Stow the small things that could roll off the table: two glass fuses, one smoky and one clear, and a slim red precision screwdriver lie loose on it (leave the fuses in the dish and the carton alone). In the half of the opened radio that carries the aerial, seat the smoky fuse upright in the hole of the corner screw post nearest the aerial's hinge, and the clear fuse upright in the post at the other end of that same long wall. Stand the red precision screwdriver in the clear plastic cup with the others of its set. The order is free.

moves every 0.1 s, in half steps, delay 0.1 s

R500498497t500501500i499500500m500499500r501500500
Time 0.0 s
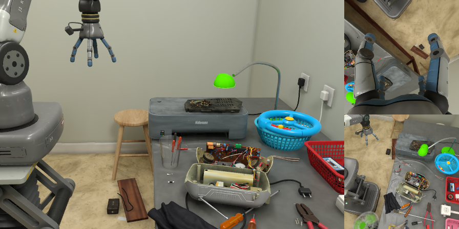C521 R429560536499600499492500600126t500427623i572500623m500572623r428500623e405483475

R504500498500502500500t500512500i488500500m500488500r512500500
R513502500501504498500
R529508502501508496500t500511499i489500499m500489499r511500499
R545516504500514493500t500507499i490500499m500490499r510500499
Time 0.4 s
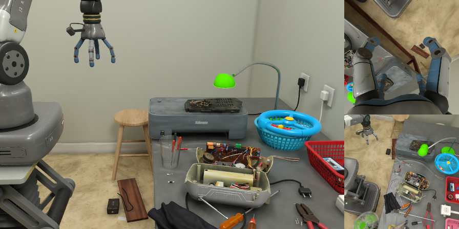C521 R432561536501600500495500600108t500439623i561500624m500561624r439500624e407484476

R564524508502518491500t500506500i489500500m500489500r511500500
R583528510503524490500t500505500i488500500m500488500r512500500
R596534510504528488500t500505500i488500500m500488500r512500500
R602536512507530485500t500507500i488500500m500488500r512500500
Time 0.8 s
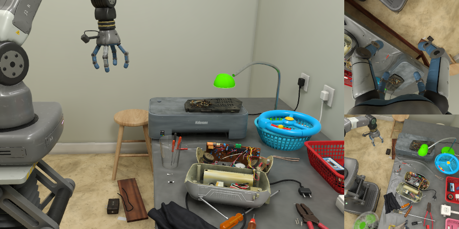C521 R450568539508600500513499599089t500446623i548500623m500548623r452500623e414489482

R606538513508530483500t500508500i488500500m500488500r512500500
R607540511509530484500t500509500i488500500m500488500r512500500
R607542511509530484500t500509500i488500500m500488500r512500500
R606542510511530483500t500509500i488500500m500488500r512500500
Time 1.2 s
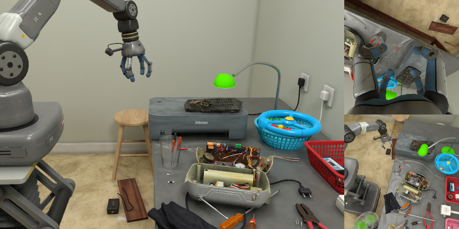C521 R474577542519598503535491593066t500456623i535500623m500535623r465500623e425500487

R601542509513530482500t500512500i488500500m500488500r512500500
R595542507515528484500t500512500i488500500m500488500r512500500
R585538507514524485500t500512500i487500500m500487500r513500500
R578534507512522487500t500512500i487500500m500487500r513500500
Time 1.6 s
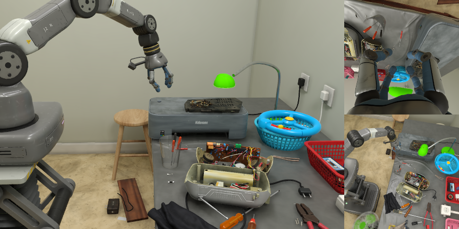C521 R495587544531595506552478583039t500469623i522500624m500522624r478500624e435513491

R565532504513518490500t500512500i488500500m500488500r512500500
R552532504512514491500t500512500i494500499m500494499r506500499
R536532502508510493500t500512500i495500499m500495499r505500499
R517532501504506495500t500505499i496500498m500496498r504500498
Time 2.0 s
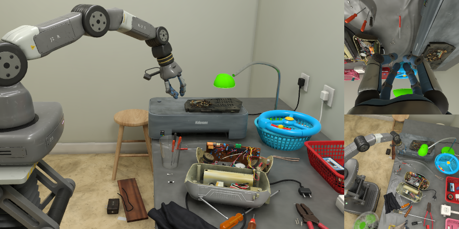C521 R508595545537592509559469574015t500483623i512500623m500512623r488500623e440525492

R506526499t500508495i483500491m500483491r517500491
R501516498t500504500i499500500m500499500r501500500
R498508499501500498500t500510496i488500493m500488493r512500493
Rt500518489i476500481m500475480r524500481
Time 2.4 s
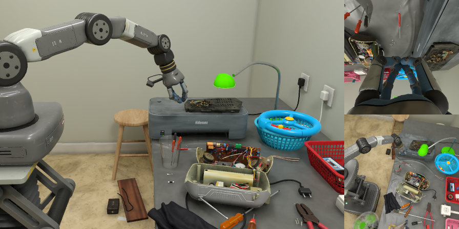C521 R509600545539592509560468573005t500490622i507500621m500508622r493500621e441528492

Rt500500501i503500501m500502501r497500501
Rt500499501i500500501m500499500r500500501
Rt500498501
Rt500498500i502500501m500501500r498500501
R498496496t500506497i491500495m500490495r509500495
R496494495t500513493i483500488m500481488r517500488
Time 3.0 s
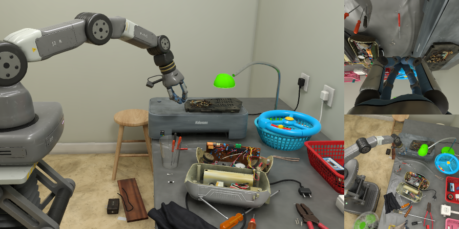C521 R509600545539592509560467573006t500490622i507500622m500509622r493500622e441528492

Rt500514492i481500487m500479486r519500487
Rt500506497i491500495m500489494r509500495
Rt500498501i502500501m500500501r498500501
Rt500499500i501500500m500499499r499500500
Rt500498502i504500502m500503501r496500502
R497502498
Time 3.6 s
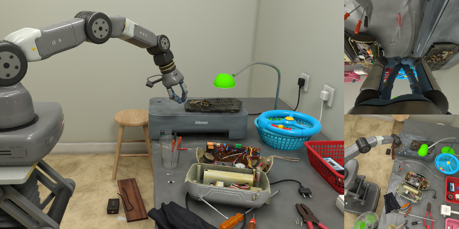C521 R508599545539592509560467573005t500490622i508500622m500509623r492500622e441527492

R497514498e500520500
R497528498m500500501e500536500
R498540496e500548500
R500542497m500499500e502550501
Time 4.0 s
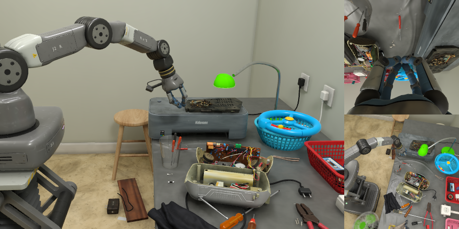C521 R508606545539592509560467573007t500490623i510500623m500510624r490500623e441534492

R498552499e502554501
R498550499e502552501
R498540499t500501500e502546501
R498532496e500540500
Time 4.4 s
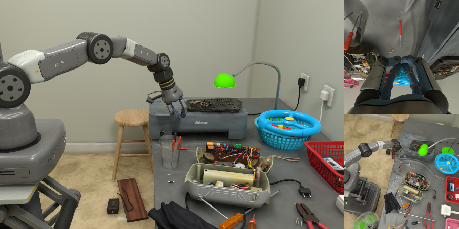C521 R508617545539592509560467573006t500490623i510500623m500510623r490500623e441545493

R497536498e500542500
R497542498e500548500
R498540499e500546500
R500538497e500544500
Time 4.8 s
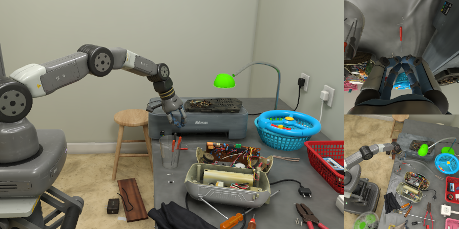C521 R508627545539592509560467573006t500491623i510500623m500510623r490500623e441554493

R498538496e500544500
R497540498e500546500
R498538499e500546500
R498532499e500542500
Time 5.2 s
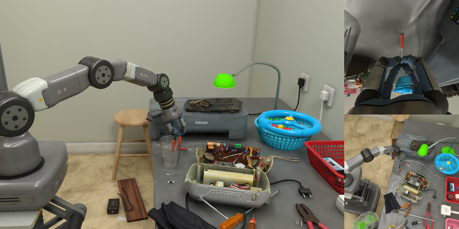C521 R508636545539592509560467573006t500491623i510500623m500510623r490500623e441563492

R498520499e500530500
hold
hold
hold
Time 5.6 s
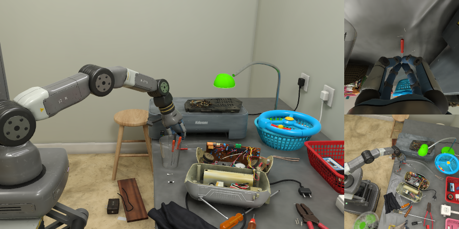C521 R508639545539592509560467573006t500491623i510500623m500510623r490500623e441567492

hold
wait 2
R498502499
R498508499
R498510499
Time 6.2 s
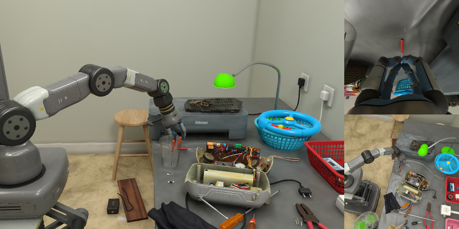C521 R508640545539592509560467573006t500491623i510500623m500510623r490500623e441568493

R498510499
R497508500
R497508500
R497510500
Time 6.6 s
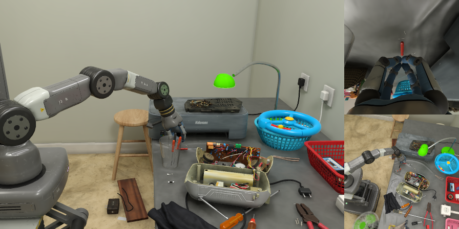C521 R508642546539592509560467573006t500491623i510500623m500510623r490500623e441569493

R498510499
R498508499
R498508499
R497508500
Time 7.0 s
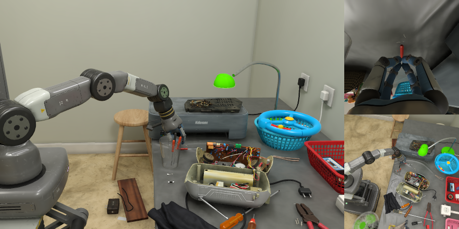C521 R508645546539592509560467573006t500491623i510500623m500510623r490500623e441571493

R499508502
R500508500
R498508499
R497510498
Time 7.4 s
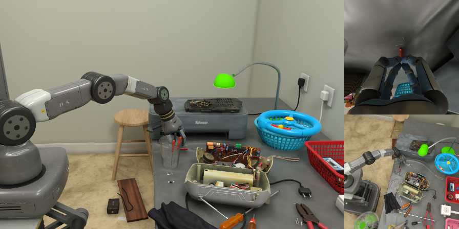C521 R508647546539592509560467573006t500491623i510500623m500510623r490500623e441574494

R497510498
R498508499
R498508499
R500508497
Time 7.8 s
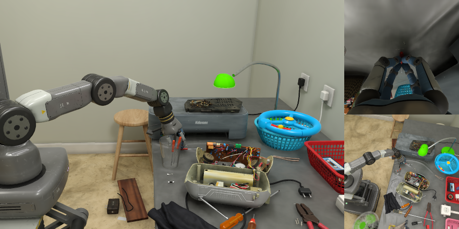C521 R508650546539592509560467573006t500491623i510500623m500510623r490500623e441575494

R498496496
Rt500499500i499500500
R498494499
Ri498500499
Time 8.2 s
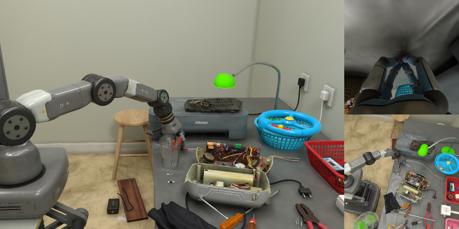C521 R508650546539592509560467573006t500490623i511500624m500510623r490500623e441575494

Ri498500499
Ri498500499
Ri498500499
R494498498500500503500
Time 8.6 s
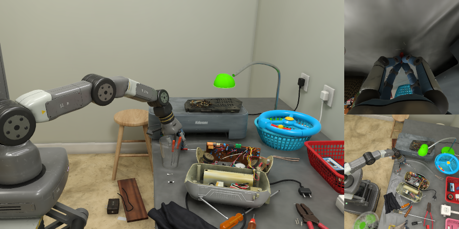C521 R508649546539592509560467573006t500490623i511500624m500510623r490500623e441575494

R488500496500500507500i497500499
R483502492497500510500
R480502493496500512500t500501499
R479502491496500512500
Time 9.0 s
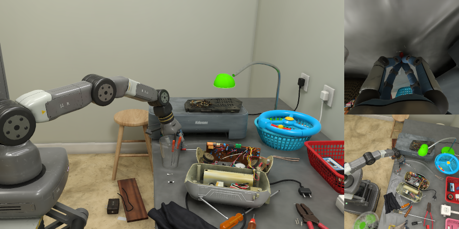C521 R506650546533594508561472574006t500490623i510500624m500510623r490500623e442576494

R476502492498500513500
R474502491498498516500
R473500489496498515500i498500498
R473500489496500515500t500500501
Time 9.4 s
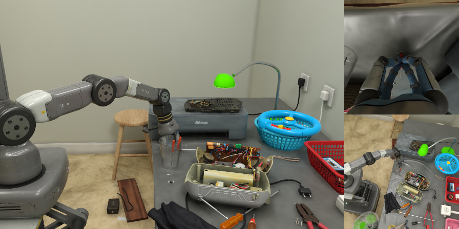C521 R501650544523597506563480575005t500491622i510500623m500510623r490500623e442575493

R474500491496500515500
R476502492496500515500
R479502491498500513500i497500499
R479502491498500513500t500499500r501500500
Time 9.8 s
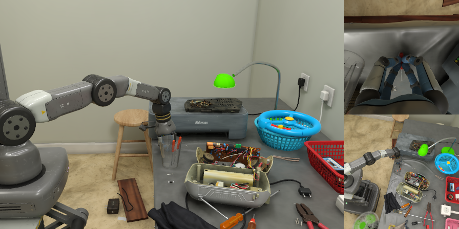C521 R496650543513599504565489575006t500491623i510500623m500510624r489500623e442576493

R482502491497500510500
R488502493498500506500
R495500496i497500499m500498499r502500499
Rr502500499
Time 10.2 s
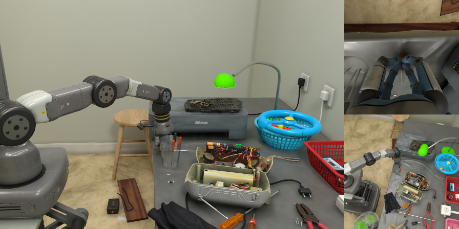C521 R493651542507600503565494575007t500490623i510500623m500511624r489500624e442577493

Rr503500499
Rt500500501i497500499m500498499
hold
Rm500497499
R498498499t500497500i499500498m500499498r501500498
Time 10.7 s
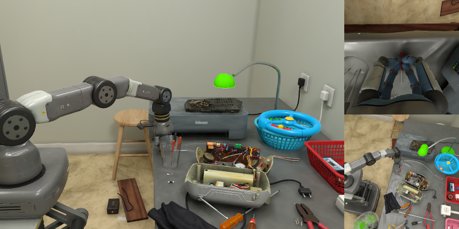C521 R493651542507600502565494575007t500490623i510500623m500511624r489500624e442577493

R498494499t500496500i500500498m500500498r500500498
R500492497r501500498
R497490498500500500500t500485500i512500499m500512499r489500498
R494488498t500485499i514500499m500514499r486500498
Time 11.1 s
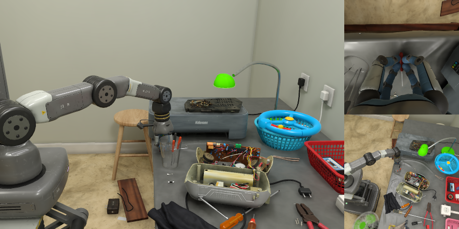C521 R492650542507600502565494575014t500485623i512500622m500512622r488500622e442576493

R491492498499500502500t500490500i513500501m500513500r487500500
R490496497t500498500i506500502m500506501r493500502
R490496497497500500500t500502500r498500502
R491496498497500500500m500499501r501500501
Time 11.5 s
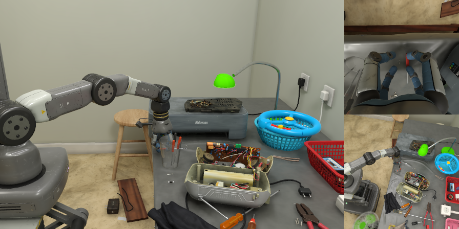C521 R491649542506600501565496576035t500476623i523500623m500524622r476500623e442574494

R494498498t500502500
Rt500501500
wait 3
R497496500
R496496505500496497500
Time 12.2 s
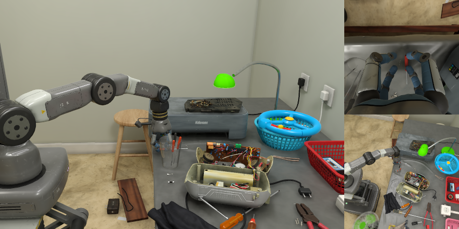C521 R490649542505600500565496576032t500477623i523500623m500523623r477500623e441575494

R497498508501494496500
R496498509502494494500
R496498509502494494500
R496500505501496496500
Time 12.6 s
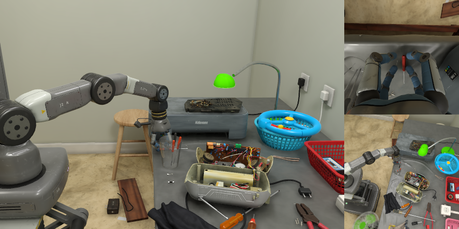C521 R490649544509600501562494578032t500477623i523500623m500523623r477500623e440573495

R499506502
R498508499
R497510498
R497508498
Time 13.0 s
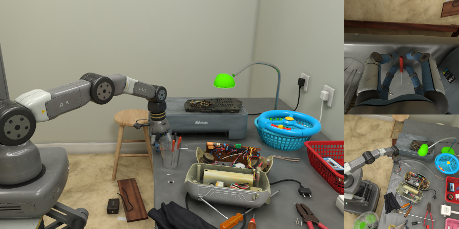C521 R490651545510599501561493579032t500477623i523500623m500523623r477500623e440575495

R500496497
R500496497
hold
hold
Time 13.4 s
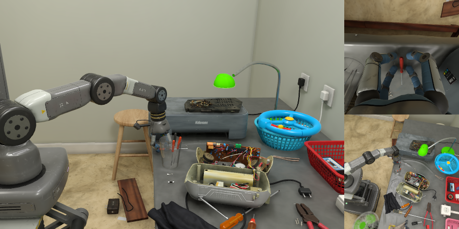C521 R490651545510599501561493579032t500477623i523500623m500523623r477500623e440575495

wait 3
Rt500505500i495500500m500496500r504500500
hold
Ri495500500m500496500r504500500
Rt500505500i494500500m500496500r504500500
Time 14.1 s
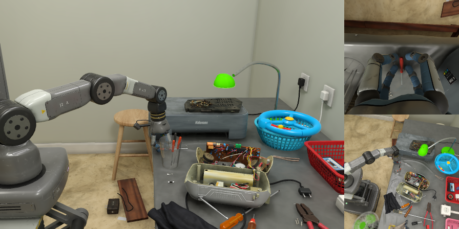C521 R490651545510599501561493579024t500482623i519500623m500520623r481500623e440575495

Rt500504500i495500500m500496500r504500500
Rt500504500i494500500m500496500r504500500
Rt500505500i494500499m500495500r505500500
Rt500505500i494500499m500495500r505500500
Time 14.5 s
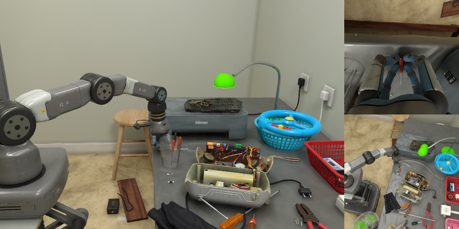C521 R490651545510599501561493579016t500487623i513500623m500516623r485500623e440575495

Rt500505500i494500500m500495500r505500500
Rt500499500i499500500m500495500r505500500
Rm500495500r505500500
Ri501500499m500495500r501500500
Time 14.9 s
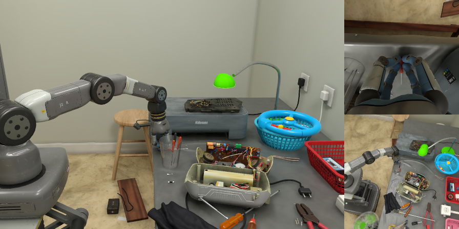C521 R490651545510599501561493579010t500488624i511500624m500511624r489500624e440574495

Rt500504499i494500498m500497498r504500498
Rt500508497i489500495m500492495r509500495
Rt500509496i487500494m500490493r511500493
R498492499
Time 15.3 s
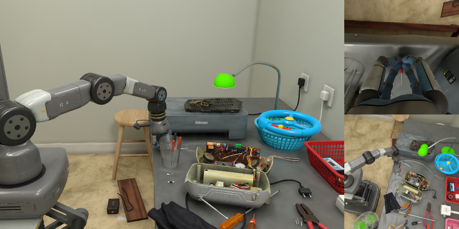C521 R490651545510599501561493579007t500490623i509500623m500510623r490500623e440575495

R498488499
R497480498t500506497m500491495r510500495
R497474498
R497474498
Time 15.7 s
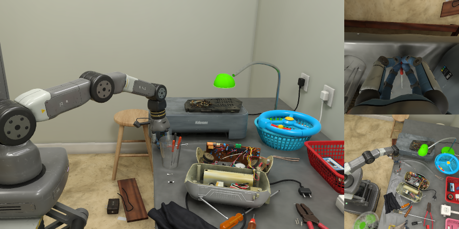C521 R490647545510599501561493579006t500490623i509500623m500510623r490500623e440572495

R500476497
hold
R498494499
Ri489501495m499492496r510501495
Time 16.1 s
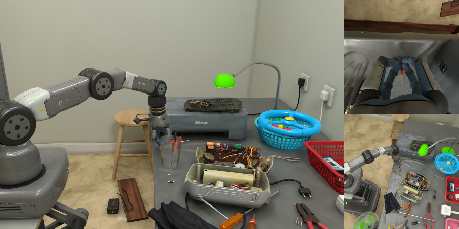C521 R490645545510599501561493579006t500490623i509500623m500510623r490500623e440571495

Ri489501495m499492496r510501495
R498494496i489502494m499492496r510502495
R498486496500498500500i489502494m499491495r510502495
R500476497500496497500i489502494m499491495r510502495
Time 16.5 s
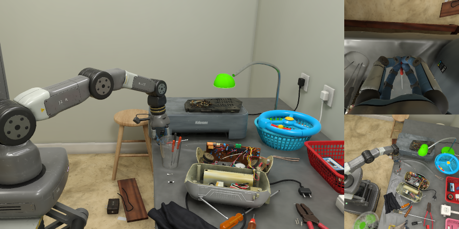C521 R490644545510599501561493579006t500490623i509500623m500510623r490500623e439570494

R496466495493486492500i489502494m499491495r510502495
R494458491487474485500i489502494m499491495r510502495
R494454488479464479500i489502494m498491495r510502495
R495454484473456477500i489502494m498491495r510502495
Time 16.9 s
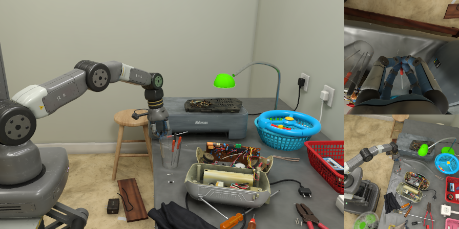C521 R489636543521598495545496589006t500490623i509500623m500510623r490500623e436562495

R496456482467450475500i489502493m498491495r510502495
R495458481462446474500i489502493m498491495r510502495
R496458479458448473500i489503494m498491496r510503495
R496458479454450475500i489503494m498492496r510503495
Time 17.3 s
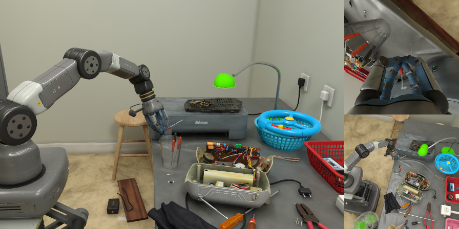C521 R489627539544588481508517598006t500490623i509500623m500510623r490500623e429553496

R496460479451452478500i489503494m498492496r510503495
R496460479449454481500i489503494m498492496r510503495
R494460478446458482500i489503494m498492496r510503495
R494458478443460482500i489503494m498492496r510503495
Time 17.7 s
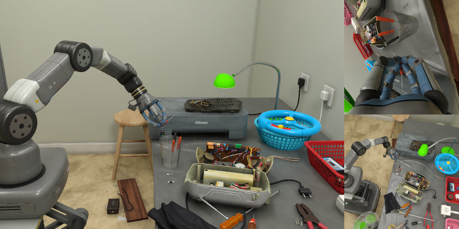C521 R489618534565570470480554582006t500490623i509500623m500510623r490500623e423549497

R494458478441464482500t499505498i489503494m498492496r510503495
R493460477439468484500i489503494m498492496r510503495
R494462475437472484500i489503494m498492496r510503495
R494462475434474485500i489503494m498492496r510503495
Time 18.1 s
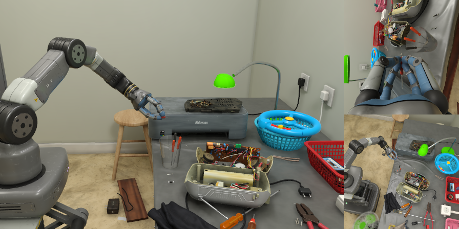C521 R489609529581545462471587541006t500490623i509500623m500510623r490500623e418547498

R495464474432478486500i489503494m498492496r509503495
R497466475432484486500i489503494m498492496r509504495
R499470474432488484500i489503494m498492496r509504495
R501474476431492482500i489503494m497492496r509504495
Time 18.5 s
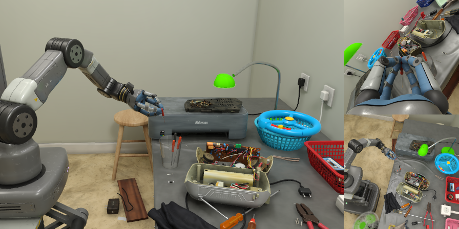C521 R488601524590514458479597488006t500490623i509500623m500510623r490500623e417548499

R504478475431496482500i489503494m497492496r509504495
R508486473433502482500t499505497i489503494m497492496r509504495
R509496474438506483500t499505497i489503494m497492496r509504495
R511506478445506483500t499505497i489503494m497492496r509504495
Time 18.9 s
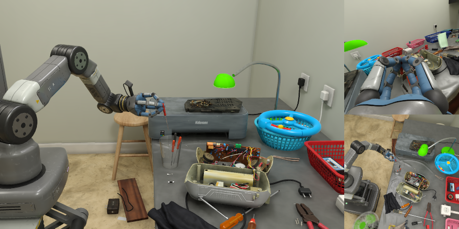C521 R490597519589481459490580441006t500490623i509500623m500510623r490500623e421556502

R509526484462504487500t499505498i490503494m497492496r509504495
R504544488479504491500t499505498i490503494m497492496r510504495
R500548493491502496500t499505498i490503494m497492496r510504495
R501542496t499505497i490503494m497492496r509504495
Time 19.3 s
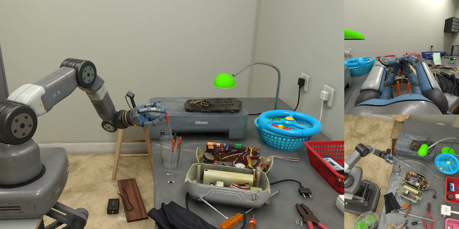C521 R492605517587467462493568427006t500490623i509500623m500510623r490500623e425567504

R500528497500500500500t499505497i490503494m497492496r509504495
R498516499t499505497i490503494m497492496r509504495
R498506499t499505498i490503494m497492496r509504495
Rt499505498i490503494m497492496r509504495
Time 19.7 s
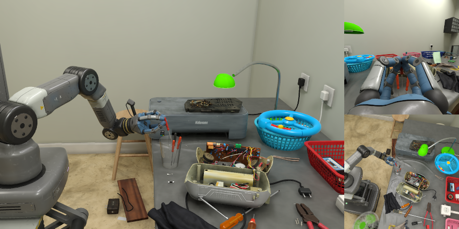C521 R492610517586467462493567426006t500491623i509500623m500510623r490500623e425571505

Rt499505498i490503495m497492496r509504495
Rt499505497i490503494m497492496r509504495
Rt499505497i490503494m497492496r509504495
Rt499505497i490503494m497493496r509504495
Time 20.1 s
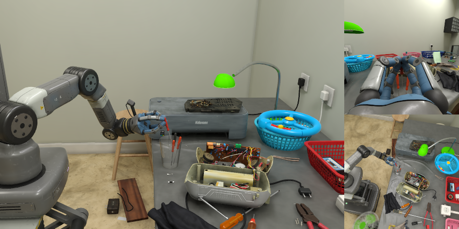C521 R492610517587467462493567427006t500491623i509500623m500510623r490500623e425571505

Rt499505498i490503495m497492496r509504495
Rt499505498i490503495m497492496r509504495
Rt499505498i490503495m497492496r510504495
Rt499505497i490503494m497493496r509504495
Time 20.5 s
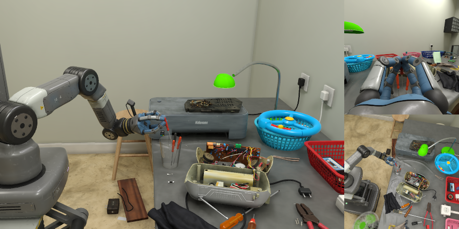C521 R492610517587467462493568427006t500490623i509500623m500510623r490500623e425571505

R498500499t499505497i490503494m497493496r509504495
R497506500t499505497i490503494m497493496r509504495
R497514500t499505498i490503495m497492496r509504495
R496522502t499505498i490503495m497492496r509504495
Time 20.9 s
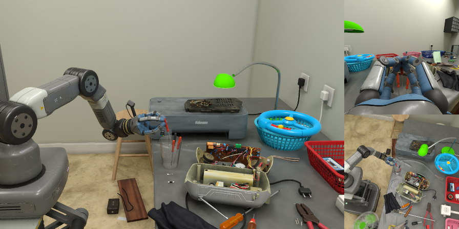C521 R492612517587467462493568427006t500490623i509500623m500510623r490500623e425573505

R496528502t499505498i490503495m497492496r509504495
R497528500t499505497i490503494m497492496r509504495
R498524499t499505497i490503494m497492496r509504495
R498518499t499505497i490503494m497492496r509504495
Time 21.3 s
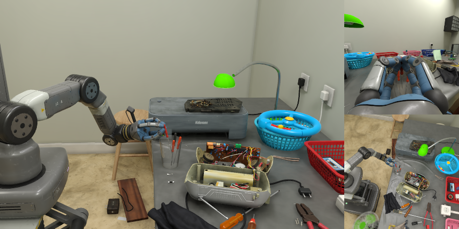C521 R491618518586467462493567427006t500491623i509500623m500510623r490500623e425580506

R498512499t499505497i490503494m497492496r509504495
Rt499505498i490503495m497492496r509504495
Rt499505498i490503495m497492496r509504495
Rt499505498i490503495m497492496r509504495
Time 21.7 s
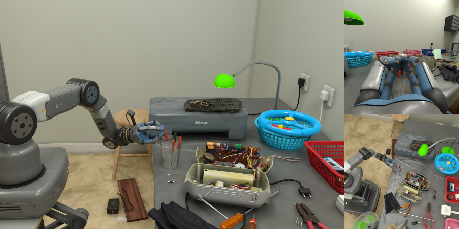C521 R491620518587467462493568427006t500490623i509500623m500510623r490500623e425581506

Rt499505497i490503494m497492496r509504495
Rt499504498i492502496m498494497r507503496
Rt500501499i497501499m499498499r502501499
Rt500499500i501500500m500501500r499500500
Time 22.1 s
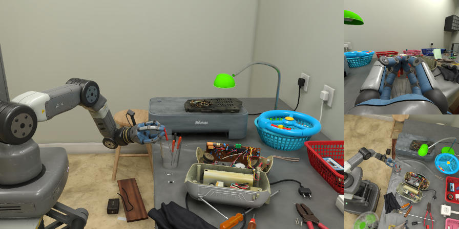C521 R491620518587467462493567427006t500490623i509500623m500510623r490500623e425581506

Rt500497500i503500500m500503500r497500500
Rt500496500i504500500m500504500r496500500
hold
Ri504500500r498500500
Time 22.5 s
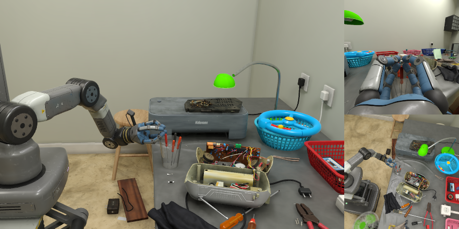C521 R491620518587467462493567427013t500486623i512500624m500513623r486500623e425581506

hold
Rt500494500i507500499m500506500r494500500
R500492497t500483500i518500500m500518500r483500500
R498486499r483500500
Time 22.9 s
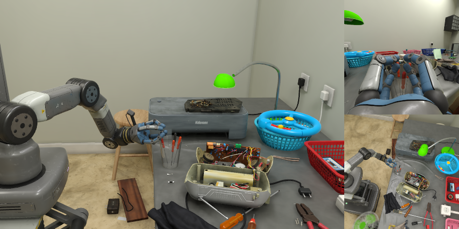C521 R491620518587467462493567426024t500480623i519500623m500518623r481500623e425581506

R496478499t500488500m500517500
R492470501i506500500m500512500
R485464503m500504500
R477464507m500499500
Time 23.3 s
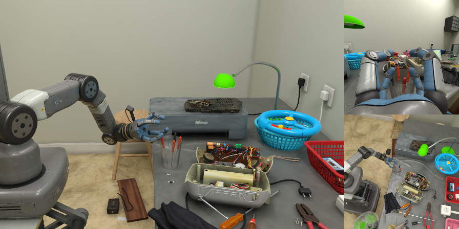C521 R490614519587467462493567427053t500469623i531500623m500534623r469500623e424575506

R473468509
R473472509
R477478507
R484484505
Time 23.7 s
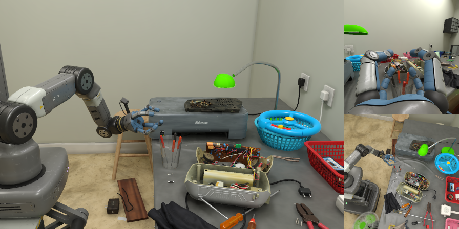C521 R484609521587467462493567426050t500468623i532500623m500532623r468500623e420570507

R490490503
R496496499
hold
hold
hold
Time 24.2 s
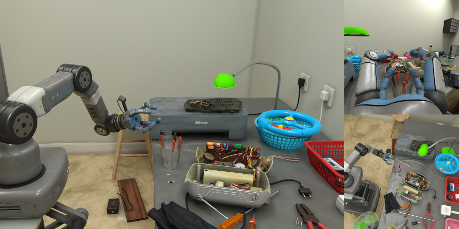C521 R483608521587467462493567426050t500468623i532500623m500532623r468500623e420570507

hold
Rt500498501i504500501m500502501r497500501
Rt500488503i514500502m500512503r484500503
Rt500475503i540500499m500526503r461500500
Rt500465500i551500492m500535500r449500492
Rt500472498i547500487m500531497r454500486
Rt500482497i532500484r468500484
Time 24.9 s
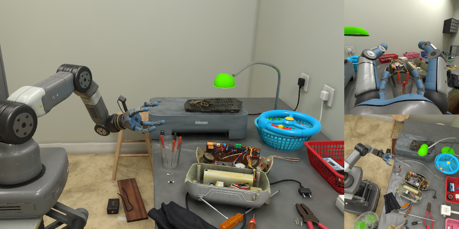C521 R483608521587467462493567426105t500440626i571500623m500559626r429500623e420570507

Rt500491498i516500489
Rt500496499i509500493r491500493
hold
Rt500504500m500495500
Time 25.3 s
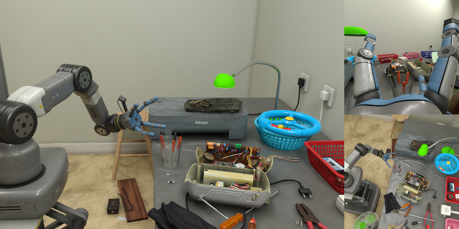C521 R483608521587467462493567426126t500427623i595500610m500572623r406500610e420570507

R502494494506502502500t500512500m500488500
R506490489513504502500t500512500m500488500
R513486480524506505500t500510500m500489500
R519482472535508507500t500507500m500489500
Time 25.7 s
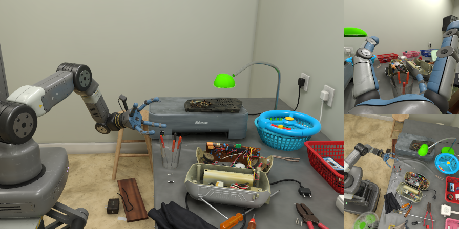C521 R484607520586471458491572431109t500439624i596500609m500561623r404500609e420567506

R523478463551512509500t500506500m500489500
R524476455564516511500t500505500m500489500
R519480452574520509500t500506499m500489499
R513486450578524507500t500507500m500488496
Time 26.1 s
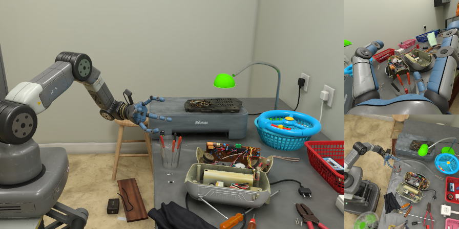C521 R489603511582498443480593468090t500446624i596500609m500549623r404500609e422553500

R505490454580526503500t500508500m500488493
R499494459582530502500t500508500m500486489
R494498465583534500500t500508498m500488491
R491502473581536499500t500507496m500489494
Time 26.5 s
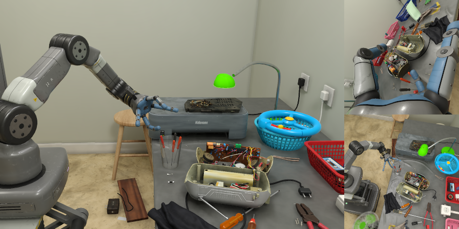C521 R490603502569537438479592532065t500455623i596500609m500533615r404500609e422539489

R485504481578540497500t500509493m500490498
R482504487575544497500t500511490m500487499
R482504491572548497500t500512491m500489499
R480504493571550496500t500510494m500494499
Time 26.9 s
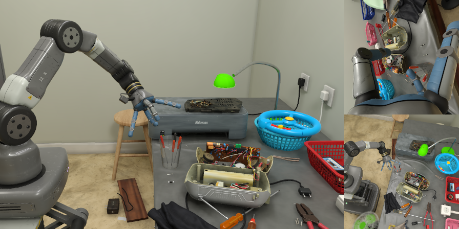C521 R487606499552570451501557582041t500467615i596500609m500521611r404500609e421530479

R481504495568554496500t500507498m500496500
R483504499567558498500t500505499
R484506501564560498500t500505500
R486506499560562500500t500507500
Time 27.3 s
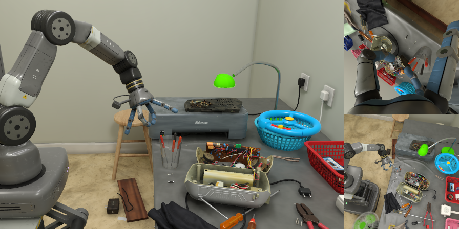C521 R482608499538588473540510591026t500476611i596500609m500516611r404500609e419524470

R488508499557566501500
R491510498556568502500t500505500
R494512495552570504500t500505500
R496514489547574508500t500501499m500496498r500500501
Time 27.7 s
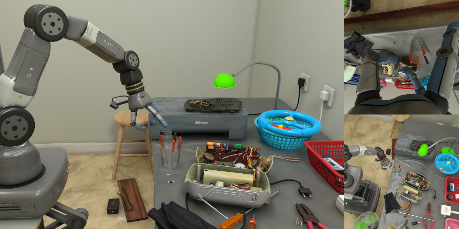C521 R480610500530595496580477556019t500482611i596500609m500515611r404500609e417521464

R498518486546576510500t500502500m500499500r499500500
R499524482543576510500
R499528474536576512500m500501501
R499532472532576514500
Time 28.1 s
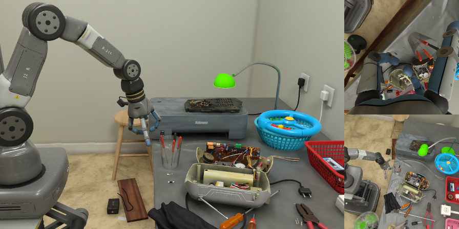C521 R480615497525596512597475494016t500485611i596500609m500514611r404500609e419521460

R497538465529578515500m500501500
R496542459526578515500
R493542460521570516500
R491538463516560515500
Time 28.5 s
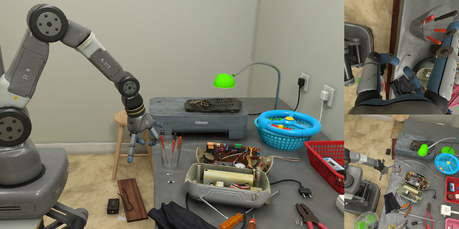C521 R479624490523596518577493437016t500485611i596500609m500514611r404500609e423522458

R492528471510542510500
R493518480505526506500
R496508489503514502500
hold
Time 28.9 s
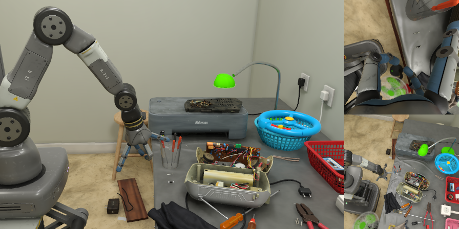C521 R478630484522596518556503417016t500485611i596500609m500515611r404500609e425523457

hold
hold
hold
R506504499500502497500
R514516501500504490500
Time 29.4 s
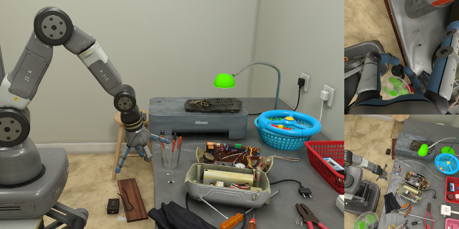C521 R478631484523596517554502416016t500485611i596500609m500515611r404500609e425523458

R525528504501508483500
R532536504503512477500
R536540509506512472500
R533538513510510470500
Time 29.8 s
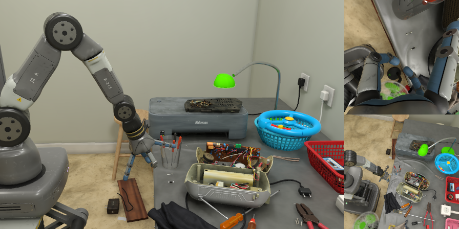C521 R486639486539590517548496412016t500485611i596500609m500515611r404500609e432528462

R527536518513510470500
R520530523517508471500
R513524522518506473500
R507516520519502479500
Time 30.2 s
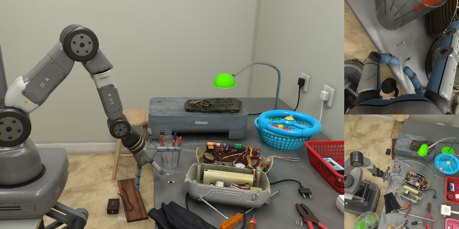C521 R491646491558578523541496409016t500485611i596500609m500515611r404500609e439537467

R502508517515500484500
R498504509510500490500
R498500503
hold
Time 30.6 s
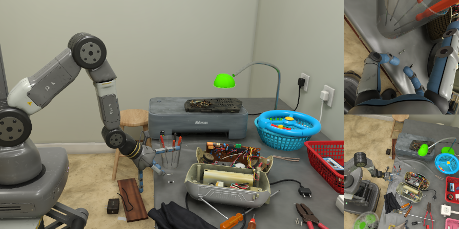C521 R492648494564571529541500409016t500485611i596500609m500515611r404500609e442541470

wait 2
R503500500
R506502502501502498500
R505502504
R505504504
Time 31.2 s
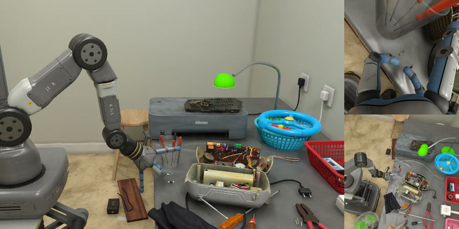C521 R493648494565570528540500408016t500485611i596500609m500515611r404500609e442542470

R505504504
R506504505
R506504505500502500500
R505504504
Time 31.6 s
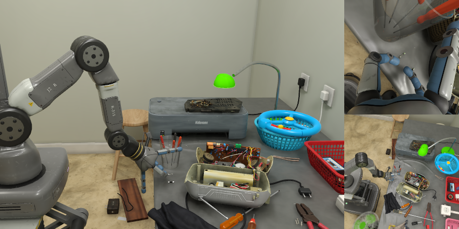C521 R494650495565571528540500408016t500485611i596500609m500515611r404500609e443543471

R506502502
R508502503
R506504505
R506504505500502500500
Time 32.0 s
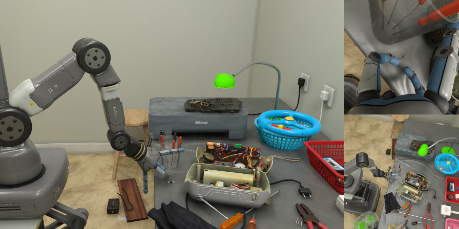C521 R496651497565571528539500408016t500485611i596500609m500515611r404500609e444545472

R505504504
R505504504
R506502505
R505502504
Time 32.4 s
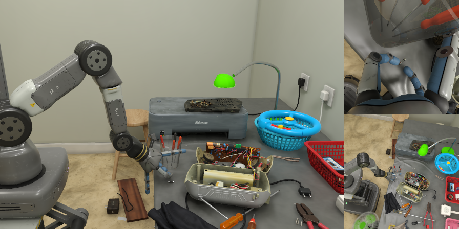C521 R498653498565571527538500408016t500485611i596500609m500515611r404500609e444546473

R502506501
R501508498
R500508497
R498496499
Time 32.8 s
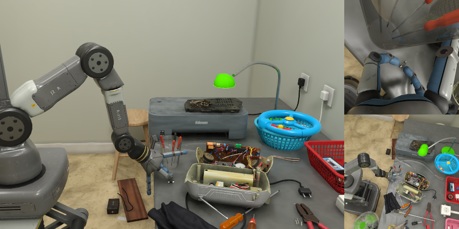C521 R498654498565570527538500408016t500485611i596500609m500514611r404500609e445548473

hold
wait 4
R500498497
Rt500505500m500495500
hold
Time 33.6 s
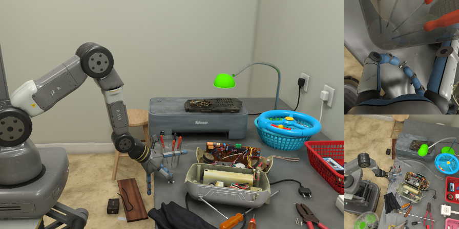C521 R498654498565571527538500408016t500485611i596500609m500515611r404500609e445548473

Rt500505500
R498498499t500505500m500495500
Rt500505500m500495500
Rt500505500m500495500
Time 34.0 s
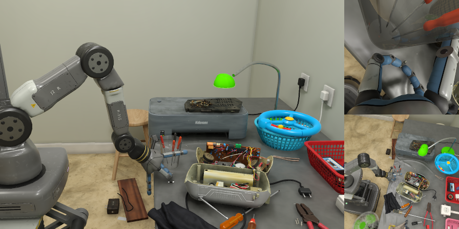C521 R498654498565571527538500408004t500492611i596500609m500509611r404500609e445548473

Rt500505500m500495500
Rt500501499m500498498
Rt500503496i498500502m500495495r503500503
Ri495500504m500494494r505500504
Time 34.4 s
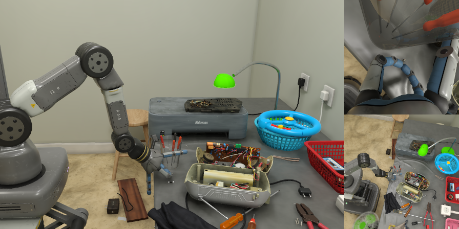C521 R498654498565571527538500408000t500494612i596500609m500507612r404500609e445547473

Rt500503498i494500505m500495497r505500504
R497492498r504500504
R497486498i496500503r505500503
R498478499
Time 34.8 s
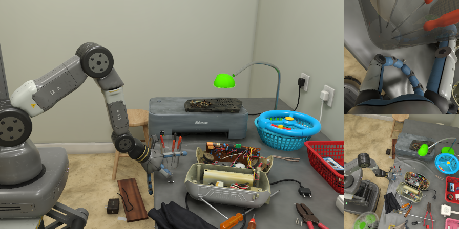C521 R498653498565571527538500408000t500494611i591500613m500507612r408500613e445547473

R498474499r501500500
R500480500
Ri498500501
R501496498
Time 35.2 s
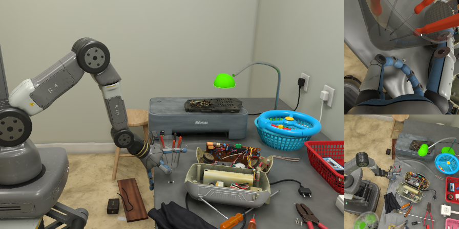C521 R498649498565571527538500408000t500494612i589500615m500507612r412500615e443544472

Rt500504497i497500502m500494496r499500499
Ri496500502
Ri495500503m500493495r501500500
R497498498i495500503
R490496493i496500502r501500501
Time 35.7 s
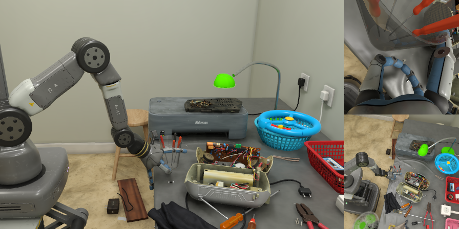C521 R498649498565571527538500408000t500494612i583500618m500507612r412500615e443544472

R485492486i497500502
R479482471494494501500m500494496
R477470455487488500500t500503498i501500499m500495497r498500498
R486458439478478499500i503500498r497500498
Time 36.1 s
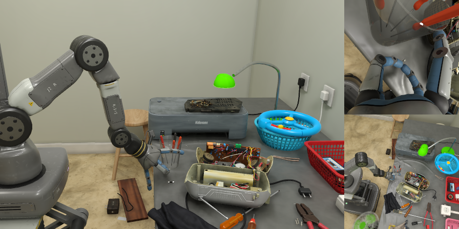C521 R495647494564572527541497409000t500494612i580500620m500507612r413500616e441539468

R495450431471468498500i504500497
R506450429467462497500i504500498r496500497
R517452435465456493500
R525456444464452488500i502500499m500495496
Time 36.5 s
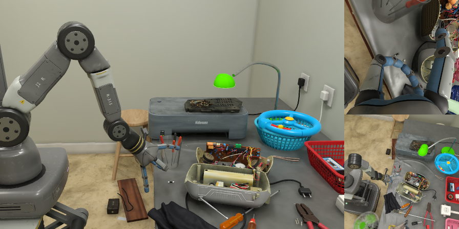C521 R494637480559576527562478425000t500494612i584500617m500507612r411500615e435529455

R532460451464450485500t500504497m500494496r499500499
R538466456463450482500i498500501
R542470462465450481500i497500502m500493495r501500500
R545474467466450479500i496500503
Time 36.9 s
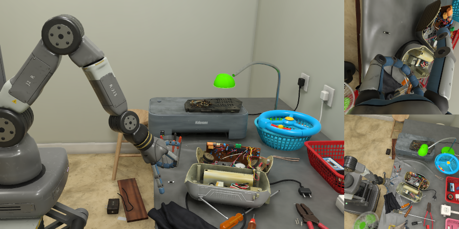C521 R502629470558577528580453463000t500494612i584500617m500507612r413500616e433527448

R548476466465452476500i496500502
R550476468464454475500r498500499
R551476466464454475500
R551478463464454475500
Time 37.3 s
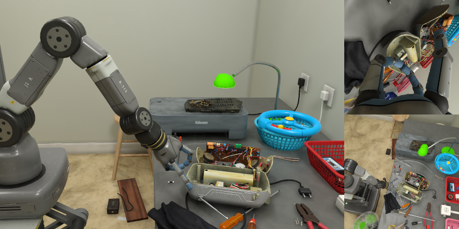C521 R513624462560574529576435507000t500494612i580500620m500507612r416500618e436529444

R552476462464454475500
R553476460463456477500
R554476458460458477500
R554476458460458477500
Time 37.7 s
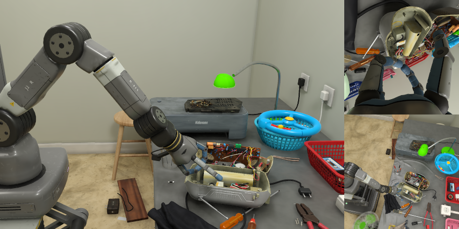C521 R525620454563571530553432550000t500494612i580500619m500507612r414500617e440533440

R553476460461458478500
R556478462459458479500
R559480465457458480500
R560484470457458480500i499500501
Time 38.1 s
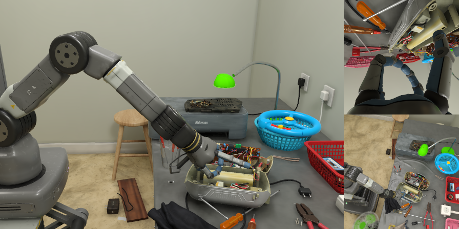C521 R538615446565570529521447582000t500494612i580500619m500507612r414500617e445538436

R561490479457458480500
R563498490457460480500
R563504500459460479500
R557514511465464481500
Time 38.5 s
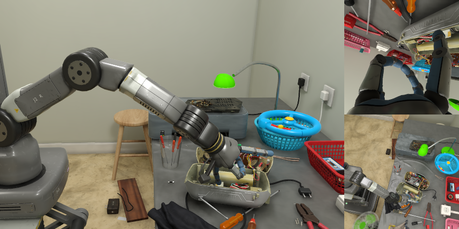C521 R552615442566570527486476596000t500494612i579500620m500507612r414500617e453550435

R552522517469470484500
R540528520477478487500
R527530518486484489500
R514524511m500494496
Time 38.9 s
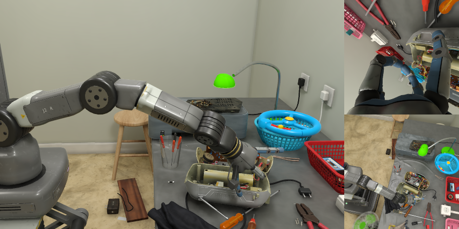C521 R563621446567569527464498593000t500494612i579500620m500507612r414500617e459563437

R505518504t500503498i503500498m500495497r498500499
R498510499i505500497r497500498
Ri505500497
R498496499500500500500i505500497r497500498
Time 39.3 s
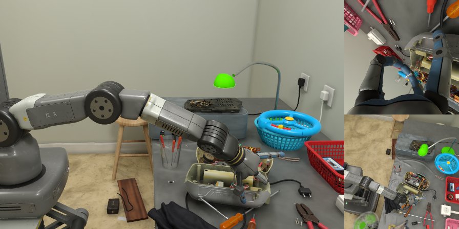C521 R564625446568568527462500593000t500494612i582500619m500507612r412500616e460566437

R497496500
hold
hold
hold
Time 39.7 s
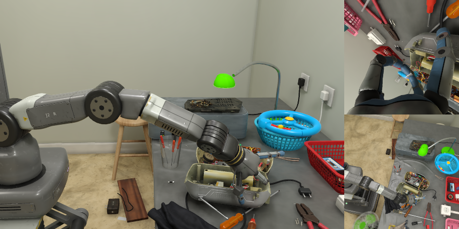C521 R564624447568568527462500593000t500494612i585500616m500507612r410500614e460566437

R497502500500500497500
R498508503499500494500
R498514506499500494500
R496518505499500494500
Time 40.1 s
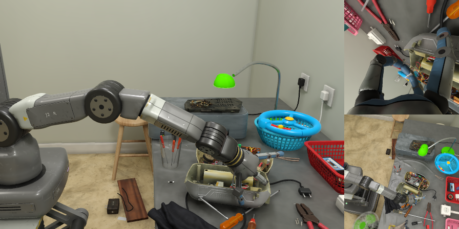C521 R564626447570567527462502593000t500494612i585500616m500507612r410500614e460565438

R496516502
R497512500
R497510500501500498500
R498506499
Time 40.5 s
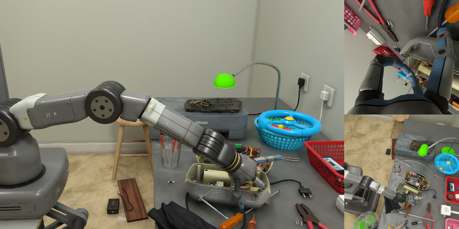C521 R564630448571565527462503593000t500494612i585500616m500507612r410500614e460566438

R498504499
R498502499
hold
hold
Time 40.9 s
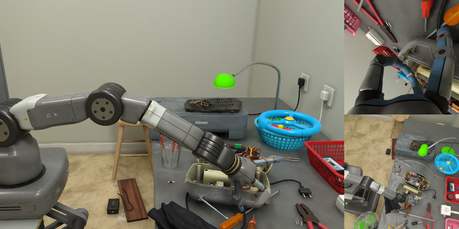C521 R564631448571565527462503593000t500494612i585500616m500507612r410500614e460567438

hold
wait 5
R497500498m500497497
Rt500501499m500499499
R498498499t500499500m500501500
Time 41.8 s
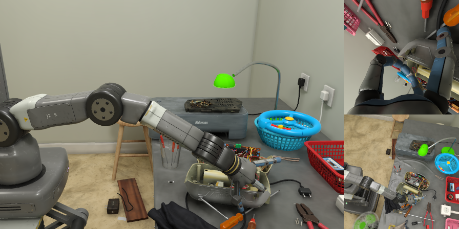C521 R564631448571565527462503593000t500494612i585500616m500507612r410500614e460567438

Rt500496500m500504500
Rt500494500m500506500
Rt500492500i505500497m500508500r497500498
Ri508500495m500506500r495500496
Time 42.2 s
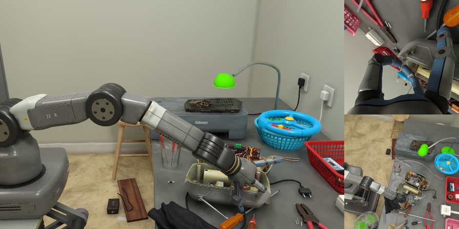C521 R564631448571565527462503593010t500489612i586500616m500512611r410500614e460567438

Ri508500494m500503500r496500497
Ri504500497
Ri503500498r497500497
Ri504500496
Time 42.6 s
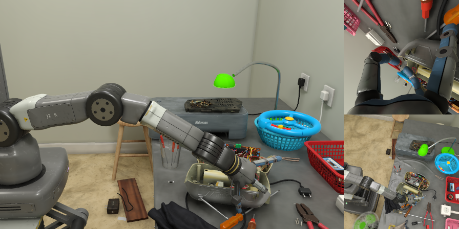C521 R564631448571565527462503593016t500485612i593500611m500515611r406500611e460567438

hold
Ri504500496
Ri504500497r499500499
hold
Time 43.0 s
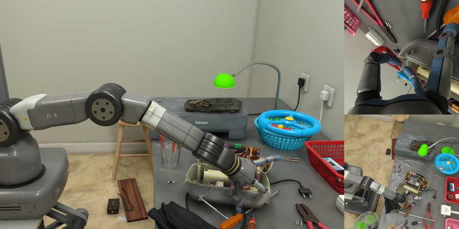C521 R564631448571565527462503593016t500485612i594500611m500515611r404500609e460567438

hold
Ri502500498
Ri502500498
R496494499i502500498
R494486498
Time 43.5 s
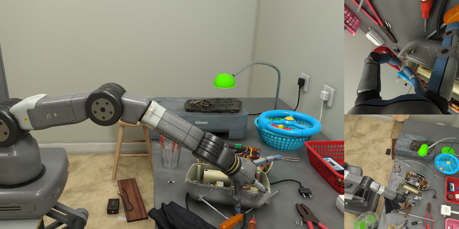C521 R564631448571565527462503593016t500485612i595500609m500515611r404500608e460567438

R491472496
R488460493i500500501
R476452489506506502500
R463448482512514504500
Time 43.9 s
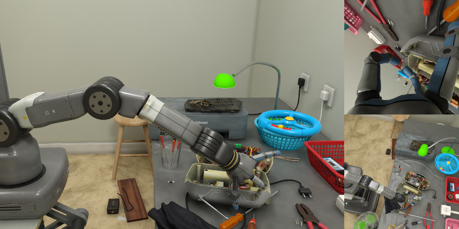C521 R562625447571565527463502593016t500485612i597500607m500515611r404500608e458559437

R450446477521524509500
R439450478533532513500i501500499
R431460488543540516500
R428470498552548517500
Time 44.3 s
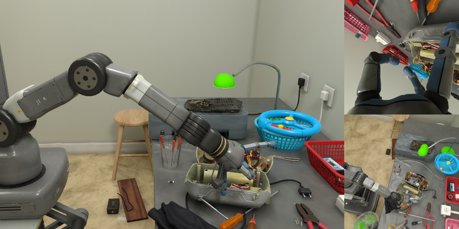C521 R550614443572565525484481597016t500485612i595500610m500515611r404500608e448542436

R430484512557552518500
R435496523558552519500
R439506531559552522500
R442510536559552522500
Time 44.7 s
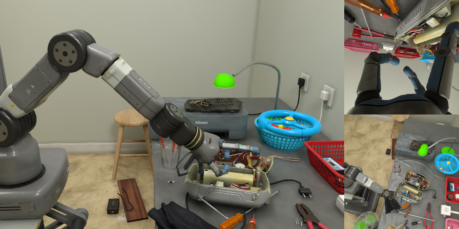C521 R536612446573564524525443578016t500485612i595500610m500515611r404500608e440532439

R444514540559552522500
R446520542556552522500
R447522543555552524500
R447524543555554524500
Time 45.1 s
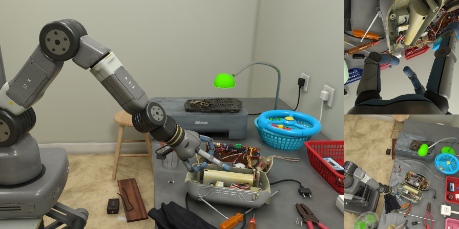C521 R524616455571566523559426531016t500485612i595500610m500515611r404500608e435528444

R447526543553554523500
R446528542553554523500
R449530541551556522500
R449534541549558522500
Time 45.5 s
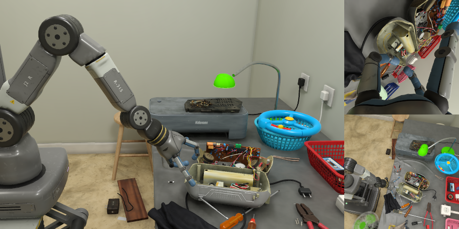C521 R512622465569570521572436473016t500485612i595500610m500515611r404500608e433527449

R449538541549558522500
R451540541547560521500
R455546539545560517500
R459552541543560513500
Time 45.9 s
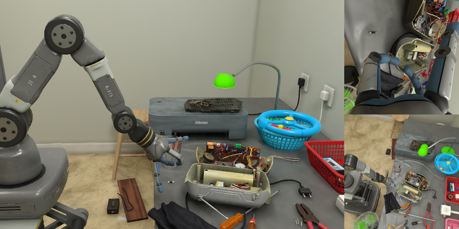C521 R501631474566574516556466425016t500485612i595500610m500515611r404500608e434529457

R465550539537554508500
R473546535531548506500
R480542530525540504500
R486534525520532500500
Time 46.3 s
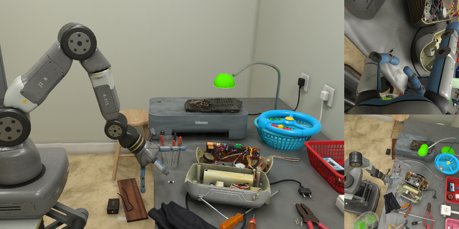C521 R495643482566574508522491403016t500485612i595500610m500515611r404500608e438536468

R492522517514522498500
R494514511508512499500
R496506505503506500500
hold
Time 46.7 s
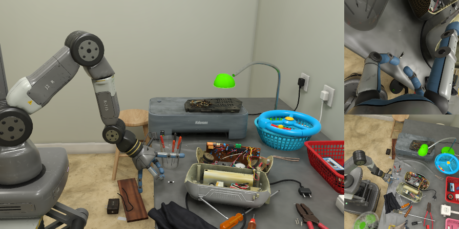C521 R493648486568573505507500400016t500485612i595500610m500515611r404500608e439540473

hold
hold
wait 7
R501500498
R504502498
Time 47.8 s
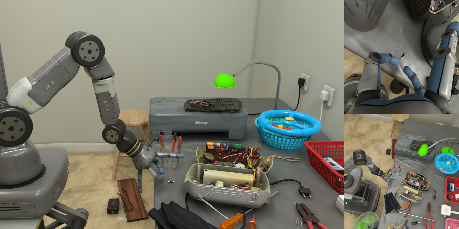C521 R494648486568573504507499400016t500485612i595500610m500515611r404500608e439540473

R507504498
R507506498
R507506498
R507504498
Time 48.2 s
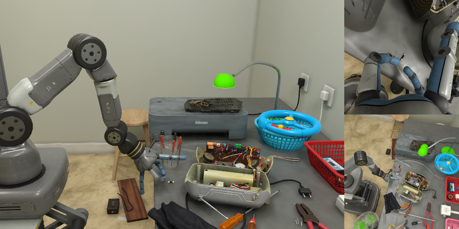C521 R495650486568573504507499400016t500485612i595500610m500515611r404500608e441542473

R507504498
R507506498503500500500
R507506498
R507504498
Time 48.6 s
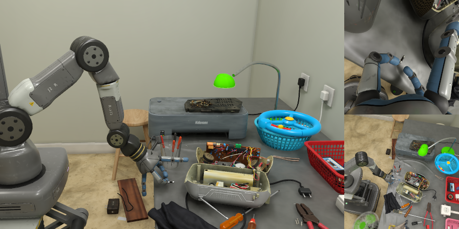C521 R497651485568573505507500400016t500485612i595500610m500515611r404500608e442544473

R507504498
R507506498
R507506498
R506506499500498500500
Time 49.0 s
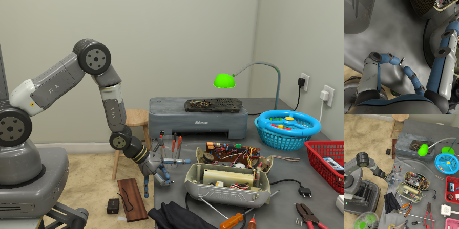C521 R499653485568573505507500400016t500485612i595500610m500515611r404500608e444545473

R501506498
R498508499
R498496499
R497496498
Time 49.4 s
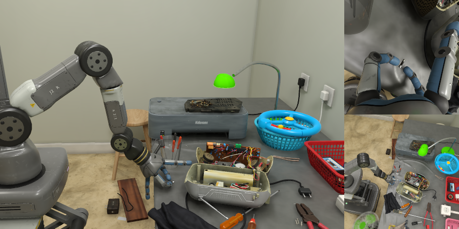C521 R499654485568573506508500400016t500485611i595500610m500515611r404500608e444546473

hold
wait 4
Rt500505500i501500499m500495500
hold
Rt500505500m500495500
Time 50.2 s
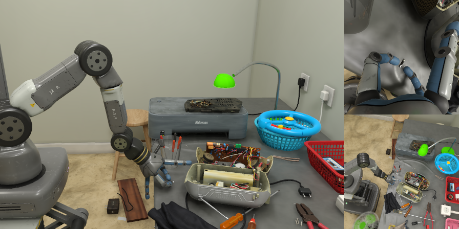C521 R499654485568573506508500400013t500487612i595500610m500513612r404500608e444546473

Rt500505500m500494500
Rt500505500m500495500
Rt500505500m500494500
Rt500501499m500498499
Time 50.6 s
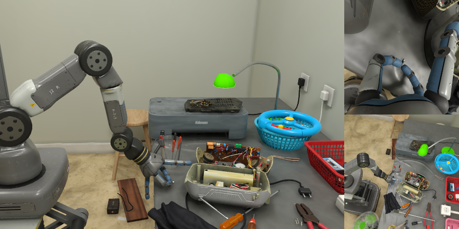C521 R499654485568573506508500400001t500493612i595500610m500507612r404500608e444546473

Rt500503497i500500499m500495496r502500502
Rt500504496i497500502m500494495r504500504
R500494497t500503498i497500503m500496497r505500504
R498486499r505500504
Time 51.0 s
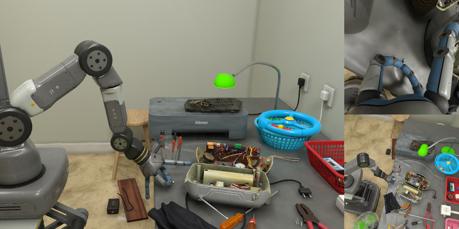C521 R499654485568573506508500400000t500493611i591500613m500507612r406500610e444546472

R498478499
R498474499r504500503
R498482499
hold
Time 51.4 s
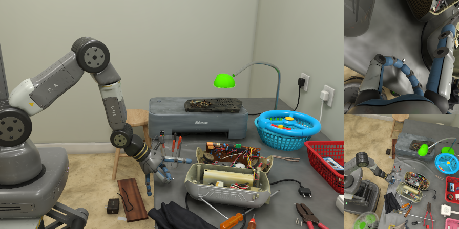C521 R499650485568573506508500400000t500494611i591500613m500507612r410500614e442543472

R500496497
hold
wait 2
R495494496496496499500
R493490492491492498500
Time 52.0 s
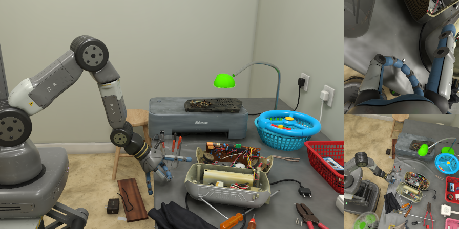C521 R499649485568573506508500400000t500494611i591500613m500507612r412500615e442542471

R488486489486486499500
R485482483477478500500
R481476478469468501500
R481472473462462501500
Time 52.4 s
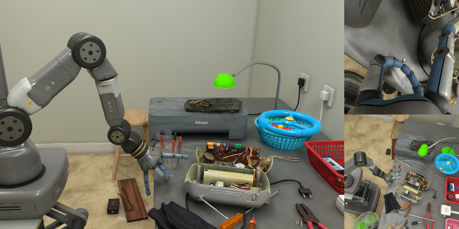C521 R497646483567574504522486404000t500494611i591500613m500507612r412500615e440538469

R483468472458458498500
R489468472455454496500
R499468472452452496500t500503498i499500501m500495497r502500501
R506470472454452495500i498500501m500495496
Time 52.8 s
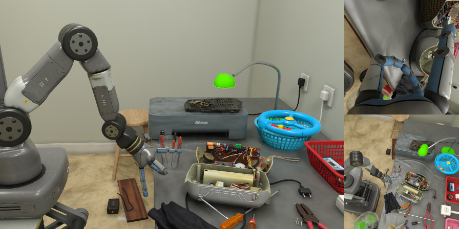C521 R494640477567574503551457426000t500494611i591500613m500507612r412500615e435532464

R512472474454452495500t500504498i498500502m500494496r503500502
R518472476454454495500t500504497i497500502r504500503
R523474477454454495500i495500503r505500503
R523474477452454494500i496500503r504500502
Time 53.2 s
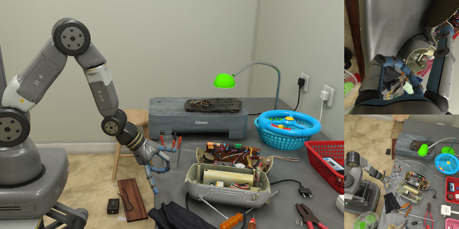C521 R497634472569573501569436467000t500494612i589500615m500507612r416500618e434529460

R524476475452454494500i496500503r502500501
R525476477453454492500i496500502r502500501
R525476477452454494500i499500501
R524476475449456494500
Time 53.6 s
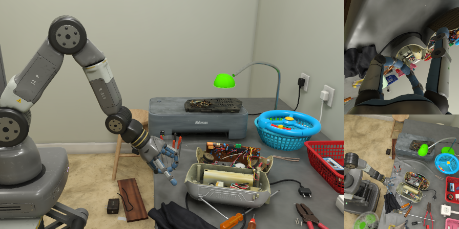C521 R503629467572570501569429517000t500494612i583500618m500507612r419500619e433528456

R523478477449456494500i499500500
R521478479451456495500i501500499
R520476477451456495500
R520476477448458496500i499500500r501500500
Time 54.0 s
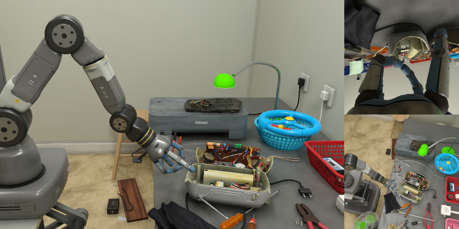C521 R509625462574567499553443563000t500494612i583500618m500507612r420500620e432527453

R521478479448460496500
R523482480450460497500
R522486481451464498500i496500502
R521492483457470497500
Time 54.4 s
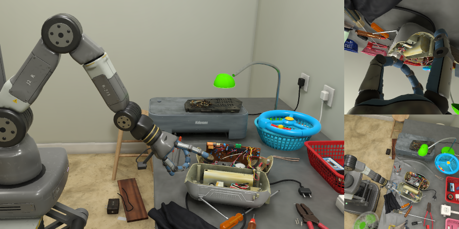C521 R514621458576565497527472592000t500494612i582500619m500507612r421500620e433527452

R517502488467476497500
R514512491476482499500
R506518495487490500500t500503498i501500500m500495497r498500499
R501516498i504500498m500496497r496500498
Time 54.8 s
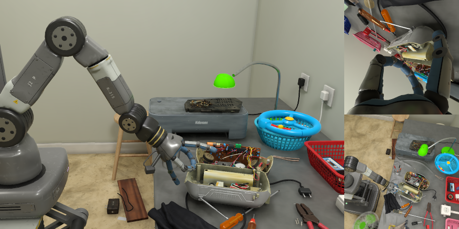C521 R518622455577564495511495599000t500494612i579500620m500507612r421500620e436530451

R498510499i505500497r495500497
Ri505500497r495500497
hold
hold
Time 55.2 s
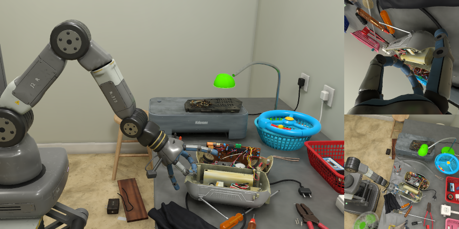C521 R518624455577564495510495599000t500494612i584500617m500507612r416500617e437530452

hold
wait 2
R497502500500500497500
R498508503496500495500
R496514505496500495500
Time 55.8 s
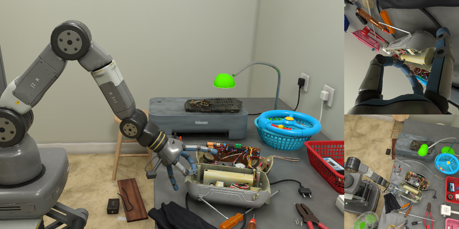C521 R518625456578562495510496599000t500494612i585500617m500507612r415500617e438531452

R496518505496500495500
R498518503
R499514502
R497510500
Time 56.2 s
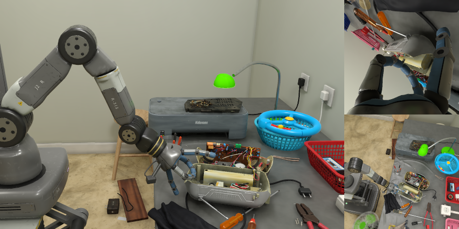C521 R517630457579560493510497599000t500494612i585500617m500507612r415500617e441534454

R498506499
R498504499
hold
hold
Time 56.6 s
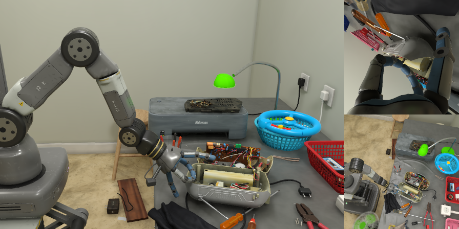C521 R517631457580560494510497599000t500494612i585500617m500507612r415500617e442535454

R498498499
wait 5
Rt500501499m500498499r499500500
Rt500500499m500499500r501500500
Rt500498500m500502500r501500500
Rt500495500m500505500r501500500
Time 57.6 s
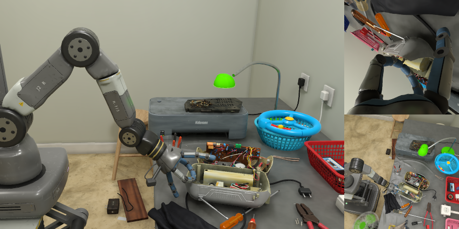C521 R517631457579560494510497599000t500494611i585500617m500507612r415500617e442535454

Rt500491500i503500498m500509499r496500498
Rt500493500i507500495m500507500r492500495
Ri509500494r492500495
Ri508500494m500502500r493500495
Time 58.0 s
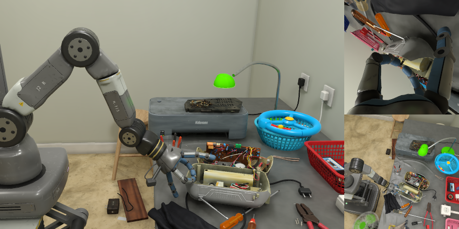C521 R517631457579560494510497599014t500486611i589500614m500514611r411500614e442535454

R497494498r495500496
R494488498i503500497r496500497
R491480498
R490468500
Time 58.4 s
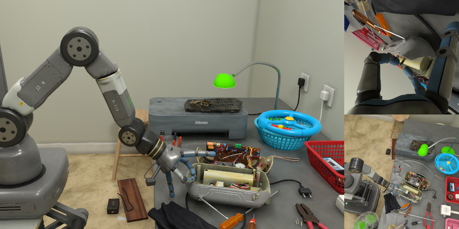C521 R517630457579560494510497599016t500485611i595500610m500515611r405500609e441534454

R486454499
R480436500
R480428500
R482426501
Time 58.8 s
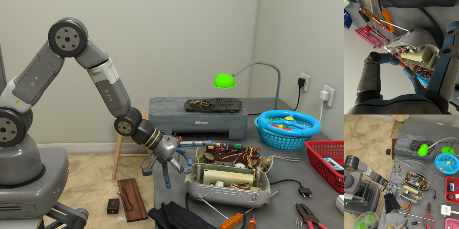C521 R514619457580560494510497599016t500485611i596500609m500515611r404500609e430525452

R486436499
R490452500
R494472498
R497488498
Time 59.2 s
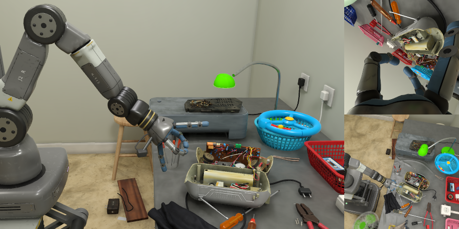C521 R511607458580560494510497599016t500485611i596500608m500515611r404500609e422521451

hold
hold
hold
hold
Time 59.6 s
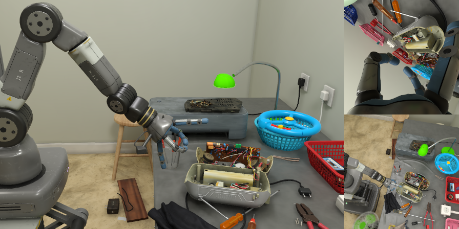C521 R511606457579560494510497599016t500485611i596500608m500515611r404500609e421520451

hold
hold
hold
hold
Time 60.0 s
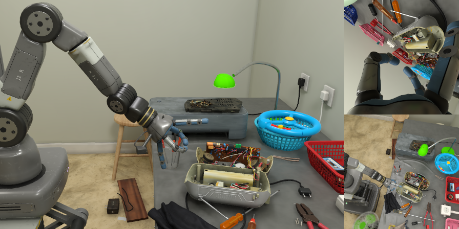C521 R511606457580560494510497599016t500485611i596500608m500515611r404500609e421520451

hold
hold
hold
hold
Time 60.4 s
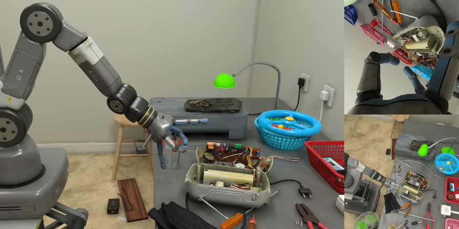C521 R511606457580560494510497599016t500485611i596500608m500515611r404500609e421520451

done
